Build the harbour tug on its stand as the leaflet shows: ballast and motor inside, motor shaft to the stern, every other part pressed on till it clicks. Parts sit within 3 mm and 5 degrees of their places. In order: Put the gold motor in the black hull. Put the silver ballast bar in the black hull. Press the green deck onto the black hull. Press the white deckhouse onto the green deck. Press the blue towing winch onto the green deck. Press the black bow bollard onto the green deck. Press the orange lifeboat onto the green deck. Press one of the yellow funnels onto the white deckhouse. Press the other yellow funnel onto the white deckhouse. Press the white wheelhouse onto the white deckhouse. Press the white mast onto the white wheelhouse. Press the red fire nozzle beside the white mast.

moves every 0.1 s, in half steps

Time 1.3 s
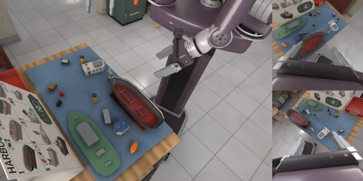C550 R469613445498573431401506510094e489505476 L530620374432573510514499599094e587512381

R502498499 L502498499
L502494499
L503484500
R503498500 L503480500
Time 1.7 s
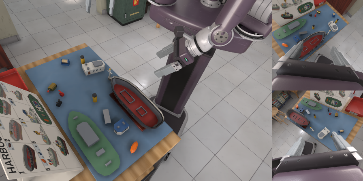C550 R469613445498573431401506510094e489505476 L530618374432573510514499599094e588511382

L503480500
L502486499
hold
hold
hold
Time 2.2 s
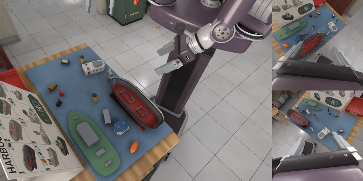C550 R469613445498573431401506510094e489505476 L530616374432573510514499599094e590509383

hold
L503498500
L504498499
L504498499
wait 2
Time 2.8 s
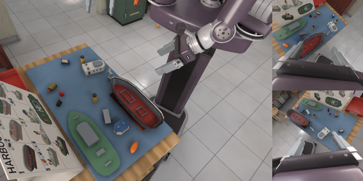C550 R469613445498573431401506510094e489505476 L530615374432573510514499599094e590509383

B500501499
B503509493
B506520485
B508525482
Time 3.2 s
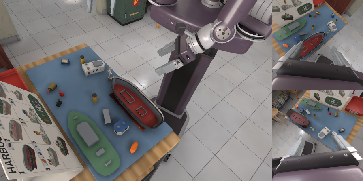C550 R470614446497572431401507511094e493505475 L530615374433573511515499599094e592509380

B506520486
hold
hold
hold
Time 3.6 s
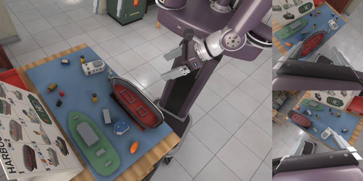C550 R477613442494573432401505515094e497505473 L535615368432572514519498598094e594509376

hold
hold
hold
R508496494
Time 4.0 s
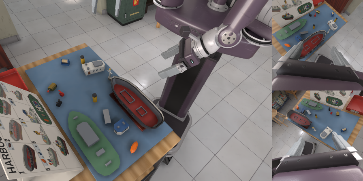C550 R475613444495573431401506514094e497505473 L533615370433573513519499598094e594509376

hold
hold
hold
R502500499 L503502500
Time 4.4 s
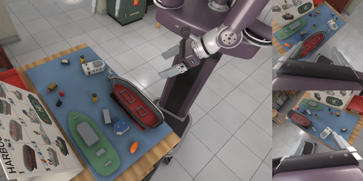C550 R475614444495573432401506514094e497505473 L533615370433573513519499598094e593509376

R503508498e500510500 L503510498e500512500
R506522498e500526500 L503522498e500524500
R504536499e500538500 L503536498e500536500
R500546500e497546502 L503546500e497546500
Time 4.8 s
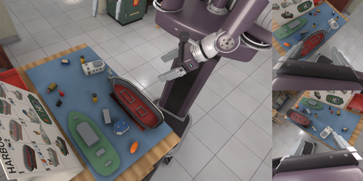C550 R476617443494573432401506514094e497510473 L534619370433573514519499598094e593514376

R500552500e492552503 L501552502e495552496
R502550499e495550504 L502550499e496550498
R503542500e500544500 L503544498e500546500
R504538499e502540499 L503540498e501542502
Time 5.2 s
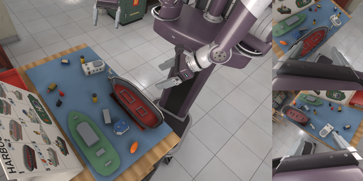C550 R476629443495573431401506514094e496521474 L534631370433573514519499598094e593524375

R503538500e500540500 L503538500e501540502
R502540499e500542500 L503540500e498540501
R502542499e500542500 L500542500e498542501
R502540499e500542500 L500542500e500544500
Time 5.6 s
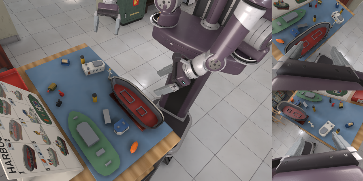C550 R476638443494573432401506514094e496530474 L534641370433573513519499598094e593534375

R502538499e500540500 L502538499e501540502
R503536500e502540499 L504536499e501538502
R503536500e503538498 L503536500e501538502
R502530499e508534497 L502532499e505534504
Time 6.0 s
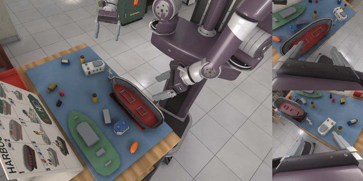C550 R476647443494573432401506515094e496539474 L534649370433573513519499598094e593542375

R502518499e506522495 L502518499e505522504
hold
hold
hold
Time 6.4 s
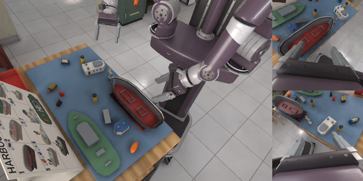C550 R476649443494573432401506514094e497541473 L534651370433573513519499598094e594545376

hold
R501486502504498505500 L513498485500494500500
R501472504507496509500 L529494465500488500500
R502464506508492514500 L541488445500482500500
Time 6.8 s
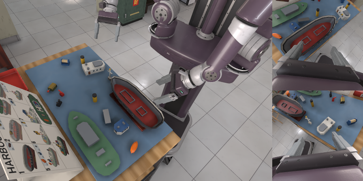C550 R476647444493574433401502513094e500538471 L536651367432573511514499599094e596544375

R501462507509492515500 L551486432500476500500
R501466507510494513500 L558486422500470500500
R501472504507496509500 L562484417500464500500
R500484503e515490491 L563482415500462500500e535482486
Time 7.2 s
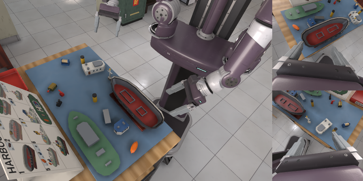C550 R476640445489577438401493509094e508532467 L547648353431573499497498600094e604541372

R501494502 L565482414499462498500e533484487
L564484413499462498500e533488490
L565484414499462498500e532492493
Re500500500 L563486421499466498500e525490490
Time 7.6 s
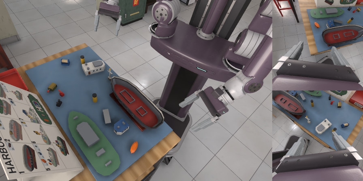C550 R475639445489578438401492508094e508532467 L562644332435573478467498594094e611538369

L554486430499472498500
L541490445499480498500
L529492462499486498500
L517496479
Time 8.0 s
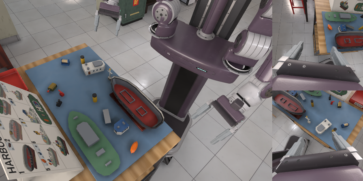C550 R476639445488578438401492508094e508532467 L571642321439573468453499588094e615537367

hold
hold
hold
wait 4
R501498502500498500500
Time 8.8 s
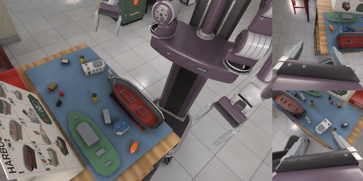C550 R476639445488578438401492508094e508532467 L572642320440573468452499588094e615537367

R501504507506498501500
R499514518513498500500
R497522532523496500500
R491530547532492503500
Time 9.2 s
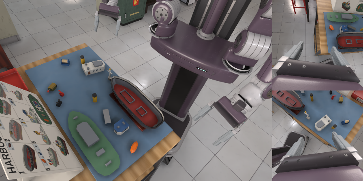C550 R475641448490582443401491506094e508532467 L572642320440573468452499588094e615537367

R482534565542490505500
R471536580551480511500
R456530587560456519500
R443524577561426523500
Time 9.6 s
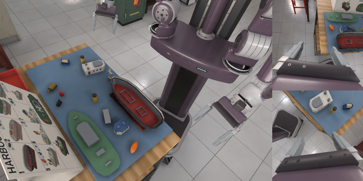C550 R469650466489596475403485482094e505533465 L572642320440573468452499588094e615537367

R428516564560400525500
R410508550558384526500
R390500535562372528500e464520480
R372492511565364531500e463524475
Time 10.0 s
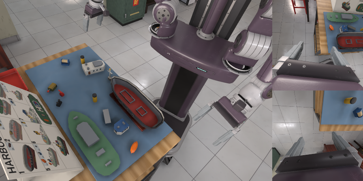C550 R450653477477597505453494412094e498537462 L572642320440573468452499588094e615537367

R359482478564358534500e463524475
R355476443564354537500e464526473
R362470407565352538500e464526470
R378466372566348543500e464526467
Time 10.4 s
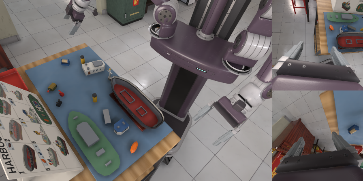C550 R419649466445584505551538423094e489543456 L571642320440573467452499588094e615537367

R397460344571340549500e469524466
R424454336577338557500e474522470
R453452342578348561500e481518472
R481456348573360565500e484514472 L503498500
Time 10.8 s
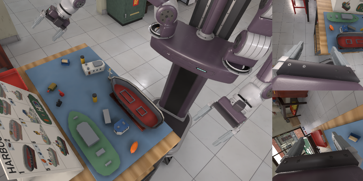C550 R402642437430567474564574520094e484548449 L571642319440573468452499588094e615537367

R507466355567368567500e486514475
R527474368560378567500e489514476
R542484384552388564500e490512477
R550490401544398560500e491510479
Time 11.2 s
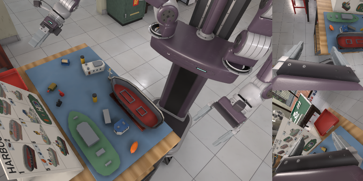C550 R405635405445556438465552578094e482550444 L571642319440573468452499588094e615537367

R554496420537410555500e494510482
R555502437530422548500e496508485
R549502452523434540500e496506485
R541502465517448532500e497504490
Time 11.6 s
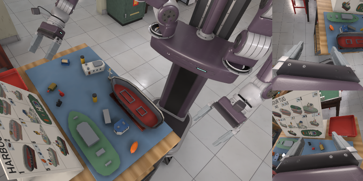C550 R414636392463556426417517554094e481551440 L571642319440573468452499588094e615537367

R533502477512462521500e498504491
R522502486507476512500e499504496
R511500494502490506500e577592508
Re579592510
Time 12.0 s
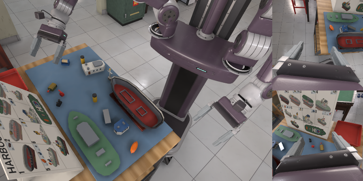C550 R419636387474558423405500532094e481552439 L571642319440573468452499588094e615537367

Re579590510
Re579588510
Re579588510
Re579588510
Re579588510
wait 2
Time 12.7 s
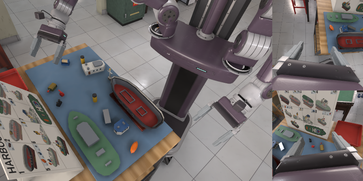C550 R419637387474557422405501532094e481552439 L571642319440573468452499588094e615537367

hold
hold
R500496500
R496492498
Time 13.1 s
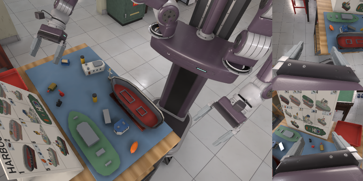C550 R419636387474557422405500532094e481552439 L571642319440573468452499588094e615537367

R492490499
R492490499
R490488500
R492488499
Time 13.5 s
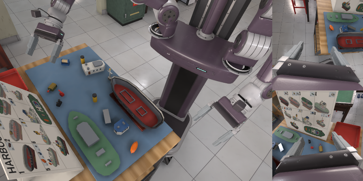C550 R417635386474557422405501532094e480553439 L571642319440573468452499588094e615537367

R492490499
R494492499e497502500
Re498502501
R504498502e500500500
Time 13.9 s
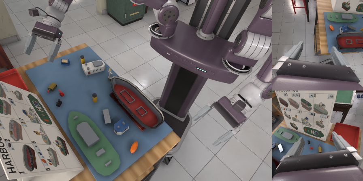C550 R415634386474557422405501532094e480553439 L571642319440573468452499588094e615537367

R508500501e500500500
R511502501e500498500
R514504502e500498500
R515506503e501498502
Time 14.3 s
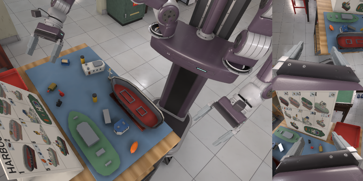C550 R417635386474557422405500532094e480552439 L571642319440573468452499588094e615537367

R515506503e501500502
R512504503e503498500
R511502501e500498500
R508502501e576590510
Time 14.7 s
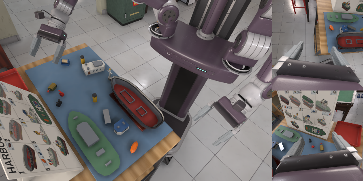C550 R419636387474557422405500532094e481552439 L571642319440573468452499588094e615537367

Re576590510
Re577590511
Re577590511
Re577590511
Re577590511
Re577590511
Re577590511
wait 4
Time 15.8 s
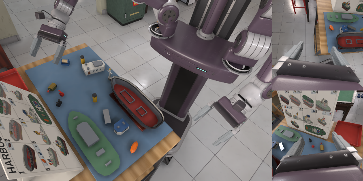C550 R420637387474557422405500532094e481552439 L571642319440573468452499588094e615537367

R500494500
R496492501
R493490501
R491490502
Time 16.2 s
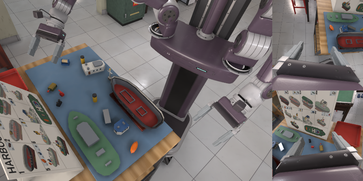C550 R418636387474557422405500532094e481552439 L571642319440573468452499588094e615537367

R491488502
R494490502
R497492502e498500501
Re498500501
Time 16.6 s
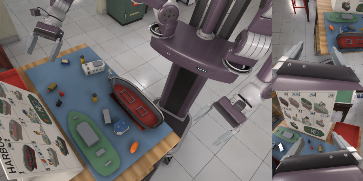C550 R416634387474557422405500532094e480552439 L571642319440573468452499588094e615537367

R504496502e500500500
R508500504e501500502
R511502504e500500500
R514504505e501498502
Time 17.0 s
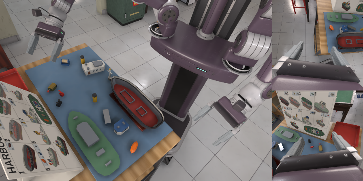C550 R417635388474557422405500532094e481552439 L571642319440573468452499588094e615537367

R514506505e501498502
R514506505e500498500
R512504503e500498500
R511502504e501498502
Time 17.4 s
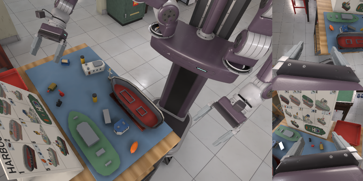C550 R420636388474557422405500532094e481552439 L571642319440573468452499588094e615537367

R507500502e572578508
Re572578508
Re572578508
Re572578508
Re572578508
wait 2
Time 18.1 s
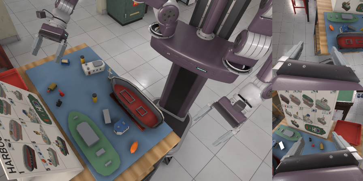C550 R420637389474557422405500532094e481552440 L571642319440573468452499588094e615537367

R504502502507500499471
R505508504515500496500
R505510504522500493500
R504512505528500491500
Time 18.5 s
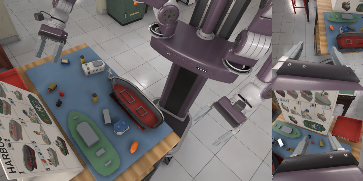C550 R420639389476568430405500532065e482551438 L571642319440573468452499588094e615537367

R505512506534500489500
R506514508536500487500
R505512509536500487500
R505512509537500489500
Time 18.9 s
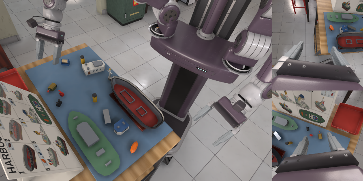C550 R421642390483583447405501532065e483550433 L571642319440573468452499588094e615537367

R505514509537500489500
R505518509534502489500
R505536506
R504554502500500500500
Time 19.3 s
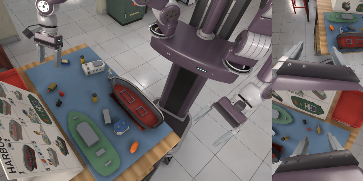C550 R421649392489593466405500532065e482553428 L571642319440573468452499588094e615537367

R502554496481498508500
R501542494469498512500
R501532494464500513500
R499528496463500514500
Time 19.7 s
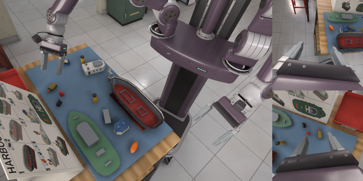C550 R421658390483583447405500531065e477558431 L571642320440573468452499588094e615537367

R499524496463500514500
R499524496464500513500
R498522497466502511500
R498522497470502510500
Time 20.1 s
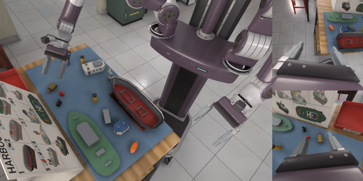C550 R420664389477566429405501531065e472566436 L571642319440573468452499588094e615537367

R500520497477500510500
R502518499483500508500
R501508502
R501500502
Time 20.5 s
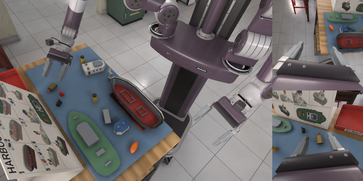C550 R420667389474558423405500531065e468573438 L571642319440573468452499588094e615537367

hold
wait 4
R504496502
hold
hold
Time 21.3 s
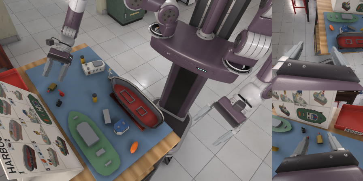C550 R420667389474558423405500531065e468573438 L571642319440573468452499588094e615537367

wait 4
R497508492498500501490
R492518483
R492530483
R496534488500502500500
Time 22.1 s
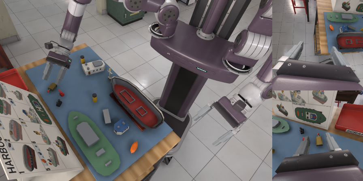C550 R419670387474557422405499531055e467578436 L571642319440573468452499588094e615537367

R499530496
R503522500
R504512502
R503502500500500500500
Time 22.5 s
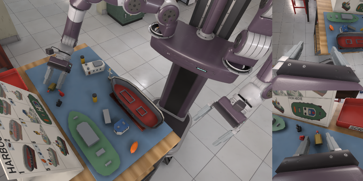C550 R418677386474557422405500532055e466582436 L571642320440573468452499588094e615537367

hold
hold
R501496502500500500460
R501496502500500500460
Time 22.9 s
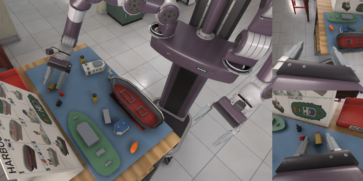C550 R418677385474557422405500532040e466583436 L571642319440573468452499588094e615537367

R501496502500500500460
R503498500
hold
hold
R503478500
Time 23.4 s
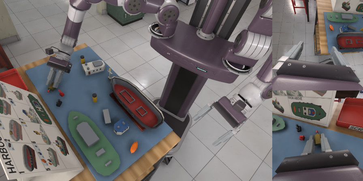C550 R418676386474557422405500532024e466582436 L571642319440573468452499588094e615537367

R506454498500498500500
R519434495500490500500
R537426489500484500500
R564430481500478500500
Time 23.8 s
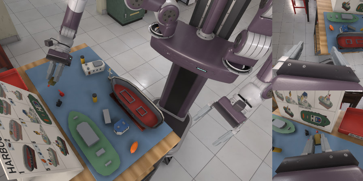C550 R423663384479558421403500525024e469572436 L571642319440573468452499588094e615537367

R586438474500474500500
R602452469500470500500
R608466467499468498500
R613476466499468498500
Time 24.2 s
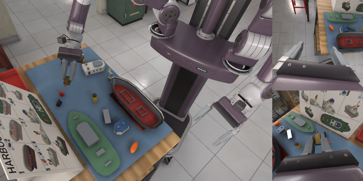C550 R445654377496558418400499505024e476560433 L571642319440573468452499588094e615537367

R614482467499468498500
R615488466500466500500
R615494466500466500500
R615496469499466498500
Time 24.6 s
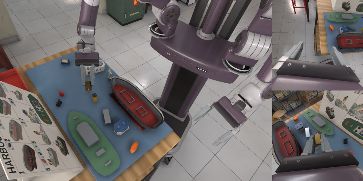C550 R468652370515558420402499481024e481554426 L571642319440573468452499588094e615537367

R615498469499466498500
R615498469499466498500
R615500469500466500500
R615500469500468500500
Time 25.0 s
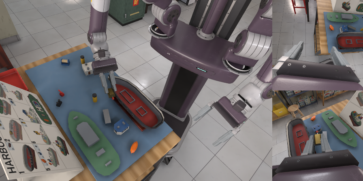C550 R489652364531558425408499461024e487552417 L571642319440573468452499588094e615537367

R615504472499470498500
R612510471499472498500
R609516474500472500500
R594526480500476500500
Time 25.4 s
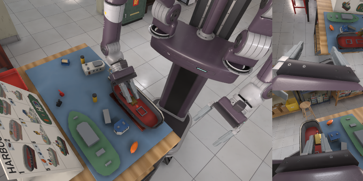C550 R513655358546558433418500443024e497554407 L572642319440573468452499588094e615537367

R572534485500482500500
R544538491500488500500
R520534497500492500500
R508520501
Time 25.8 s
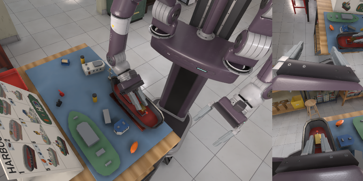C550 R523663355553557438424500435024e502562403 L572642319440573468452499588094e615537367

hold
hold
hold
hold
hold
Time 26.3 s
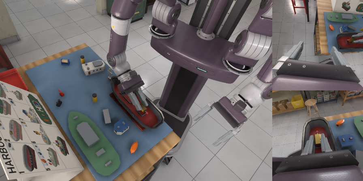C550 R523663355553558438424500435024e502563403 L572642319440573468452499588094e615537367

R498500501e505504506 Le499500498
hold
hold
hold
hold
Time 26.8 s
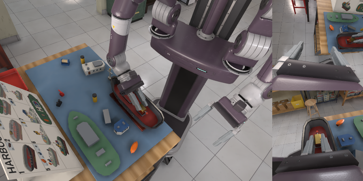C550 R523663355553558438424500435024e503563404 L572642319440573468452499588094e615537367

hold
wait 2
R501506504
R502514506503500500500
R504516505
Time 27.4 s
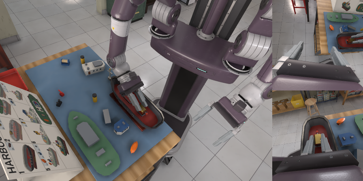C550 R523665356553558438424500435024e502564403 L572642319440573468452499588094e615537367

R502514503
R501512502
R501510502
R500506503
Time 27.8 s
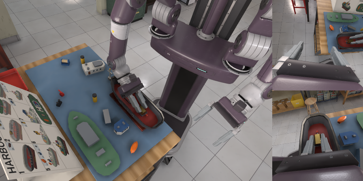C550 R523668356553558439424501435024e502567403 L572642319440573468452499588094e615537367

hold
hold
hold
R500504503500500500521
hold
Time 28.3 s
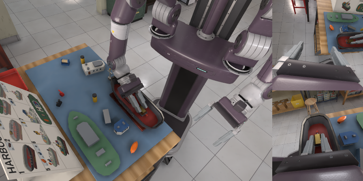C550 R523668356554557438424501435024e502568403 L572642319440573468452499588094e615537367

hold
R500500500501500502500
hold
hold
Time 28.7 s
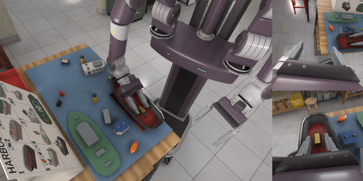C550 R523669356553558439424501435045e502568403 L571642319440573468452499588094e615537367

hold
R501498502
hold
R501494502
R501480502
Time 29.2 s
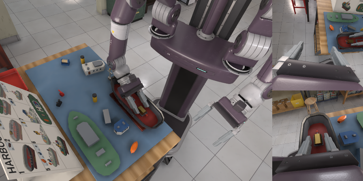C550 R523668356553558439424501435045e502567403 L572642319440573468452499588094e615537367

R498462501
R490446500504504505500
R479440499509510508500
R455452494516516511500
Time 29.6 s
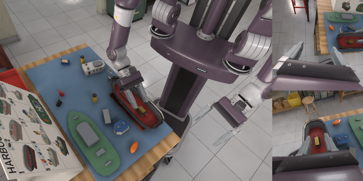C550 R521658355549562439422500438045e506557407 L572642319440573468452499588094e615537367

R434470493521522514520
R424486490522522516500
R425496492522522516500
R425502492524524514500
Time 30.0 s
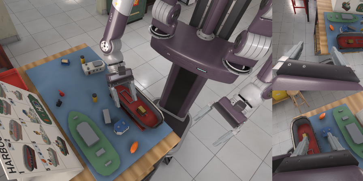C550 R504655353530577444412501453065e508549410 L572642319440573468452499588094e615537367

R425506495525524513500
R425516495524524512500
R428526495524522512500
R445542497520518510500
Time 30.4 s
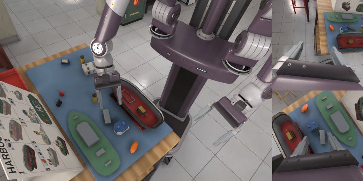C550 R488659352516588455405501468065e505550407 L572642319440573468452499588094e615537367

R466552499515514506500
R486550501508508504500
R497538502
R501522502
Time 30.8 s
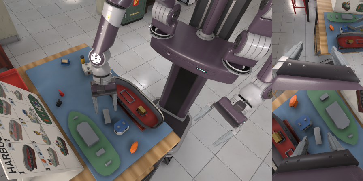C550 R485668352512591459404501473065e502556402 L572642319440573468452499588094e615537367

hold
hold
hold
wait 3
R505508494500502500489
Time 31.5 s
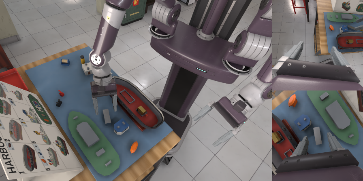C550 R485669352512591459404500473065e502557402 L572642319440573468452499588094e615537367

R507518487
R507526487
R505530491
R504528495
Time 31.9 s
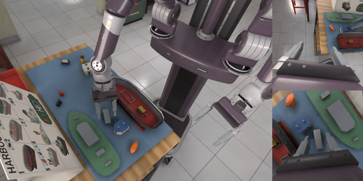C550 R486675349512591459404500473054e501562398 L572642319440573468452499588094e615537367

R502520499
R500510503
R500502503
hold
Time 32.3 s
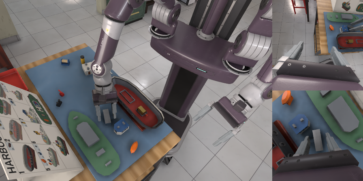C550 R486678349511591459404500473054e501564398 L572642319440573468452499588094e615537367

hold
hold
R501498502500500500460
R501498502500500500460
R501498502500500500460
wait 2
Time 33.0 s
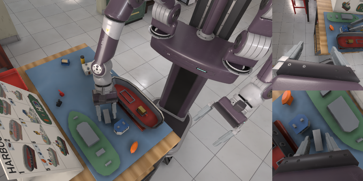C550 R486678349511591459404500473052e501564398 L572642319440573468452499588094e615537367

R501498502498500501460
R501498502500500500477
R501498502500500500500
hold
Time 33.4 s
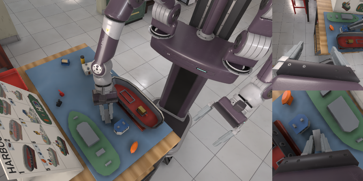C550 R486678349511591459404500473024e501564398 L572642319440573468452499588094e615537367

hold
R501482502
R502462503500498500500
R504440505500492500500
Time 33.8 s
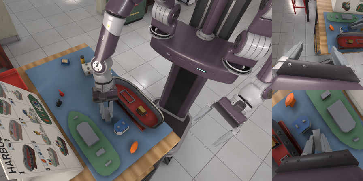C550 R486673349512591459404500472024e502561399 L571642319440573468452499588094e615537367

R507426509500486500500
R520418522500480500500
R534420537500476500500
R547440554500472500500
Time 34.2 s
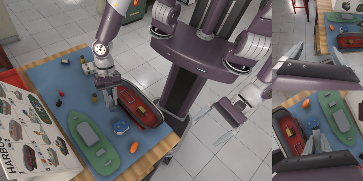C550 R491657355517590461409499458024e506548406 L572642319440573468452499588094e615537367

R560464567500470500500
R565490574502472499500
R562508573502474499500
R551526559502478499500
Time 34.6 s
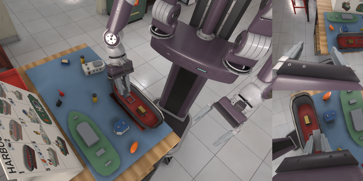C550 R503655368524591465418499443024e512542413 L572642319440573468452499588094e615537367

R536538543500482500500
R521540524500488500500
R509532511500494500500
R502516503
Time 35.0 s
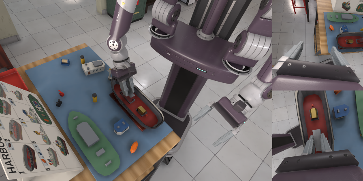C550 R508664374527591468424500435024e510547412 L572642319440573468452499588094e615537367

hold
R502498503500500500500
hold
hold
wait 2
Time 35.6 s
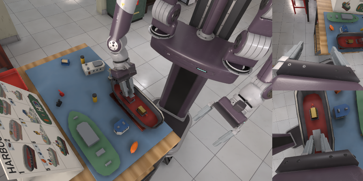C550 R508664374527591468424500435024e509548411 L572642319440573468452499588094e615537367

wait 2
R500506503502500499500
R498516504
R498516504
R500512503500502500500
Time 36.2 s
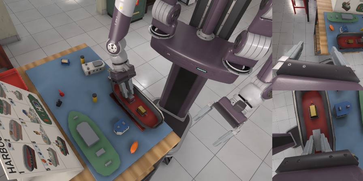C550 R507667374528591468424501435024e508550410 L572642319440573468452499588094e615537367

R502510503
R501510502
hold
R500502503500500500500
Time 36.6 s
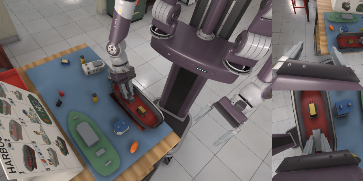C550 R508669374528591468424501436024e507552409 L572642319440573468452499588094e615537367

hold
hold
R501502502500500500520
hold
R501502502
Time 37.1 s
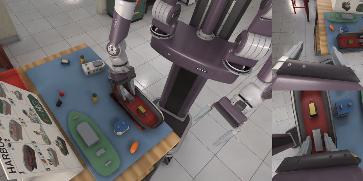C550 R508670374528591468424501436044e507552409 L572642319440573468452499588094e615537367

hold
hold
hold
hold
R501478502
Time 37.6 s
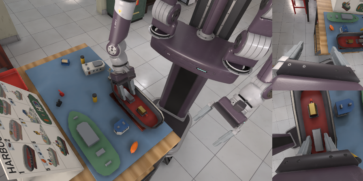C550 R508669374528591468424501436044e507552409 L572642319440573468452499588094e615537367

R499458498
R487446483496500495500
R471444462491500492500
R455456439486500488500
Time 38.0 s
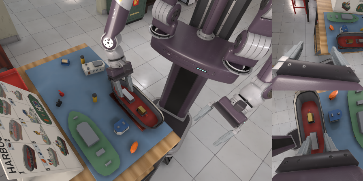C550 R505659370530589465423501436044e508546412 L572642319440573468452499588094e615537367

R442472421483498485536
R435482413479500483500
R434488412477500483500
R435494413477500483500
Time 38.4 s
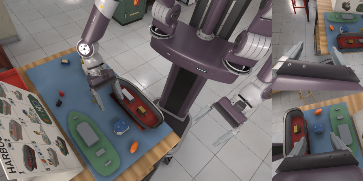C550 R490655349542578453424501435080e499554407 L572642319440573468452499588094e615537367

R435498413477502483500
R437508412478502484500
R439518418479500486500
R450530432480500488500
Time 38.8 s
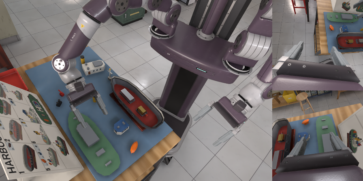C550 R478657333550566444425501434080e488573400 L572642319440573468452499588094e615537367

R462540448484502489500
R478542469487504493500
R489536486489502496500
R496520495
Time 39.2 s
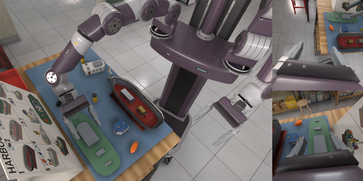C550 R472666326554557438425500434080e483590397 L572642319440573468452499588094e615537367

hold
R503500500500502500500
hold
hold
hold
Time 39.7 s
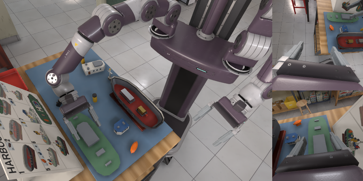C550 R472666325553557438424500435080e483592397 L572642319440573468452499588094e615537367

hold
R501498502
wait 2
R508506494
R515516486
R513526485
R508530491
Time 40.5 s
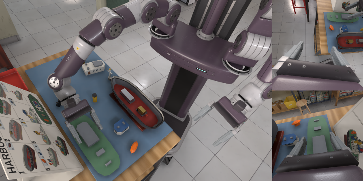C550 R474670323553557438424500435080e484595395 L572642319440573468452499588094e615537367

R505528496
R503520500
hold
R501502502
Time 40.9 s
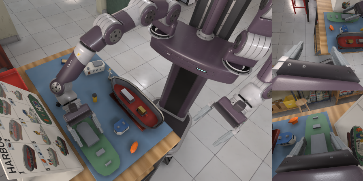C550 R474675322553557438424500435080e484599395 L571642319440573468452499588094e615537367

hold
R503498500498500501500
R503498500498500501460
R501498502500500500460
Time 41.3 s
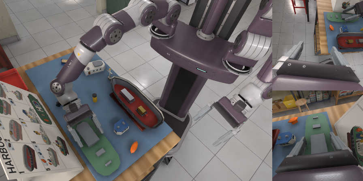C550 R474675322553557438424500435080e484599395 L572642319440573468452499588094e615537367

R501498502500500500460
hold
hold
hold
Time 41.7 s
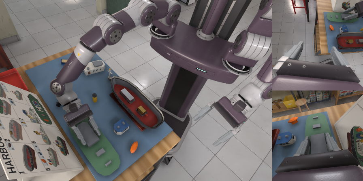C550 R474675322553557437424500435050e484599395 L572642319440573468452499588094e615537367

R501496502500500500460
R501496502500500500490
R501496502500500500490
R501498502500500500490
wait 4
R502480503
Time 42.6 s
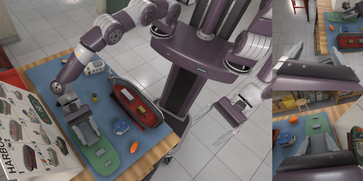C550 R474675322553557438424500435049e484599395 L572642319440573468452499588094e615537367

R504462505
R513446513
R525438526
R539436541
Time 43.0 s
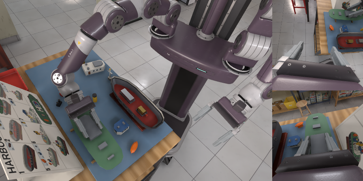C550 R478664326552557437423499436049e485587396 L571642319440573468452499588094e615537367

R550440552
R557446557
R559454560
R553472555
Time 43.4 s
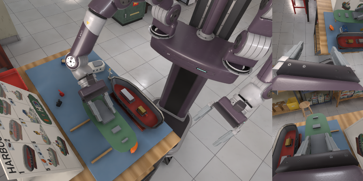C550 R489654338552557437423499436049e491568402 L572642319440573468452499588094e615537367

R546488546499498498500
R530508530
R514520515
R505516506
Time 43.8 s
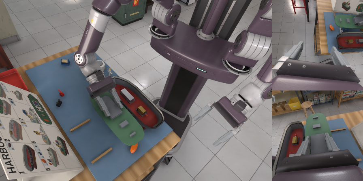C550 R495656343553557437424500435049e493565405 L572642319440573468452499588094e615537367

hold
hold
hold
hold
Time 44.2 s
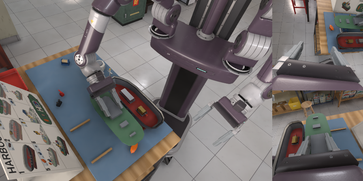C550 R495656343553557437424500435049e492566404 L572642319440573468452499588094e615537367

hold
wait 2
R511494511
R523492523
R531490534500498500500
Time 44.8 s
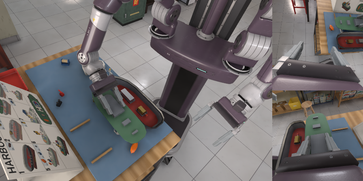C550 R498656346553557437424499435049e493564406 L571642319440573468452499588094e615537367

R538488539
R546486546500498497500e512472516
R550486548e513472517
R551490549e513476517
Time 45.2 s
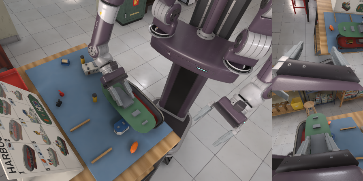C550 R506653354554556437424500435049e497558409 L571641319440573468452499588094e615536366

R549496550e512482516 Le502506506
R542506544
R534518534
R520524520502498499500
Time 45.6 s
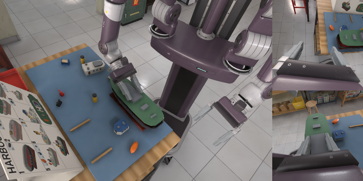C550 R515656364554556438424500434049e498556412 L572642319440573468452499588094e615537367

R509524508
R502518503
R501512502
R502510503
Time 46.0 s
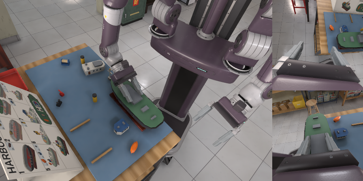C550 R515659364554557438425500434049e497559411 L572642319440573468452499588094e615537367

R502514503
R502518503
R502520503
R502524503e498522497 Le499500498
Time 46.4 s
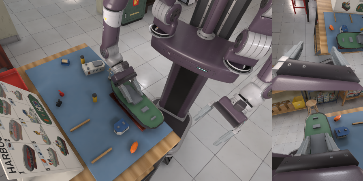C550 R516661364555556438425501434050e496562410 L572642320440573468452499588094e615537367

R500520500e500518497
R500516500e500512497
Re501510494
hold
hold
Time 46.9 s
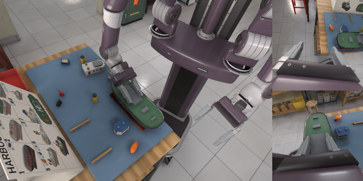C550 R516662364555555437425501434050e496563411 L572641320440573467452499588094e615537367

R500506500
R500498500
R500496500
R500494500
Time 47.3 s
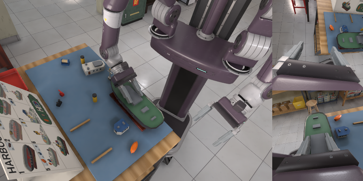C550 R516662364555556438425501434050e496562411 L571642319440573468452499588094e615537367

hold
hold
R500494500500500500520
R500496500
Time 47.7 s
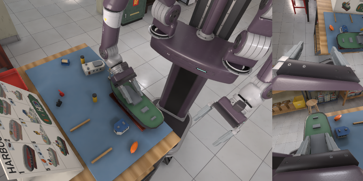C550 R516662364555556438425501434050e497562411 L571642319440573468452499588094e615537367

hold
hold
hold
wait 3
R502494503
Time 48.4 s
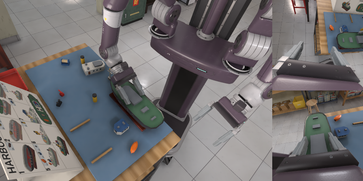C550 R515661364555556438425501434070e497562411 L572642319440573468452499588094e615537367

R501478502
R500462503501504502500
R490454513502514503500
R476454524502524503517
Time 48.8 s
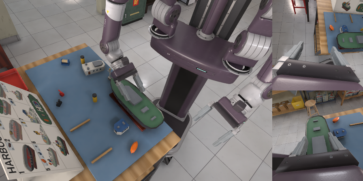C550 R515656365553557437423501436070e500555414 L571642319440573468452499588094e615537367

R465466537505530504500
R457478543507534502500
R454486546508538504500
R456492547508538504500
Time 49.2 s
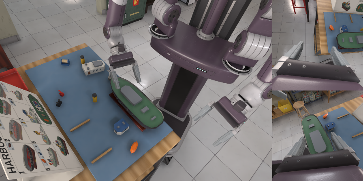C550 R506649374532562428409501459087e504547425 L572642319440573468452499588094e615537367

R458496547508536504500
R459498545510536503500e525486539 Le499500498
R459498545508538501500
R459500545508538501500
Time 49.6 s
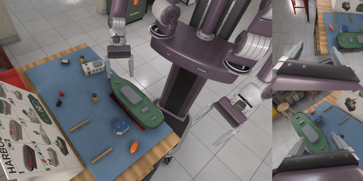C550 R498648382514566426402501482087e508544434 L572642319440573468452499588094e615537367

R460502543510536500500
R460502543510536500500
R462502545510538500500
R460502546510538500500
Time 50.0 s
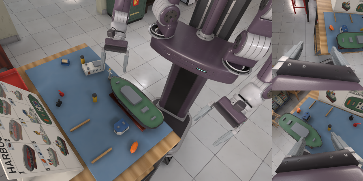C550 R488649393491571430401501513087e512541439 L572642319440573468452499588094e615537367

R462502545510538500500
R462504545509538498500
R461506548509538498500e502494509
R461508548510538497500e501496507
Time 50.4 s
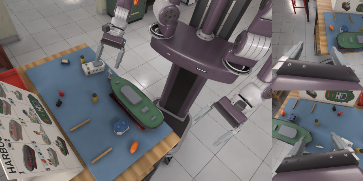C550 R481649401476575438407501537087e514540442 L572642319440573468452499588094e615537366

R461510548509538495500e505500506
R462512549508538497500
R462514549508538497500
R462518549508538494500
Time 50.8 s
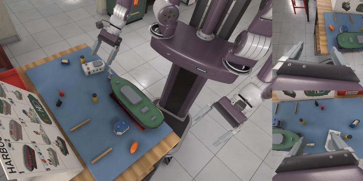C550 R472652412462579453423501563087e514541443 L572641319440573468452499588094e615537367

R462528549508538494500
R466536547508538494500
R472540539506534495500
R480544530505530496500
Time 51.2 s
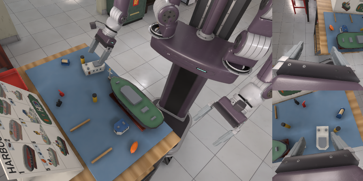C550 R464660422455583467442501581087e511546443 L572642319440573468452499588094e615537366

R489540519505524496500
R497532510503516498500
R501518504502508499500
hold
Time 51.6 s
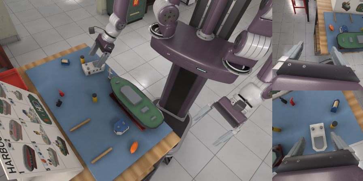C550 R463667424453585474453501588087e508551442 L572642319440573468452499588094e615537366

hold
hold
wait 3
R492508496
R485518491500502500500
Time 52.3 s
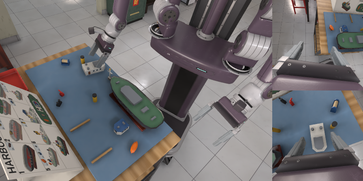C550 R462667424453585475453500588087e507552442 L572642319440573468452499588094e615537366

R487528493
R491532495
R496528498501500502500
R500520500e517528502 Le499500498
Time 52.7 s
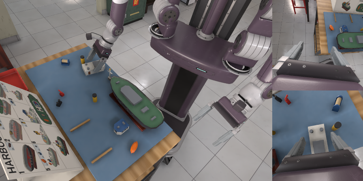C550 R460674422453585475453500589087e506559440 L571642319440573468452499588094e615537366

R501510502e511514501 Le498500497
hold
R501498502
R503498500500500500460
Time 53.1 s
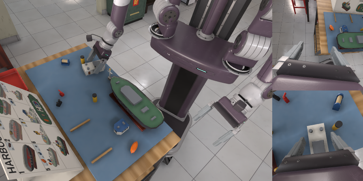C550 R460676423453585476454500589087e508561441 L572642319440573468452499588094e615537366

R503498500500500500460
R501498502500500500460
R500500500500500500490
R500498500500500500490
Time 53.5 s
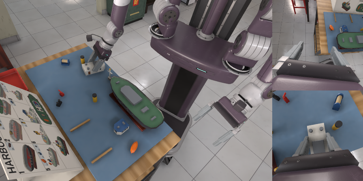C550 R460676423453585476454499589056e508561441 L572642319440573468452499588094e615537366

R501498502500500500490
hold
hold
R502498499
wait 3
R501480502500498500500
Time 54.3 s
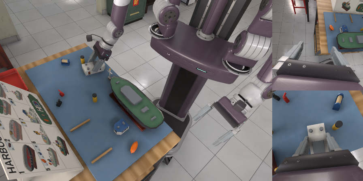C550 R460676422453585476454499589056e508561440 L572642319440573468452499588094e615537366

R502462499500496500500
R505450496500486500500
R508444491500474500500
R515444483499466498500
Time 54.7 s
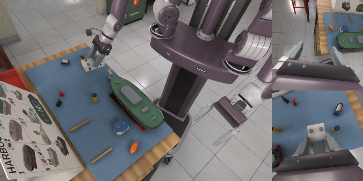C550 R461666421455585471445499583056e511552442 L572642319440573468452499588094e615537366

R522446476499464498500
R527452469499462498500
R531460465500462500500
R535468463500462500500
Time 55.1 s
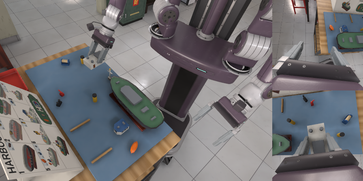C550 R466656415465585461425499566056e512542442 L572642319440573468452499588094e615537366

R536472462499462498500
R536476462499462498500
R539482462499460498500
R539486462499460498500
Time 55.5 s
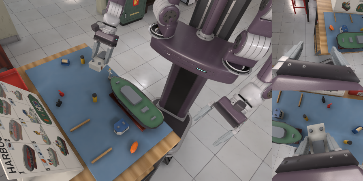C550 R473651407477585453409499542056e513538441 L572642319440573468452499588094e615537366

R539488462499462498500
R539488462499462498500
R539490462497462500500
R539492462498462501500
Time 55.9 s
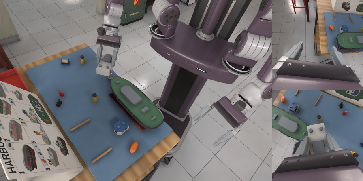C550 R481648399492585448401500516056e513536438 L572642319440573468452499588094e615537366

R541494461500462500500
R542494463499462498500
R542494463499462498500
R542494463499462498500
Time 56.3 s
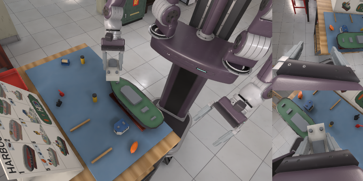C550 R489647392504585447400500491056e513536434 L572642319440573468452499588094e615537366

R541494461500462500500
R543496461499462498500
R543496461499462498500
R545500460499462498500
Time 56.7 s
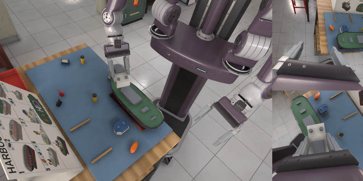C550 R497647384519585451407500464056e513536428 L572642319440573468452499588094e615537366

R544502458498464501500
R542510463497468500500
R537516469499472498500
R522522480499480498500
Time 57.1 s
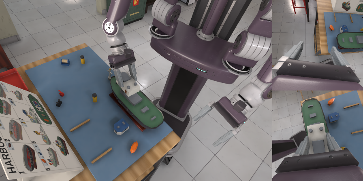C550 R507649374532585458420500439056e512539420 L572642319440573468452499587094e615537366

R511522491500488500500
R504514499
hold
hold
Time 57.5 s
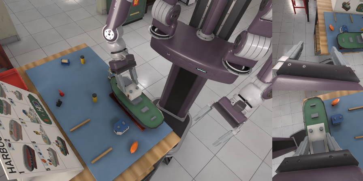C550 R508653373535585460424501435056e510541417 L572642319440573468452499588094e615537366

hold
hold
hold
hold
R511500491497498500500
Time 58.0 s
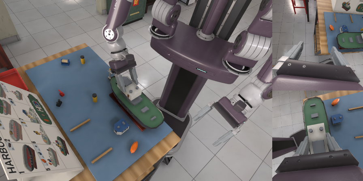C550 R508653373535585460424500435056e510541417 L572642319440573468452499588094e615537366

R519504482
R518510484
R511516491499500498500
R504516499
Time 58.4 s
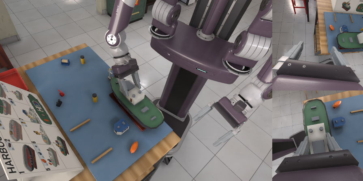C550 R511655369535584460424500434056e511544414 L572642319440573468452499588094e615537366

R501514502
R501512502
R501512502
R501514502
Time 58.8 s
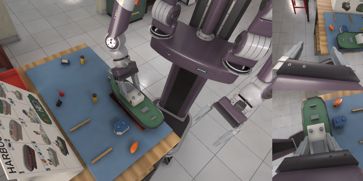C550 R511659369536584459424500434056e509546413 L572642319440573468452499588094e615537366

R501514502
R501518502
R501524502
hold
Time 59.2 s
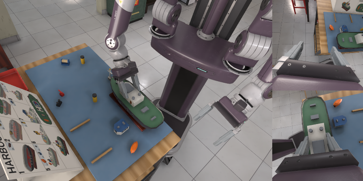C550 R511659369536584458424500434056e508547412 L572641320440573467452499588094e615537366

hold
R501522502
hold
R501520502
R501510502
R501498502
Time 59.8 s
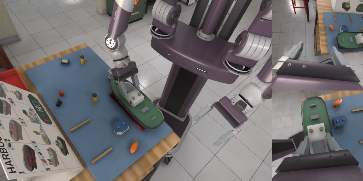C550 R511659369536583458425500434056e508547412 L572642319440573468452499588094e615537366

R501496502
hold
hold
hold
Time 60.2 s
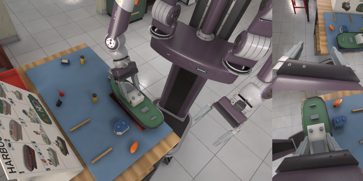C550 R511659369536584458424500434056e509547413 L572642319440573468452499588094e615537366

R501496502503500500521
hold
hold
hold
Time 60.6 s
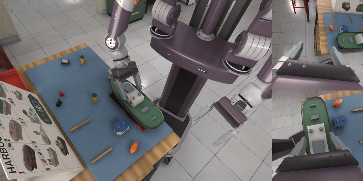C550 R511659369536584459424500434077e509546412 L572642319440573468452499588094e615537366

hold
hold
R501478504
R499458506e512470516
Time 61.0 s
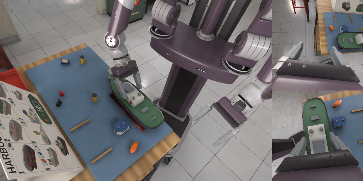C550 R511657369536584459424500434077e510545413 L571642319440573468452499588094e615537366

R482452516500504500500e505464526 Le501502504
R459456529497508500500
R436474547496514498500
R420492560496516495491
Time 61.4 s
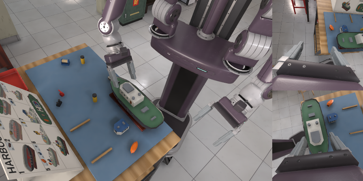C550 R503648375533583456421499439077e509539421 L572642319440573468452499588094e615537367

R412506563496518495500
R411512564495520496500
R412514563495522496500
R412514563496522498500
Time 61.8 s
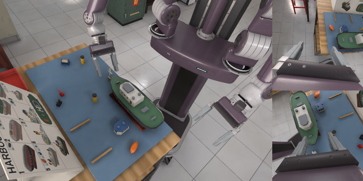C550 R482651390529579447412501453068e497543430 L571642319440573468452499588094e615537367

R411514564494524499500
R411514564493524498500
R411514564493524498500
R411514564494524499500
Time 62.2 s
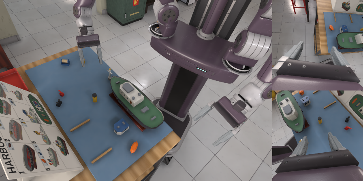C550 R465653402522576439406501467068e487550441 L571642319440573468452499588094e615537367

R412512563494524499500
R412512563494522499500
R412514563493522501500
R412516563493522501500
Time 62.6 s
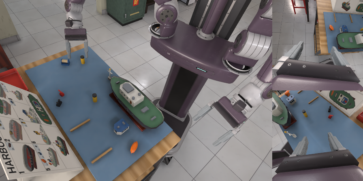C550 R446656415513573433402501482068e479558452 L571642319440573468452499588094e615537367

R411518561494522502500
R415522561496520501500
R429530552496516501500
R445536540497514502500
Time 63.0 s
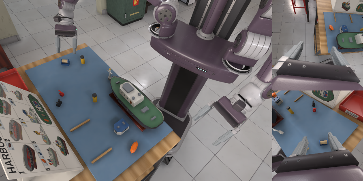C550 R428661427504570429400501496068e473571460 L571641320440573468452499588094e615537367

R467538523
R487536510500506503500
R500522503
hold
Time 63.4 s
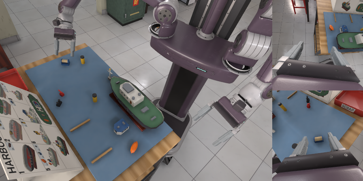C550 R423668430500569428400500500068e470578463 L571642319440573468452499588094e615537367

hold
hold
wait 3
R504498499
hold
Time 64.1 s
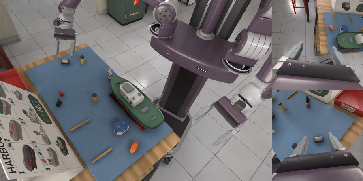C550 R423668430500570428400500500068e470578463 L571642320440573468452499588094e615537367

hold
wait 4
R500508490
R500518480
R500530480500502500500
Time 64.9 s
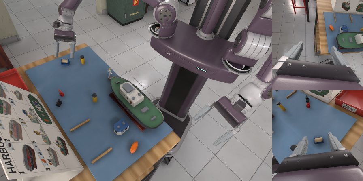C550 R423670429500570428400500500068e469580461 L571641320440573468452499588094e615537367

R501536484
R501532492
R502524499
R503512500
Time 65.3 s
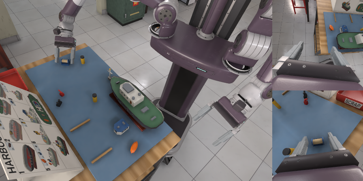C550 R423678426499569428400500501068e468585460 L571642319440573468452499588094e615537367

R503502500
R503498500
hold
R501498502500500500460
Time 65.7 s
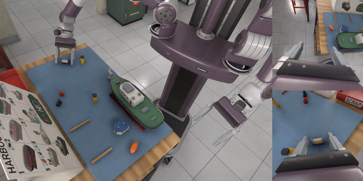C550 R423678426499570428400500501068e468586460 L571642319440573468452499588094e615537367

R501498502500500500460
R503496500500500500460
R503496500500500500490
R503498500498500501490
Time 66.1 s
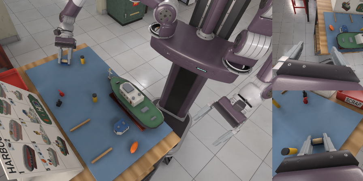C550 R423678426499570428400500501038e468586460 L571642320440573468452499588094e615537367

R503498500498500501490
hold
hold
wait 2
R502476499
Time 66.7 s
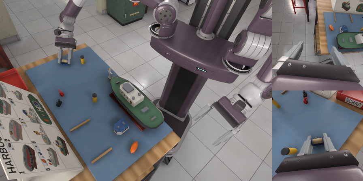C550 R423678426499569428400500501038e468586461 L571642319440573468452499588094e615537367

R503454498
R511432494500494500500
R521418488500490500500
R537412476500486500500
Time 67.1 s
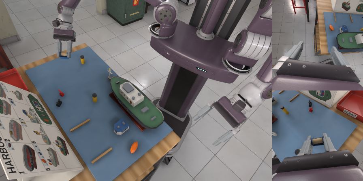C550 R426663424501569428400499497038e471575459 L571642320440573468452499588094e615537367

R553416461499484498500
R569428449499484498500
R580440443499482498500
R586454438499480498500
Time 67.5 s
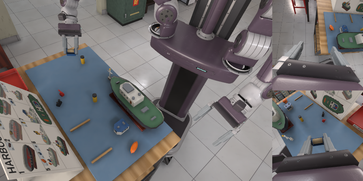C550 R440649413510569429401499486038e479559453 L571642319440573468452499588094e615537367

R588464434499480498500
R591474432499480498500
R593480433499480498500
R593486433499480498500
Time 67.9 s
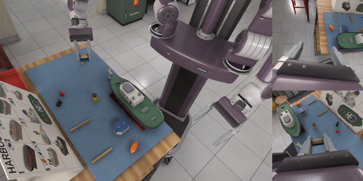C550 R459644399519569431404499472038e487550444 L571642319440573468452499588094e615537367

R594490432499480498500
R594492432499480498500e528478455
R593494433500480500500e527482454
R593498433499480498500e530488454
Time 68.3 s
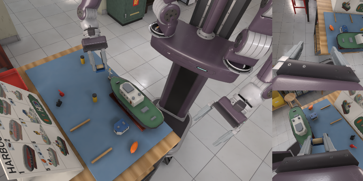C550 R476643386528569434408500461038e494544434 L571641319440573467452499587094e615537366

R594498432499482498500e533492454
R594496432497482500500e534492453
R594498435497482500500e533496451
R592502436499482498500e533500451
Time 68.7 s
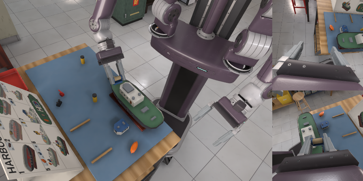C550 R498644370538569439415500447038e502543424 L572642319440573468452499587094e615537366

R591504435500482500500e535504450
R591510435497484500500e534510446
R586520438497486500500e528518445
R574532448499488498500e518526445
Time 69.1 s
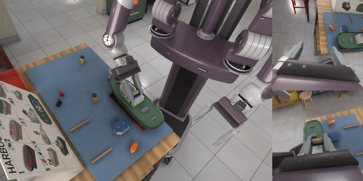C550 R516648356545569443422500438038e509544412 L572642319440573468452499588094e615537367

R556540461499490498500
R533540477497494500500
R514536492498496501500
R504522502
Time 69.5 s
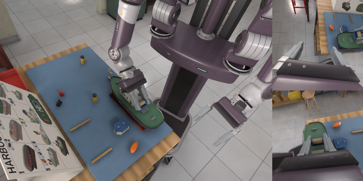C550 R522655351547569445424500435038e510551404 L572642319440573468452499588094e615537367

hold
R501500502
hold
hold
hold
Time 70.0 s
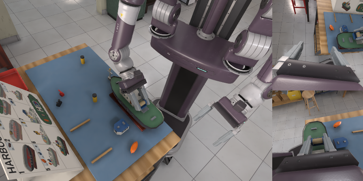C550 R522656351547569445424500434038e510552403 L572642319440573468452499588094e615537367

hold
hold
hold
hold
R500498503
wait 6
R514500502
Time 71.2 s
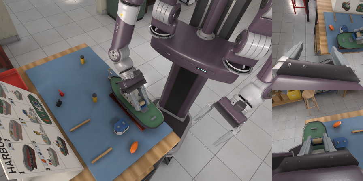C550 R522656352547569445424500435038e510552403 L572642319440573468452499588094e615537367

R528502501502500499500
R526508500
R517516502
R508518501
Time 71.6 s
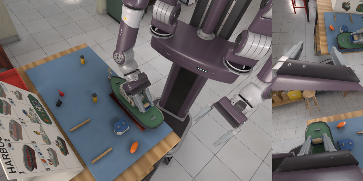C550 R527659351548569446424501434038e512553402 L572642319440573468452499588094e615537367

R503514500
R500512503
R500512503500500500500
R501512502
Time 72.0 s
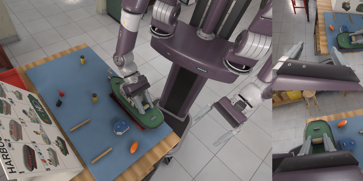C550 R527662351548569446425501434038e511556400 L572642319440573468452499588094e615537367

R501516502
hold
hold
hold
R502506503
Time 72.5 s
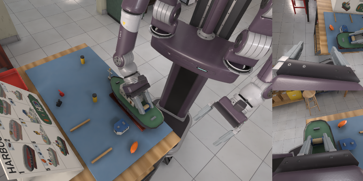C550 R527662351548569445425500434038e510556400 L572642320440573468452499588094e615537366

R502498503
R502496503
hold
hold
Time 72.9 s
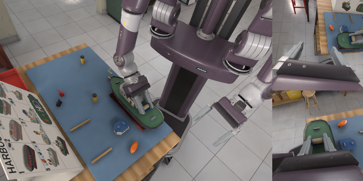C550 R527662351548569446425501434038e511556400 L571642319440573468452499588094e615537367

hold
R502494503500500500521
hold
hold
R500498503
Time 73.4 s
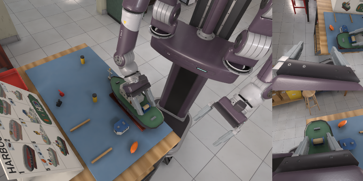C550 R527661352547570446425501434059e511555401 L572641319440573468452499588094e615537367

hold
hold
hold
hold
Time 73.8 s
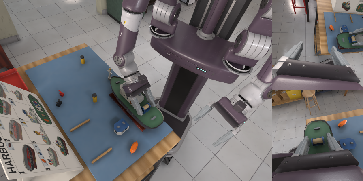C550 R527661351548569446425501434059e511555401 L572642319440573468452499588094e615537367

R501478502
R498456501
R493442501500506500500
R486438501502514499500
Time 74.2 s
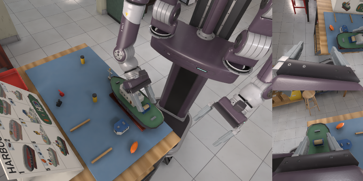C550 R526654351546570445423501436059e513549404 L572642319440573468452499588094e615537367

R464450503504524502500
R444470503505532504506
R437484503505536504500
R435492505505538504500
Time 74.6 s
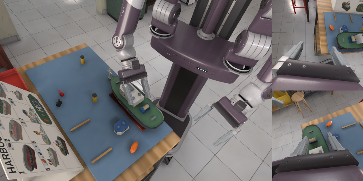C550 R518646352535572440413501451065e515542411 L572642319440573468452499588094e615537367

R437496503507538502500
R440500504507538502500
R441500505507538502500
R442500507505538504500
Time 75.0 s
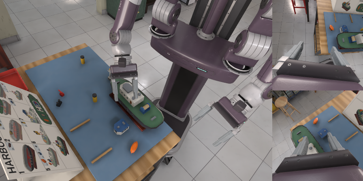C550 R503646352514575436402502480065e515541414 L572642319440573468452499588094e615537367

R444500506504540502500
R445502507506540501500
R445500507506538501500
R446500506504538502500
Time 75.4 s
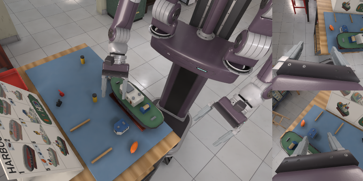C550 R491646354496578437400501509065e515541416 L572642319440573468452499588094e615537367

R446500506503538500500
R448500508503540500500
R449500509503540500500
R451500508503538500500
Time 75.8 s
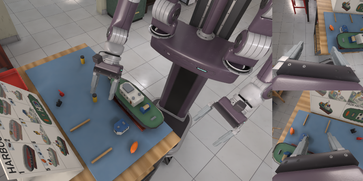C550 R479647355479579443407501537065e516542416 L572642319440573468452499588094e615537367

R448500508501538502500
R446500509501540502500
R447500510501540502500
R452502510500538500500
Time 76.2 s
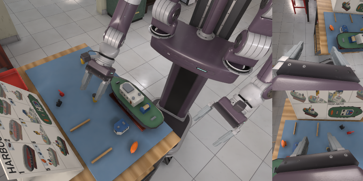C550 R469647356465580451419501559065e518548418 L572642319440573468452499588094e615537367

R453504511500538500500e531580534 Le499500498
R451504515501540502500
R446504512501540502500e499546496 Le498500497
R447506510500538503500e489534486 Le499498496
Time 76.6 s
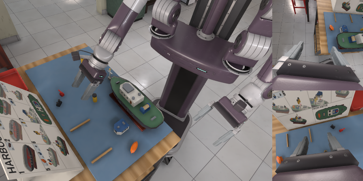C550 R459648358453580463439501579065e522562422 L572641319440573468452499588094e615537366

R450512511500538503500e483530478 Le499500496
R450514511500540503500e478526472
R450516511500540503500
R453520511500538503500
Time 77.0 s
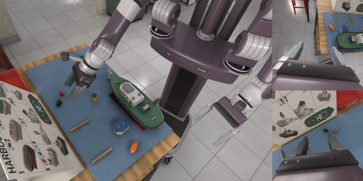C550 R446652360442579480467501594065e517567416 L572642319440573468452499588094e615536366

R454524513500538503500
R456530512500538503500
R460538511500538500500
R466544509500538500500
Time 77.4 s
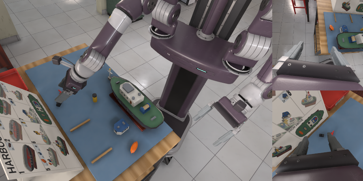C550 R438657362439579494491500600065e511577409 L572642319440573467452499588094e615536366

R475548510501534502500
R486548508501530502500
R495540506500522500500
R498530504500516500500
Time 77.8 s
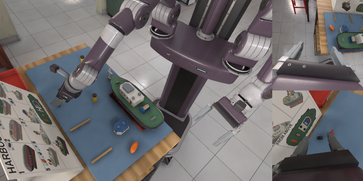C550 R433668363440579511517500599065e506587403 L572642319440573468452499588094e615536366

R500516503
R501506502498502501500
hold
R501498502500500500500
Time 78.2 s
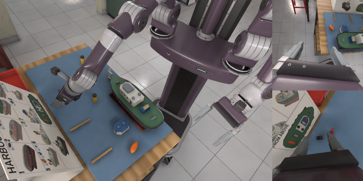C550 R432670364440579513521500598065e505589402 L572642319440573468452499588094e615536366

hold
hold
hold
hold
hold
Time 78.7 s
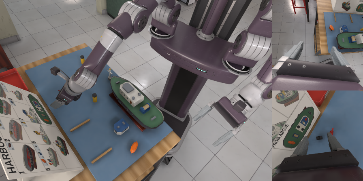C550 R432670364440579513521500598065e505589401 L572642319440573468452499588094e615536366

R494504505500500500481
R485514509
R483524511
R489528509498498501500
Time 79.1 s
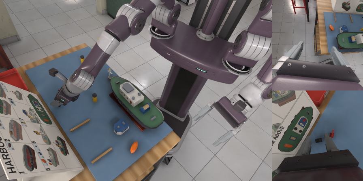C550 R430674365440579513521500598046e503591401 L572642319440573468452499588094e615536366

R494524505
R500518503
R503510500500500500500
hold
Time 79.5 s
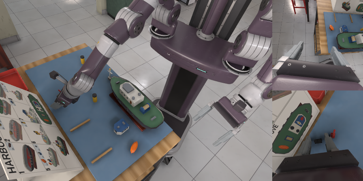C550 R429678365440579512520500598046e502594401 L572642319440573468452499588094e615536366

R501498502
R501498502500500500460
R501498502500500500460
R501498502500500500472
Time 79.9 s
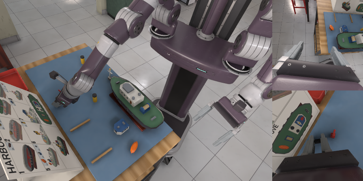C550 R429678365440579513520500598024e502594401 L572642319440573468452499588094e615536366

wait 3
R502480503
R508460504500502500500
R527446509500510500500
R552446518500518500500
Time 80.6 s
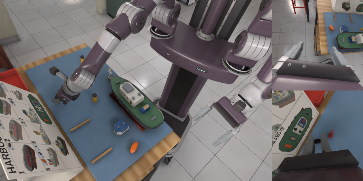C550 R431671366440579514523500597024e505589402 L571642319440573468452499588094e615536366

R575450525500524500500
R590456529502530499500e541440501 Le501502504
R600460531500534497500e539436495
R601466533502534496500e531428484 Le504504505
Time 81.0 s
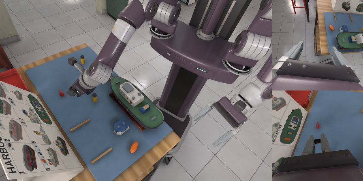C550 R447663371443579523539501592024e514576404 L572642319440573468452499588094e615536366

R603470532502534496500
R603470532503536498500
R604470533502534499500
R603476534502532499500
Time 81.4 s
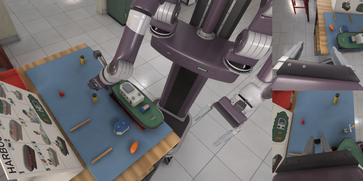C550 R471655378451579537562501578024e520559398 L572642319440573468452499588094e615537367

R592486530500528497500
R576500527502522496500
R550514519503516498500
R526524510502510499500
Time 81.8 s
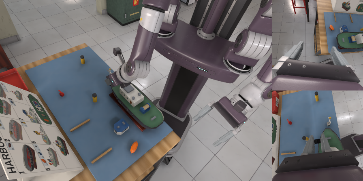C550 R486654382458579544573501569024e525553394 L572642319440573468452499588094e615537367

R509518505
R502506503
hold
hold
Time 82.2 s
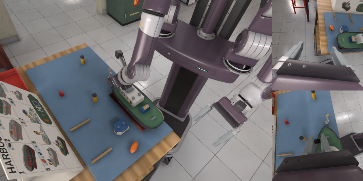C550 R488657383459579546575500566024e525554393 L572642319440573468452499588094e615537367

hold
hold
hold
R507496512
R515494526
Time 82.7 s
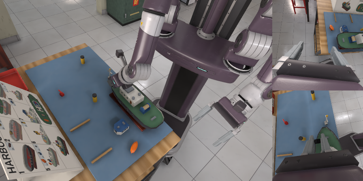C550 R489657385459579546575500566024e525554393 L572642319440573468452499588094e615537367

R520496535
R520500535498502501500
R515510526
R508518514
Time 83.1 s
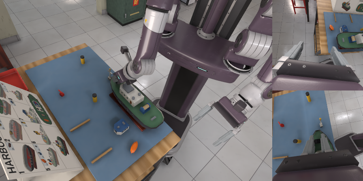C550 R493658391459579546575501566024e527552396 L572642319440573468452499588094e615537367

R502518506
R501514502
R501514502499500498500
R501514502
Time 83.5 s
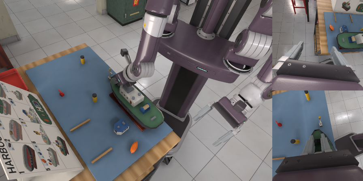C550 R493661391459579546575501566024e526554394 L572642319440573468452499588094e615537367

R501516502
R501520502
R501520502
hold
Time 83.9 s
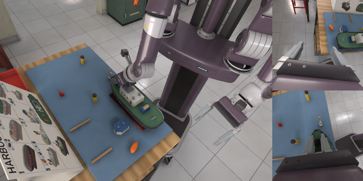C550 R493661391458578546575501566024e526555394 L572641320440573468452499588094e615537367

hold
R501508502
R501498502
R501496502
hold
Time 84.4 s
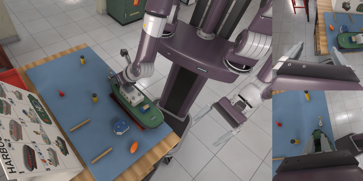C550 R493661391459579546575501566024e526554394 L572642319440573468452499588094e615537367

hold
R503494500500500500512
hold
R503496500499500498500
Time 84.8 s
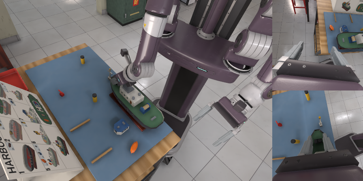C550 R493661391459579546575501566036e526554394 L572642319440573468452499588094e615537367

hold
R500500503
hold
hold
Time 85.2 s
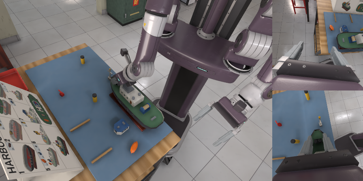C550 R493661391460579546575501566036e526554395 L572642319440573468452499588094e615537367

hold
R501478502
R501458502500498500500
R502448493499492498500
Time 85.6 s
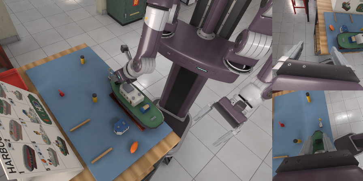C550 R493655390459580545574501567036e527550397 L572642319440573468452499588094e615537367

R504448482499482498500
R510460464498474497500
R515474451496468495529
R516482442495464494500
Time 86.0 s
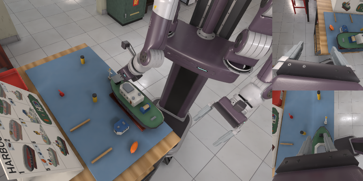C550 R495647382453582534559500581057e531545401 L572642319440573468452499588094e615537367

R516488442495464494500
R517494447496464495500
R516496449496464495500
R515496451497464492500
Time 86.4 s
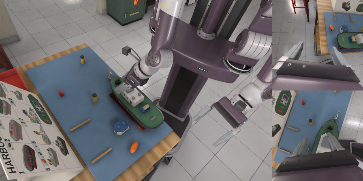C550 R498646369450585519535500594065e535543401 L572642319440573468452499588094e615537367

R515498451497464492500
R516500452497464492500
R516498452497462492500
R516498452498462494500
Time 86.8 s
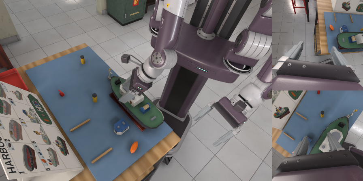C550 R502646358452588504508500600065e536543400 L572642319440573468452499588094e615537367

R517498454498464494500
R516500455499464493500
R516500455499464493500
R516502455499464493500
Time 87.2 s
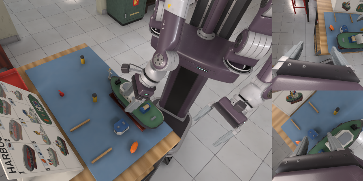C550 R505647348457590492481500598065e537543399 L572642319440573468452499588094e615537367

R518504455499464493500
R518504455502464493500
R517506457502464493500
R517508457502464493500
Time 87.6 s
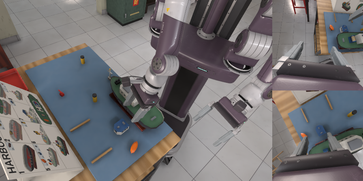C550 R509648338465592483455500590065e536545396 L572642319440573468452499588094e615537367

R517512457502464493500
R518516458502464493500
R517520459502464493500
R515526461504464495500
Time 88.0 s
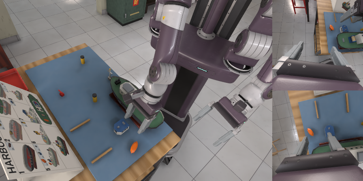C550 R513653328475594478433500574065e535549391 L572642319440573468452499588094e615537367

R515532463502464496500
R514540469504464495500
R512546476505466496500
R508546481505468496500
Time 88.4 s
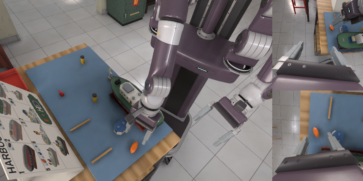C550 R516662321484596476416499554065e533556384 L572642319440573468452499588094e615537367

R505544491503472498500
R503538498500478497500
R503528500500486497500
R501514502
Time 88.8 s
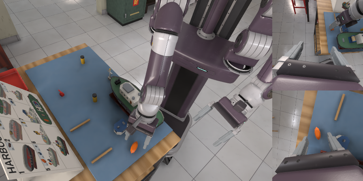C550 R517669320489596476409500542065e531562380 L572642319440573468452499588094e615537367

R500502503500498500500
hold
hold
hold
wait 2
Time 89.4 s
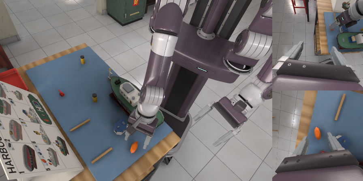C550 R516670320489597476409500541065e531562380 L572642319440573468452499588094e615537367

R498508494500500500487
R493520488
R491530489
R494532492
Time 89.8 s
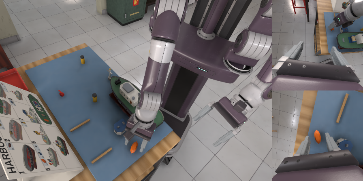C550 R515674318489597477409500541052e530567378 L572642319440573468452499588094e615537367

R498528497
R501522502
hold
R500502503
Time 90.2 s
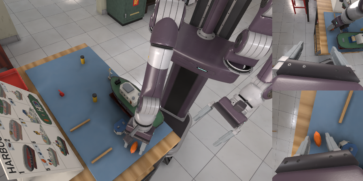C550 R515679317489597476409500541052e530571376 L572642319440573468452499588094e615537367

hold
R500498503500500500460
R501496502500500500460
R501498502500500500460
R500498503500500500479
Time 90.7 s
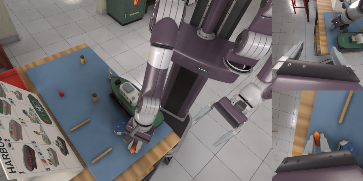C550 R515679317489597476409500541021e530571376 L572642319440573468452499588094e615537367

hold
hold
hold
R501482502
R501462502500502500500
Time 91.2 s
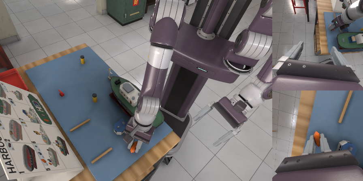C550 R515678317489597476409500541021e530570376 L572642319440573468452499588094e615537367

R501444504500508500500
R503432510500514500500
R513422523502520499500
R523420536502524499500
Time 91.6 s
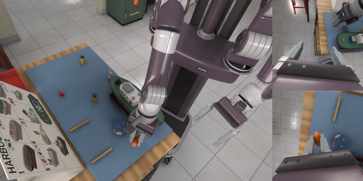C550 R516664319487597477413500550021e532559382 L572642319440573468452499588094e615537367

R533432553500528500500
R544450567502528499500
R549468573502528499500
R549484576502526499500
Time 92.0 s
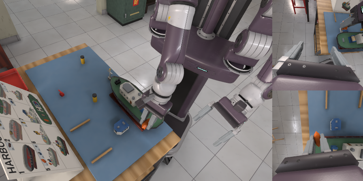C550 R525652332483596480425501566021e539546392 L572642319440573468452499588094e615537367

R543502568502520499500
R536516556502516499500
R523526533502510499500
R511528517502506499500
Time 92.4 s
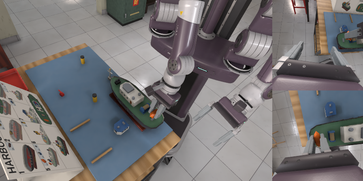C550 R532655343481596482434501575021e543544396 L572642319440573468452499588094e615537367

R503518508
hold
R500498503
hold
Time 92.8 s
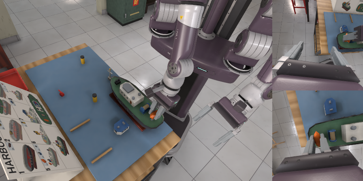C550 R533657344481597483435500576021e544545395 L572642319440573468452499588094e615537367

hold
hold
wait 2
R502504503501498502500
R504510505502498503500
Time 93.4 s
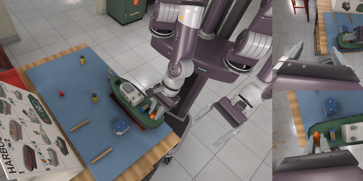C550 R533658344480597483434500575021e544546394 L572642319440573468452499588094e615537367

R502514503
R501512502
R500512503
R500512503
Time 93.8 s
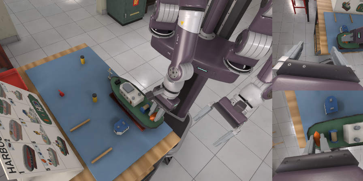C550 R533661344480597484434499575021e544548393 L572642319440573468452499588094e615537367

R501514504
R501514504
R501518504
R501522504
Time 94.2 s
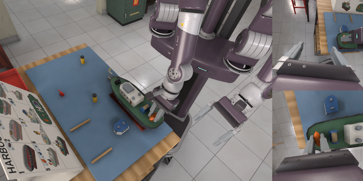C550 R533662344479596483434499575021e544549392 L572641320440573468452499588094e615537367

R501522504
hold
hold
R501508504
R501498504
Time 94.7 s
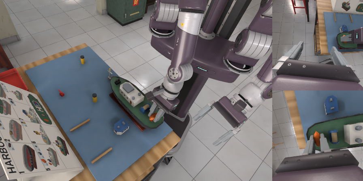C550 R533662344479596483434499575021e544549392 L572642320440573468452499588094e615537367

R501494504
hold
hold
hold
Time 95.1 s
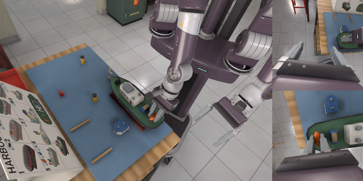C550 R533662344480596483434499575021e544549392 L572642319440573468452499588094e615537367

R502494503500500500521
hold
R501496504
hold
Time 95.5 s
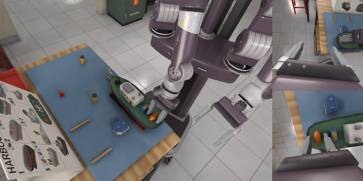C550 R533661344480596483434499575042e544548392 L572642319440573468452499588094e615537367

hold
hold
hold
hold
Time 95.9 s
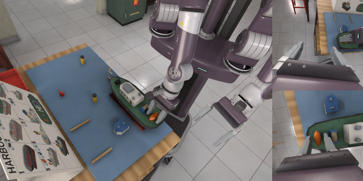C550 R533662344480597484434499575042e544548392 L572642319440573468452499588094e615537367

R500478503
R498456504
R485444517498498501500
R469442532498494504500
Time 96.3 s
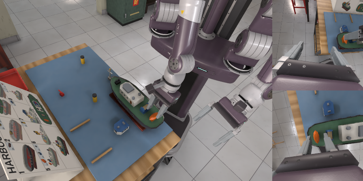C550 R532654345479596483433499575042e544543397 L572642319440573468452499588094e615537367

R447458556495492506500
R432476573495492506523
R426490580496490505500
R424496582500490503500
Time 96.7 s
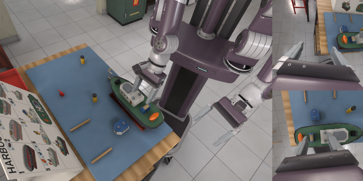C550 R519648359477595478429499570065e538536410 L572642319440573468452499588094e615537367

R424500584501488502500
R425500586503488500500
R427500585504488499500
R425500583504488499500
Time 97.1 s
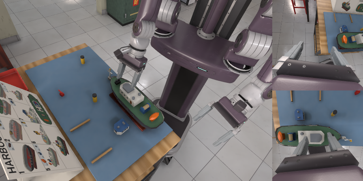C550 R501648378481595476422500562065e529532419 L572642319440573468452499588094e615537367

R424500584503488500500
R423500583500488503500
R423500583496488505500
R423498583495488506500
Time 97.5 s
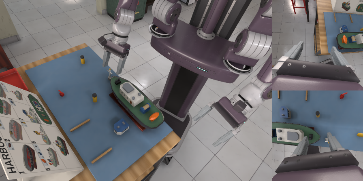C550 R485649396483595472416500554065e518530426 L572642319440573468452499588094e615537367

R423498583492488509500
R423500580487488510500
R423502580481488512500
R422506578478488514500
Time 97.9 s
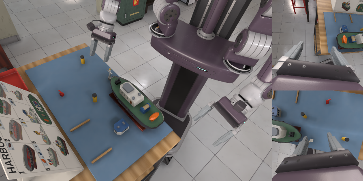C550 R471649410480590462412501547065e507532439 L572642319440573468452499588094e615537367

R423510577474488515500
R425514576469490516500
R426520575468490517500
R433528570469490516500
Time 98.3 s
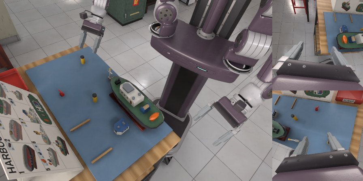C550 R453653427475575438407500538065e493543456 L571642320440573468452499588094e615537367

R444540559473492514500
R459548545477494510500
R475546527483496508500
R490538513489498506500
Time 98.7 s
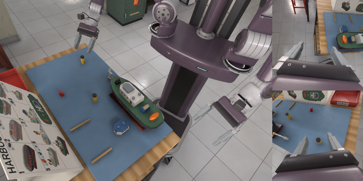C550 R445662435474563426406500533065e482560470 L571641320440573468452499588094e615537367

R498522504
hold
hold
hold
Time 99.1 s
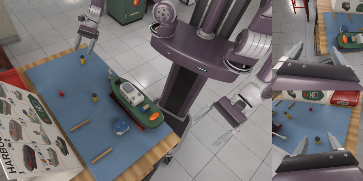C550 R445664436474562426406500533065e481563471 L571642320440573468452499588094e615537367

hold
hold
R502498499
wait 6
R500506487500500500484
R499516476
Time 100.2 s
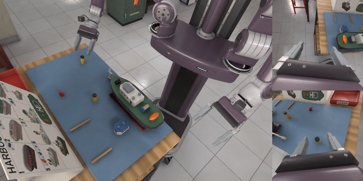C550 R444665435474562426406500533056e480564470 L571641320440573468452499588094e615537367

R499526473
R500534480498500501500
R500532490
R503524498500500500500
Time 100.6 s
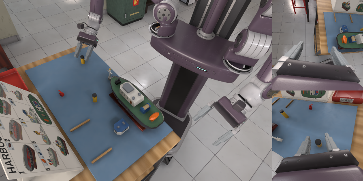C550 R444672430474561425406500533049e477570469 L571642320440573468452499588094e615537367

R503510500
R503502500
hold
R503498500500500500460
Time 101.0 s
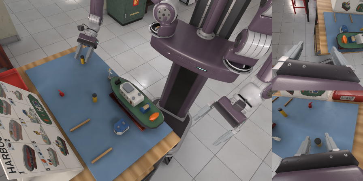C550 R444674430474561426406500533049e476571469 L571642320440573468452499588094e615537367

R503498500500500500460
R503498500500500500460
R502498499500500500481
hold
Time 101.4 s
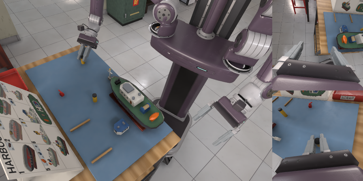C550 R444674430474561425406500533019e476571469 L571641320440573468452499588094e615537367

hold
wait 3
R503478500
R508458497500498500500
R522448480500490500500
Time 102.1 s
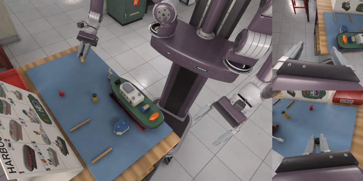C550 R445668430475562425405500532018e478567468 L571641320440573468452499588094e615537367

R539448459500482500500
R556452441500474500500
R567456430497470500500
R574462425497468500500
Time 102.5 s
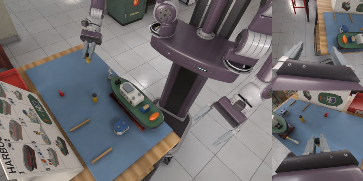C550 R457658417489562422401500514018e482558460 L571642320440573467452499588094e615537367

R577466423499466498500
R580468423499464498500
R578468424499462498500
R576468426497462500500
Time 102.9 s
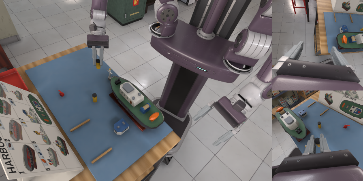C550 R473652401509562422401500488018e486551448 L571642319440573467452499587094e615537367

R578468427497462500500
R578468427500462500500
R578468427500464500500
R578468427499464498500
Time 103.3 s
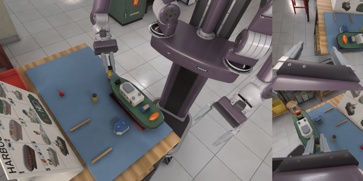C550 R487646387527562427406500465018e493545435 L571642319440573467452499587094e615537367

R578470427499464498500
R576472428497466500500
R573476431497470500500
R566486439499476498500
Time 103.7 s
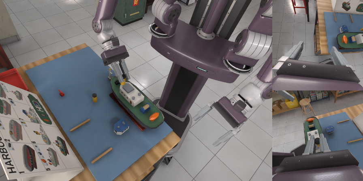C550 R503641371544562435418500443018e500542423 L572642319440573468452499587094e615537367

R555498447499480498500
R535512467497486500500
R518522484497492500500
R506516495
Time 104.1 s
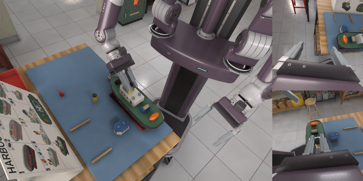C550 R511644363552561440425500434018e502545415 L572642319440573468452499588094e615537367

hold
hold
hold
hold
hold
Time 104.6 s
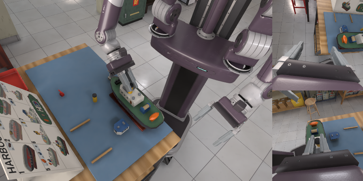C550 R511644363552561440425500434018e502545415 L572642319440573468452499588094e615537367

hold
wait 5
R501498504
hold
hold
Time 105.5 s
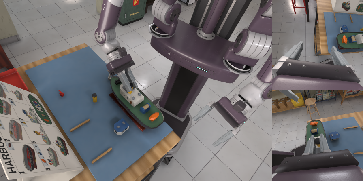C550 R511644363552561440425499434018e502545415 L572642319440573468452499588094e615537367

hold
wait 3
R509498493
R516498485502500499500
R519500482
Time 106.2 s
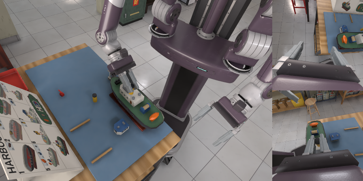C550 R512644362552561440425500434018e503545414 L572642319440573468452499588094e615537367

R519502482
R514508489500500500500
R508514497
R500514500
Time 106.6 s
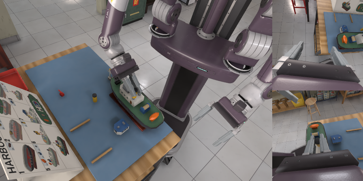C550 R515646359552562441425501434018e503547411 L572642319440573468452499588094e615537367

R501512502
R501510502
R504512502
R503512500
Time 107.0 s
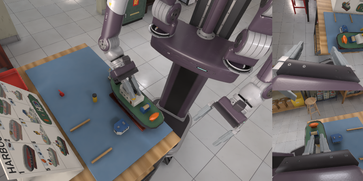C550 R515649359552562441425501434019e502549410 L572642319440573468452499588094e615537367

R503510500
R503514500
R503518500
hold
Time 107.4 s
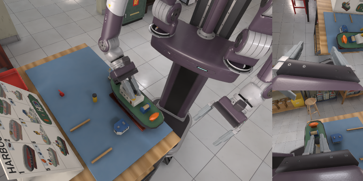C550 R515650359552561440425500434018e501550409 L572641320440573468452499588094e615537367

R503518500
hold
hold
R503506500
R503498500
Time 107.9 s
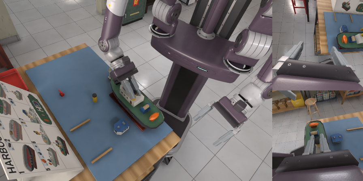C550 R515650359552561440425500434018e501550409 L572642319440573468452499588094e615537367

R503496500
hold
hold
R503494500
R503494500501500502521
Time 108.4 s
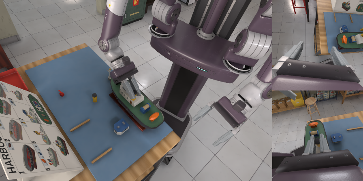C550 R515650359552561441425501434018e502549410 L571642319440573468452499588094e615537367

hold
hold
hold
R501500502
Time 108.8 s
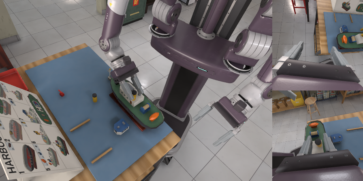C550 R515649359552562441425500434039e502549410 L572642319440573468452499588094e615537367

hold
hold
hold
R501480502
R498460501
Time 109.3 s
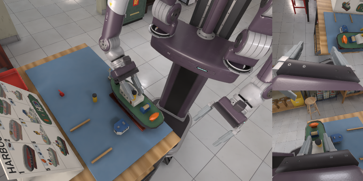C550 R515649359552562441425501434039e503548410 L572642319440573468452499588094e615537367

R489448506500502500500
R476446511500508500500
R446468519503514500500
R418496525504520502525
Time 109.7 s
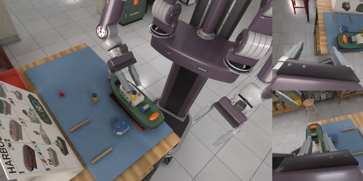C550 R511638360549562439422500438039e505541417 L572642319440573468452499588094e615537367

R404518529504526502500
R403528532505528504500
R406536532505530504500
R409542530504530505500
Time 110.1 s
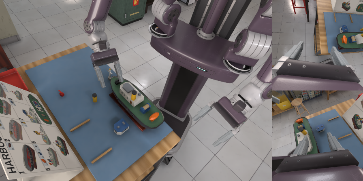C550 R488643367534565432410501456064e497545422 L571642319440573468452499588094e615537367

R415554528505530504500
R426564525505528504500
R446566519505524504500
R465564514505520504500e466542496
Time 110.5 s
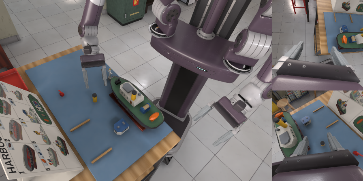C550 R474654372521568429404501472064e487554424 L571642319440573468452499588094e615537367

R483552508502514503500e475534494
R492538503502510503500e485526494
R500522503e494514495
Re499504498
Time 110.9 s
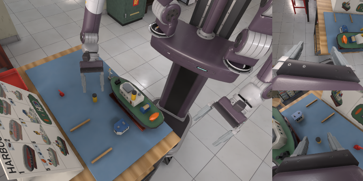C550 R470665373514569429402500481064e483560423 L571642319440573468452499588094e615537367

hold
hold
hold
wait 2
R504508492500500500485
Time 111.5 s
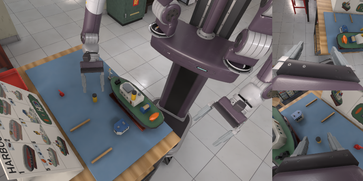C550 R470665373513570429402500481064e484560423 L571642319440573468452499588094e615537367

R505518484
R505526484
R504530489
R505528496
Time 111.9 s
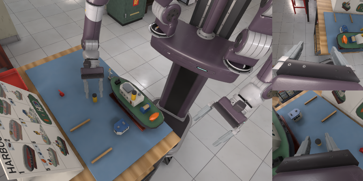C550 R471672369514570430402500481049e482565420 L571642319440573468452499588094e615537367

R503522500
hold
hold
hold
R501498502500500500460
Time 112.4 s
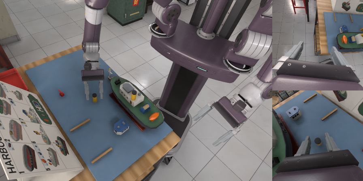C550 R471674370513570430402500481049e481567419 L572642319440573468452499588094e615537367

R501498502500500500460
R501498502498500501460
R503498500498500501481
hold
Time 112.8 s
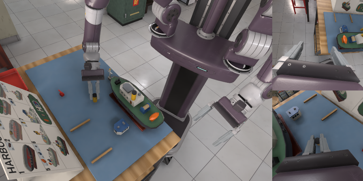C550 R471674370513569429402500481019e481567419 L571642319440573468452499588094e615537367

hold
hold
R501480502500502500500
R500460500502504499500
R501442502504510499500
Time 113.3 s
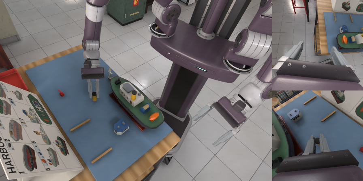C550 R471671370512569429402500483018e483564420 L571642319440573468452499588094e615537367

R503428500508518501500
R507418502513524500500
R511416501517528499500
R516420501517530499500
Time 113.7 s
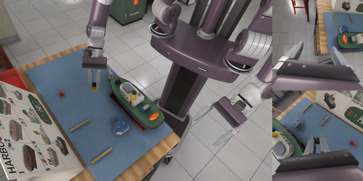C550 R471656370502575433400500497018e496546422 L571642319440573468452499588094e615537367

R523424500517530499500
R533430500518530497500
R543436500516530495500
R553446497515532496500
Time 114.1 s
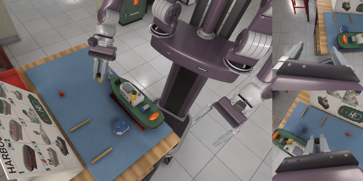C550 R477640370489583445402500520018e514532424 L572642319440573468452499588094e615537367

R565458495512532496500
R575472492509532495500
R579482492506534495500
R574494494502530499500
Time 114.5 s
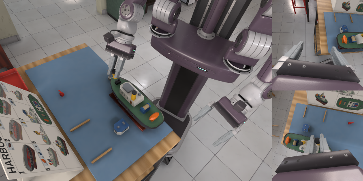C550 R490632369478587456410500543018e529525427 L572642319440573468452499588094e615537367

R562500495496524501500
R559504497494522502500
R559508497489522506500e534526524 Le499500498
R559512495484522512500
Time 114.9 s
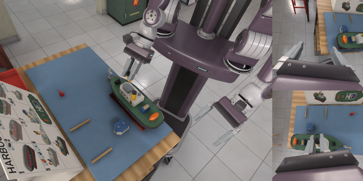C550 R505632367466584458421499562018e538530433 L572641320440573468452499588094e615537367

R555514490479520516500e524520492
R551518491479518516500e521514461
R539532492483516513500e521522446
R525542496486514511500e523534444 Le500502500
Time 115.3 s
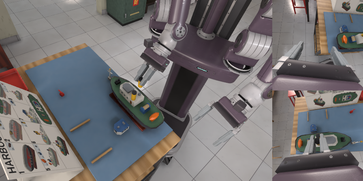C550 R516637365450573453431499572018e544535427 L572642319440573468452499587094e615537366

R513540500492510506500e517530447
R504534502e509520460
R500520503499500498500e502512476
Re498504494
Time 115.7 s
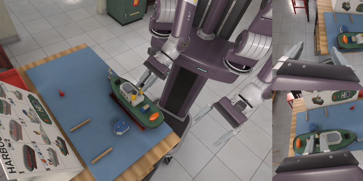C550 R517644365446569452434500575018e546540418 L572642319440573468452499588094e615537366

Re497498500 Le502504506
hold
R500500503
hold
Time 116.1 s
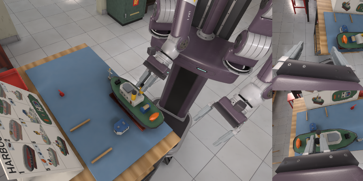C550 R517644365446569452434500575018e546540418 L572642319440573468452499588094e615537367

hold
hold
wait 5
R495506504
R492514503501500502500
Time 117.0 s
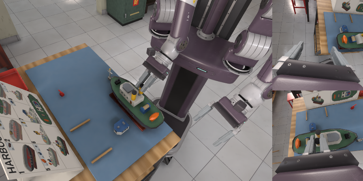C550 R516645365446569452434500575018e546540417 L572642319440573468452499588094e615537367

R494516502
R497512502e501508479
R500510503
R501512502
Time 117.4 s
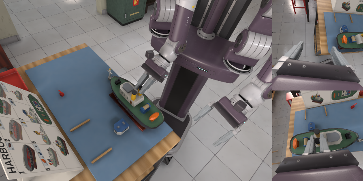C550 R516648365446569453434499575018e546542414 L572642319440573468452499588094e615537366

R501512502
R501510502
R500512503
R500518503
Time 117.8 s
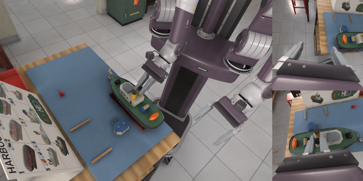C550 R516649365445568452434500575018e546544412 L572641320440573467452499588094e615537366

hold
hold
R501506502
R501498502
R501496502
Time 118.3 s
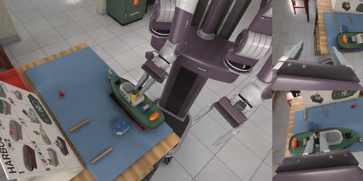C550 R516649365445569452434500575018e546543413 L572642319440573468452499588094e615537366

R501494502
hold
hold
R501494502500500500521
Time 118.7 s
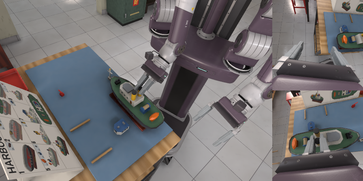C550 R516649365446569452434500575018e546543413 L572642319440573468452499588094e615537367

hold
hold
hold
hold
hold
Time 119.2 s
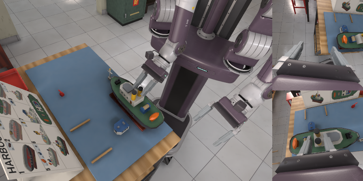C550 R516649365446569452434500575039e546543413 L572642319440573468452499588094e615537366

hold
R501480502
R500458500
R493444491503500498500
R482446473508500491500
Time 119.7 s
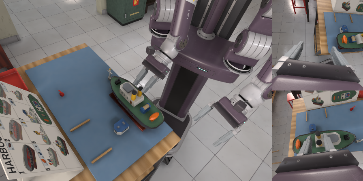C550 R515641364447570453433500575039e545537418 L572642319440573468452499588094e615537366

R468472446513500485500
R458504423517498479535
R453530417522498476500
R456546420523498474500
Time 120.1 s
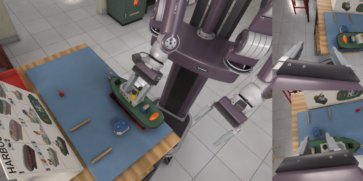C550 R508641350458583463433500574069e537535409 L572642319440573467452499587094e615537367

R466566433522498476500
R474582450522498476500
R482584471517498479500
R492578486512498483500
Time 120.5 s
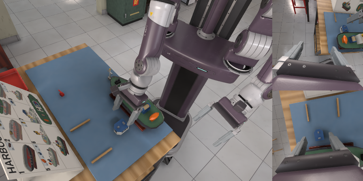C550 R502658339475594477432500573074e527546391 L572642319440573468452499587094e615537367

R498562497509498488500
R501544502507498492500
R502524503
R502508503502500499500
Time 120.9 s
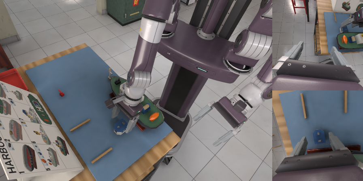C550 R501668338481597482431500573074e524554385 L572642319440573468452499588094e615537367

hold
hold
hold
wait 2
R499510506
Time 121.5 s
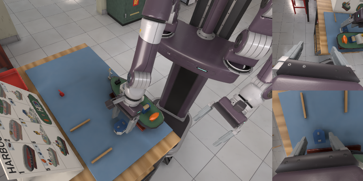C550 R502668338481597482431500573074e524554385 L572642319440573468452499588094e615537367

R499520508
R499528508
R498530507
R499528506
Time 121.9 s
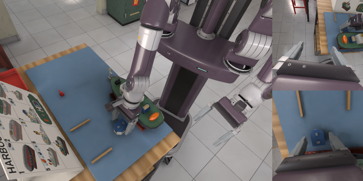C550 R501674339481597483431500573074e523558383 L572642319440573468452499588094e615537367

R501520504
hold
R501500502
hold
R501498502500500500460
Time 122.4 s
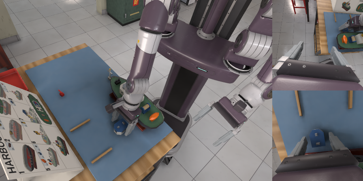C550 R501676339481597482431500573074e522560382 L572642319440573468452499588094e615537367

R501500502500500500460
R500500503500500500460
R500498503500500500460
R500498503500500500490
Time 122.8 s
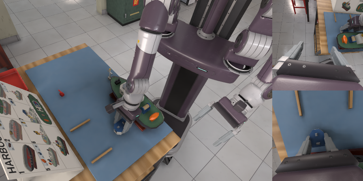C550 R501676339481597483431500573044e522560382 L572642319440573468452499588094e615537367

R500498503498500501490
R500498503498500501490
hold
hold
hold
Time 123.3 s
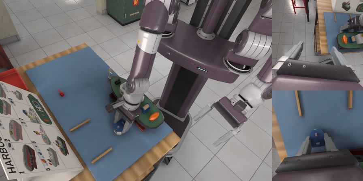C550 R501676339481596482431500573044e522560382 L572642319440573468452499588094e615537367

hold
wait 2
R501482502
R501462502500504500500
R500448503500514500500
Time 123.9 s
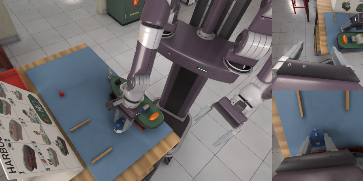C550 R501671339480596482433500574044e523557383 L572642319440573468452499588094e615537367

R499446506502524499500
R499442506500532500500
R501440507500536500500
R500442510500538500500
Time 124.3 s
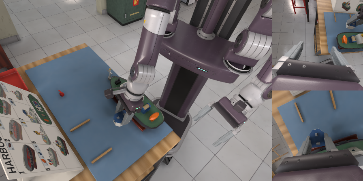C550 R501660340477596486449500586044e526549388 L572642319440573468452499588094e615537367

R500444510502538499500
R500446513502536499500
R501448514500536500500
R501450517500538500500
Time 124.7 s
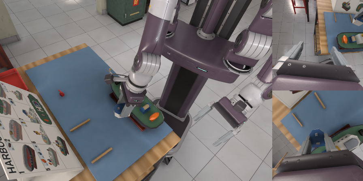C550 R501648343474596494478500598044e528544393 L572642319440573468452499588094e615537367

R502450519500538500500
R503452523500538500500
R502456526502538499500
R503460530502536499500
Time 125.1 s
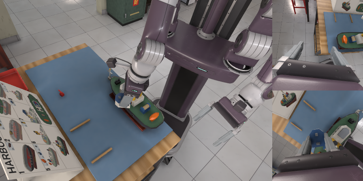C550 R502638347474597501506500600044e530539398 L572642319440573468452499588094e615537367

R504464538500536500500
R504470545500538500500
R505480549502538499500
R506490551502538499500
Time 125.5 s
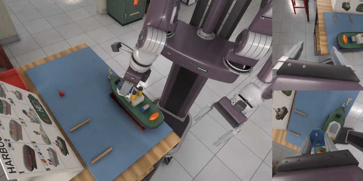C550 R503633357475597508533501594044e531534404 L572642319440573468452499588094e615537366

R507498555501538502500
R509504557500536500500
R509510557502536499500
R507520555502536499500
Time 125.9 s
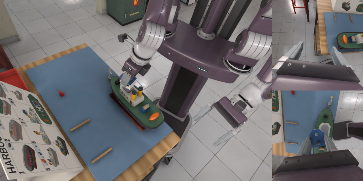C550 R504635368478597515557501582044e532532408 L572642319440573468452499588094e615537366

R506528551500536500500
R505538539500532500500
R504542525502526499500
R504540512502516499500
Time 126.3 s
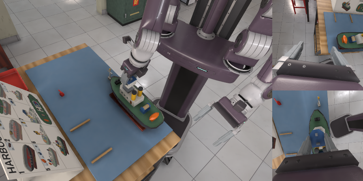C550 R505642375482596519573500569044e530533406 L572642319440573468452499588094e615537366

R501532504500508500500
R501516502
R501504502
hold
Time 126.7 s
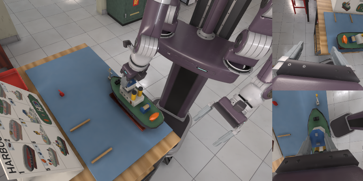C550 R506647375483596520575500566044e529536403 L572642319440573468452499588094e615537367

hold
R500498503
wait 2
R504508505500502500500
R505516506
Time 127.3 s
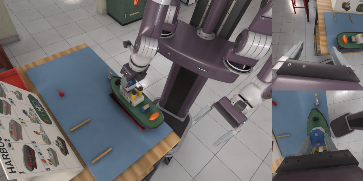C550 R506647375483596520576500565044e529536403 L572642319440573468452499588094e615537366

R502516506
R500514503
R501512502
R501510502
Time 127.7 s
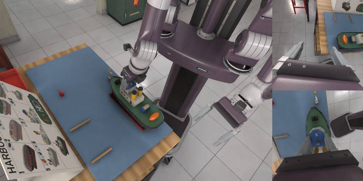C550 R506651376483596520576500565044e528537401 L572642319440573468452499588094e615537366

R500512503
R500512503
R500512503
R500516503499500498500
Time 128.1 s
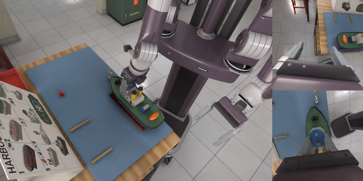C550 R506652376482596520576500565044e528538400 L572642319440573468452499588094e615537366

R500518503
hold
hold
R501506504
R501496504
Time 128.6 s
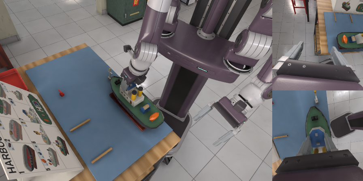C550 R506652376483596520576500565044e528539400 L572642319440573468452499588094e615537366

R501494504
hold
hold
R501494504499500498521
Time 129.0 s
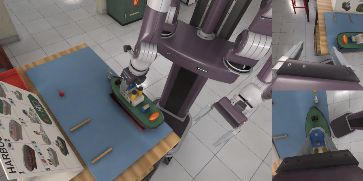C550 R506652376483596520576500565044e528538400 L572642319440573468452499588094e615537367

hold
hold
hold
hold
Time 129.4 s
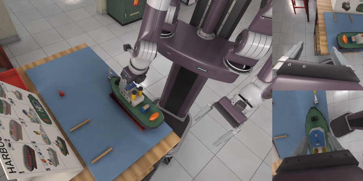C550 R506652376483597520576500565065e528538400 L572642319440573468452499588094e615537367

hold
hold
hold
R500478503
R496460505
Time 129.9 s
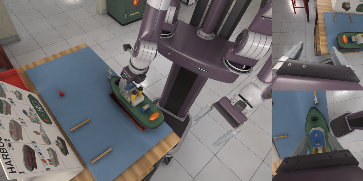C550 R506650376483597520576499565065e528537402 L572642319440573468452499588094e615537367

R486456524498498501500
R470464546
R453486570501496502500
R443512583501494502500
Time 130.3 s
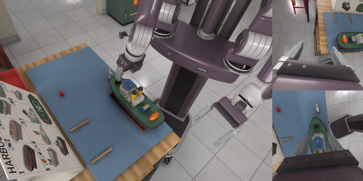C550 R500643385483597519575501567065e527532411 L572642319440573468452499588094e615537366

R441532587500492500500
R441542584501492502500
R448556576501494502500
R457570566501494502500e433538486
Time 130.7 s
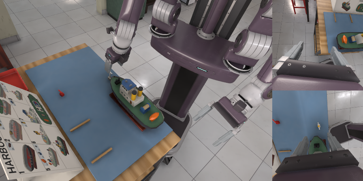C550 R488653402482597518571500570065e516534414 L572642319440573468452499588094e615537366

R472574545501494502500e436546473
R485572527
R494560515501496502500
R501542507
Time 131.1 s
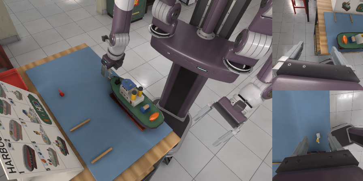C550 R483667408482597518569500572065e505544409 L571642319440573468452499588094e615537366

R501520502498498501500
hold
R500500500
R501500502
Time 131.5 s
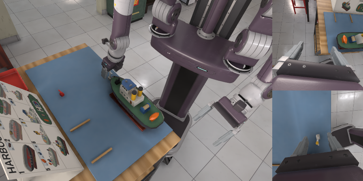C550 R483671409481597517568500573065e504547408 L572642319440573468452499588094e615537366

hold
hold
hold
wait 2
R501510502500502500478
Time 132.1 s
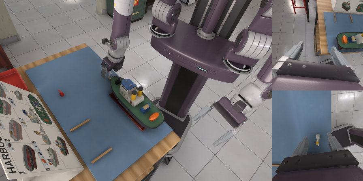C550 R483671409481597517568500573065e504547408 L572642319440573468452499588094e615537366

R501522502
R501528502500502500500
R501528502
R501522502
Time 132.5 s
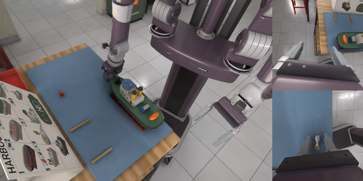C550 R483677409482597518569500572043e502553406 L572642319440573468452499588094e615537366

R501516502
R501508502
hold
hold
hold
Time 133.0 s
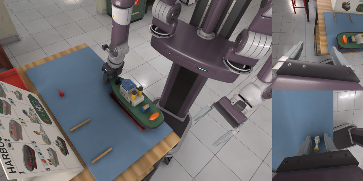C550 R483679409481597518569500572043e502555406 L572642319440573468452499588094e615537366

R501498502500500500460
R501498502500500500460
R501498502500500500466
hold
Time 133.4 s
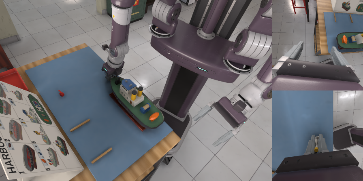C550 R483679409481597518569500572012e502555406 L572642319440573468452499588094e615537366

hold
hold
R501478502
R501456502
R501436502500496500500
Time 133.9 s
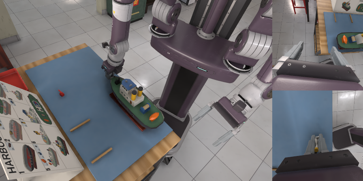C550 R483674409481597517569500572012e503550407 L571642319440573468452499588094e615537366

R503424500500490500500
R503426498500480500500
R505432496501468502500
R507438492503462500500
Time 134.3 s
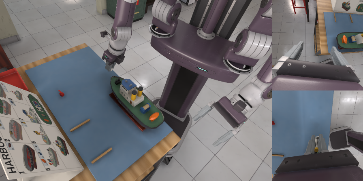C550 R483661408479597515560501580012e510537414 L572642319440573468452499588094e615537366

R509442488502462499500
R511450484500462500500e543468535
R512454480500462500500e545474536
R517458477500462500500e543480533
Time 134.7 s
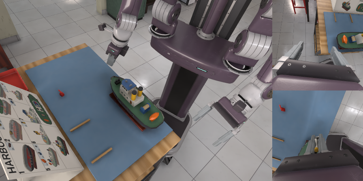C550 R485648404475596508532500595012e520529421 L572642319440573468452499588094e615537367

R522460473500462500500e536482527
R523468467500462500500
R524474466502462499500
R527480464500462497500
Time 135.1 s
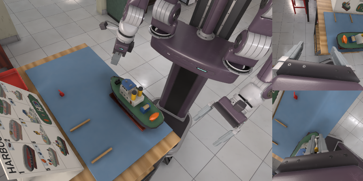C550 R490641397474596502504500600012e527526426 L572642319440573468452499588094e615537367

R528482461499462498500
R529486460497462500500
R531490458498460501500
R533494457500460500500
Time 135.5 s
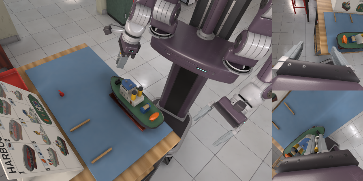C550 R496638389474596494475500597012e531525426 L572642319440573468452499588094e615537367

R533496454499462498500
R534498453499462498500
R536502455499462498500
R534508456499466498500
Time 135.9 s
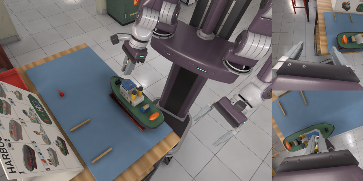C550 R503638379477597487449500586012e533526423 L572642319440573468452499588094e615537367

R529516462499472498500
R520524477500480500500
R510526490500486500500
R503516498
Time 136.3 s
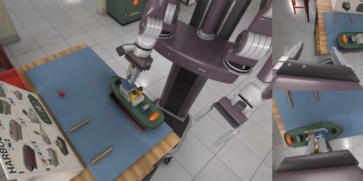C550 R507642373480597484436499577012e532528417 L572642319440573468452499588094e615537367

hold
hold
hold
hold
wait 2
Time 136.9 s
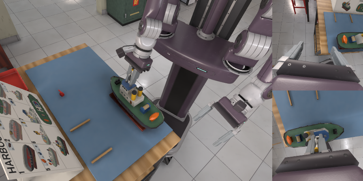C550 R507643373480597484435500576012e532528417 L572642319440573468452499588094e615537367

R501510502500498500500
R503520500502496499500
R503520500
R503514500
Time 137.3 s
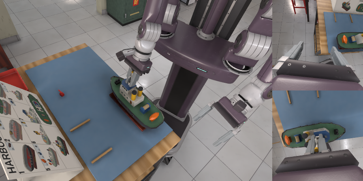C550 R508646372481597484434500575012e531530414 L572642319440573468452499588094e615537367

R501514502
R502516503
R502514503
R502518503
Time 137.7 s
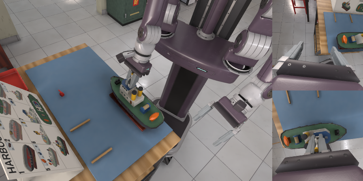C550 R508648372480597484434499575012e530531412 L572641320440573468452499588094e615537367

R502520503
hold
hold
hold
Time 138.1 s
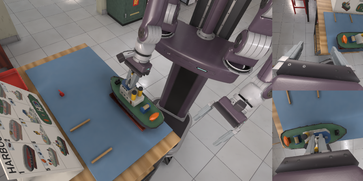C550 R508648372480596483434500575012e530531412 L572642320440573468452499588094e615537367

R502508503
R502498503
R502496503
hold
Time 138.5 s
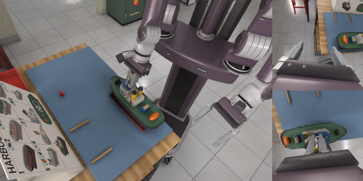C550 R508648372481597484434499575012e530531413 L571642319440573468452499587094e615537367

hold
hold
R502496503500500500511
hold
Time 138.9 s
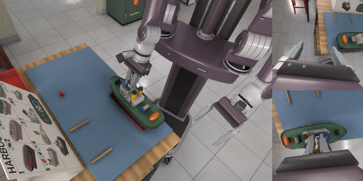C550 R508648372481597484434500575017e530531413 L572642319440573468452499588094e615537367

hold
hold
hold
hold
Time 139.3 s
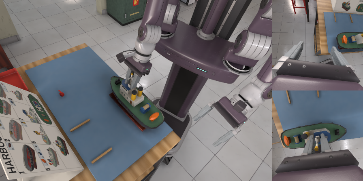C550 R508647372481597484434500575023e530531413 L572642319440573468452499588094e615537367

hold
R500480503
R500460503
R501444502
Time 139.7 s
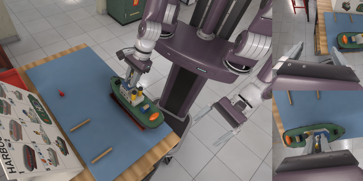C550 R508643372481597484434500575023e532529416 L572642319440573468452499588094e615537367

R502436503
R502432503
R501436502
R500450503
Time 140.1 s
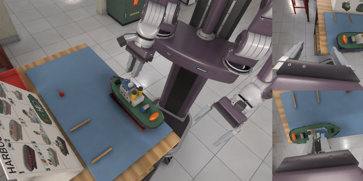C550 R508630372481597483434500575023e536524427 L572642319440573468452499588094e615537367

R498464501
R500480500
hold
hold
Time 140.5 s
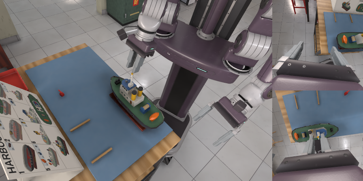C550 R508625372481597484434500575023e537523431 L572642319440573468452499588094e615537367

hold
R500498503
hold
R493498498498500501500
R479496483495498506500
R457490465490494513500
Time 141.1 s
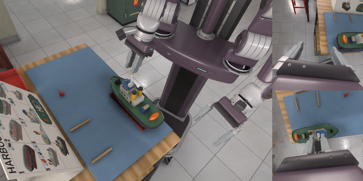C550 R506625371479596482433500575023e536524430 L572642319440573468452499588094e615537367

R434484447485490519500
R413480431478486524500
R398472414473480531500
R391464405471474535500
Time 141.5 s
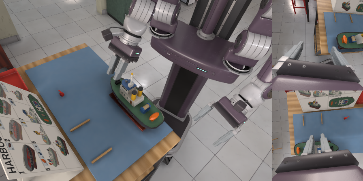C550 R488621356467588466426498567023e531526423 L572642319440573468452499588094e615537367

R387458400470468536500
R387456400470460536500
R395460407470454533500
R406468421475446530500
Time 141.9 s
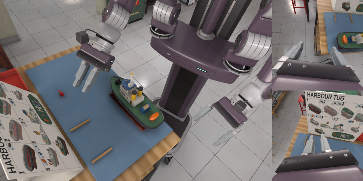C550 R466615334461569439411490545023e520532414 L572642319440573468452499588094e615537367

R420482443482440526500
R438506469490436520500
R451518485495432519500
R459516499498426520500
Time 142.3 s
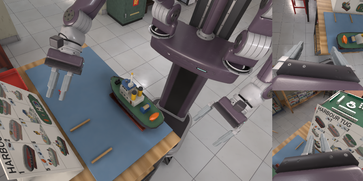C550 R451615325485559421403477502023e503543410 L572642319440573468452499588094e615537367

R463518518505426519500
R464532548515430519500e425572505
R463546579522438516500e430572511
R461556606531446511500e437570516
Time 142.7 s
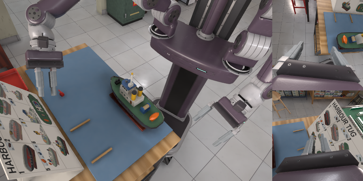C550 R443622334517567428418468451023e487557411 L571642319440573468452499588094e615537367

R459558623536456507500e443566519
R461556629539464505500e452562520
R464550627540472502500e461556518
R469538617538480501500e468550517
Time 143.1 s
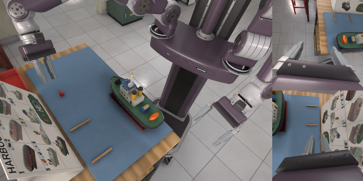C550 R434634360531584455437483424023e476569416 L571642319440573468452499588094e615537367

R477528601533488500500e474540515
R484520581527492499500e481532512
R490510556519494498500e491524507
R496504531510496500500e492514503
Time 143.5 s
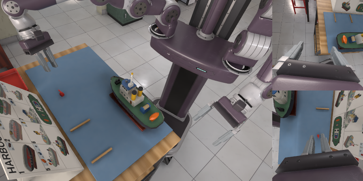C550 R430639378535590474443499418023e472576419 L571641320440573468452499588094e615537367

Re497506500
Re499504498
Re499502498
Re499502498
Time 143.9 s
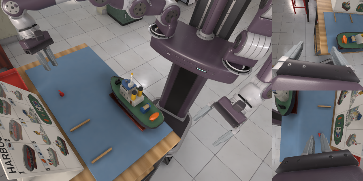C550 R429639379535591476443500418023e472576419 L571642319440573468452499588094e615537367

Re499502498
Re499502498
Re500500500
R506498501e500500500
Re500500500
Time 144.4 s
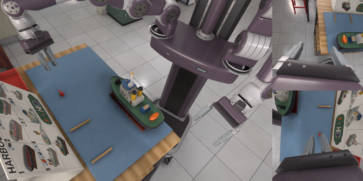C550 R430639379535591476443500418023e472576419 L571642319440573468452499588094e615537367

Re499502498
R503496500e499502498
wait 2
R503514500500502500540
R503532500500502500540
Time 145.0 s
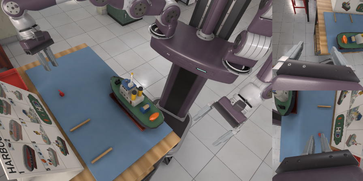C550 R430640379535591476443500418028e472576419 L571642319440573468452499588094e615537367

R502550503500500500537
R502562503
R501574502
R501578502
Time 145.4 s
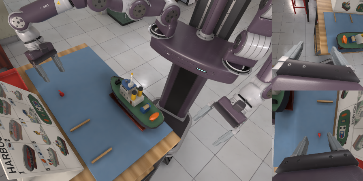C550 R430654379535590476443500418065e471582418 L571642319440573468452499588094e615537367

R501574502
R501562502
R503546500
R502530499
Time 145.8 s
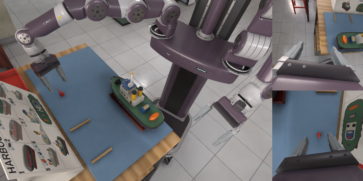C550 R430668379535590476443500418065e469591417 L571642319440573468452499588094e615537367

R503514500
R503504500
hold
hold
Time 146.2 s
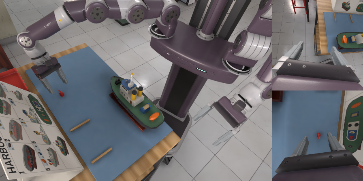C550 R430670379535591476443500418065e469592417 L571642319440573468452499588094e615537367

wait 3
R511504494501500502478
R517514487
R517524487
R514532489
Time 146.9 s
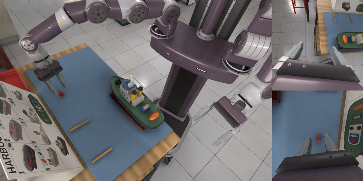C550 R432672377535591476443500418043e470592416 L571642319440573468452499588094e615537367

R508528494
R504520499
R503512500
hold
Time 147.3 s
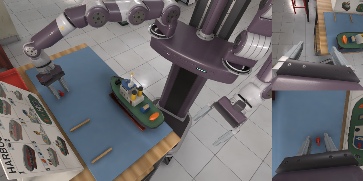C550 R433679376535591476443500418043e469596415 L571642319440573468452499588094e615537367

hold
R501496502500500500460
R501496502500500500460
R501496502500500500471
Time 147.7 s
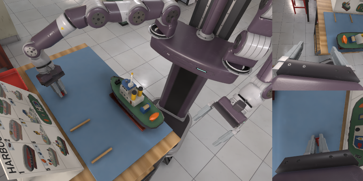C550 R433679376535591477443500418013e469596415 L571642319440573468452499588094e615537367

R503498500
hold
hold
hold
R504478502
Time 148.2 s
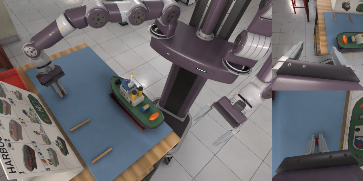C550 R433679376535591477443501418013e469596415 L571642319440573468452499588094e615537367

R508456501498502501500
R526442500500504500500
R548438500500506500500
R571436500500506500500
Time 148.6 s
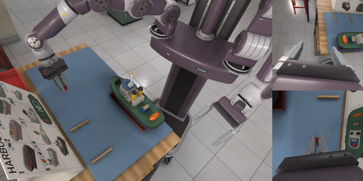C550 R438668376533591475441499420013e472580415 L571642319440573468452499588094e615537367

R588438503502508499500
R596444504502510499500
R600448501500510497500
R600448501500510497500
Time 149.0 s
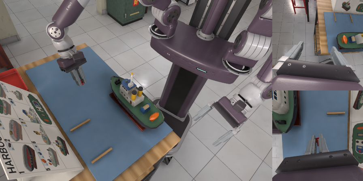C550 R460655376531591472434499425013e484557416 L571642319440573468452499588094e615537367

R597448501500510497500
R600450501500510497500
R600452501500510497500
R598452502502510499500
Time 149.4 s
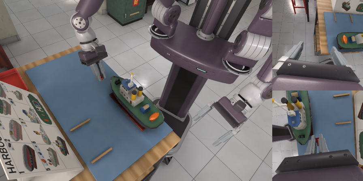C550 R478646376529591470429499430013e499542419 L571642319440573468452499588094e615537367

R597456501502510499500
R590468501500508497500
R577484501499506498500
R551504501
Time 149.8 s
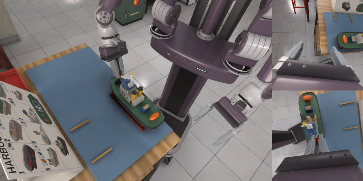C550 R498640377526591469424499435013e513533422 L572642319440573468452499588094e615537367

R527518502500502497500
R508516501
R503506500
hold
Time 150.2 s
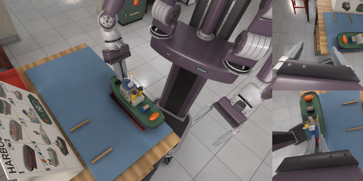C550 R500643377527591469424500435013e513533421 L571642319440573468452499588094e615537367

hold
hold
hold
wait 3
R500498503
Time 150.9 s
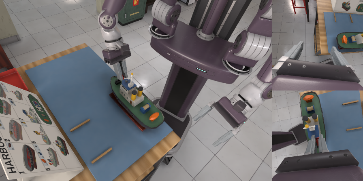C550 R500643377527591469424500435013e513533421 L572642319440573468452499588094e615537367

hold
hold
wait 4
R511498501
R520498502500498500500
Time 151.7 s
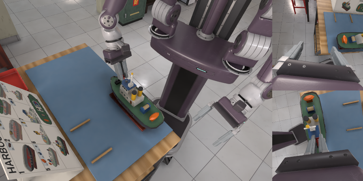C550 R501643377527591469424500435013e514533421 L571642319440573468452499588094e615537367

R525500503
R525504503
R517508502500498497500
R508512501
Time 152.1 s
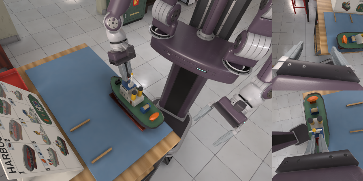C550 R505644377529591469425501434013e515533420 L572642319440573468452499588094e615537367

R501514502
R500514500
R501516502
R502518503
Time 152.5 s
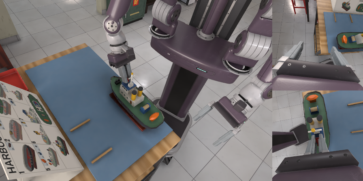C550 R505647377529591469425501434013e513535419 L572642320440573468452499588094e615537367

R502520503
R501520502
hold
R502520503
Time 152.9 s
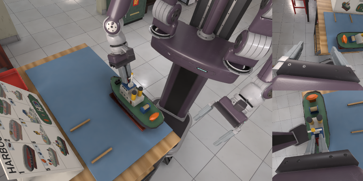C550 R505647377528591468425500434013e512535418 L572642320440573468452499588094e615537367

hold
R501520502503500500500
hold
R501518502
R501508502
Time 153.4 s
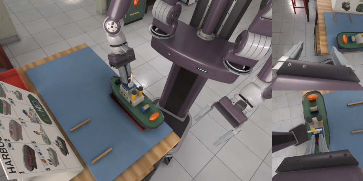C550 R505647377528591469425500434013e513535418 L572642320440573468452499588094e615537367

R501498502
R501496502
hold
hold
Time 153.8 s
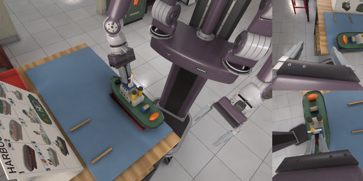C550 R505647377528591470425501434013e513535419 L571642319440573468452499588094e615537367

hold
R502496503500500500521
hold
hold
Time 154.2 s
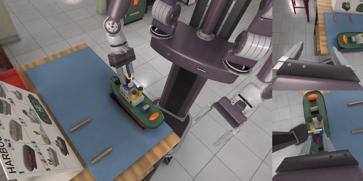C550 R505647377528591470425501434034e514534419 L572642319440573468452499588094e615537367

R500498503
hold
hold
hold
R501480502
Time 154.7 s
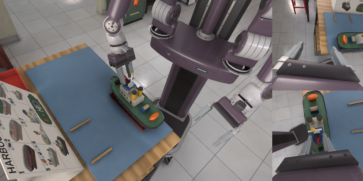C550 R505647377528591470425501434034e513535419 L572642319440573468452499588094e615537367

R501458502
R502436503
R500426510500504500500
R483434536500514500500
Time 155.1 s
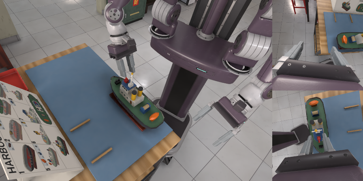C550 R505635377527591469424501435034e521529426 L572642319440573468452499588094e615537367

R466448567500522500500
R455466586500528500500
R453480592502530499500
R451488594502532499500
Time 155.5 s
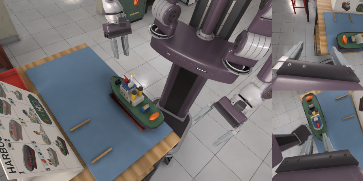C550 R496627394521591463413500451034e526525438 L572642319440573468452499588094e615537367

R450490595502534499500
R450492595503536500500
R450494595503536500540
R451494596503536500540
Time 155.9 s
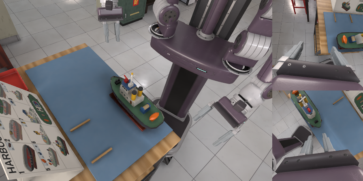C550 R485624413511590458403501475042e527524445 L572642319440573468452499588094e615537367

R451492596503536500540
R451492594503534500522
R453494592503530500500
R457496584503526500500
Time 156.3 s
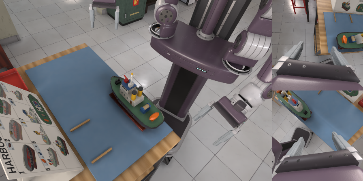C550 R476623431502590457400501497094e525525450 L572642320440573468452499588094e615537367

R462496572503522500500
R472496555503516500500
R482496539503510500500
R490498520
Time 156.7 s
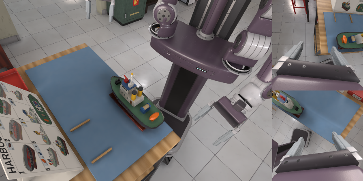C550 R468622446496591458401501512094e521526454 L572641320440573468452499588094e615537367

R498498507
hold
hold
R500500500
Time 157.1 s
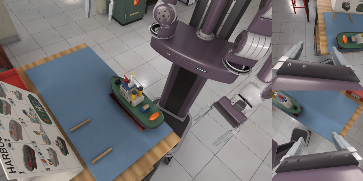C550 R468622447496591458401501513094e521526454 L572642320440573468452499588094e615537367

hold
hold
hold
hold
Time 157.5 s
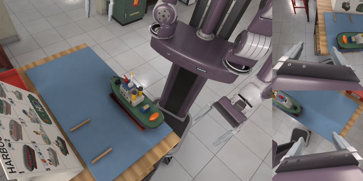C550 R467622447496591459401501513094e521526454 L572641320440573468452499588094e615537367

hold
hold
hold
hold
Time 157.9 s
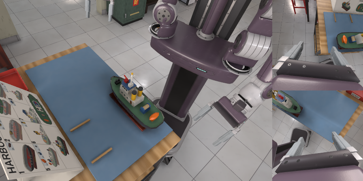C550 R467622447496591459401501513094e521526454 L572641320440573468452499588094e615537367

done
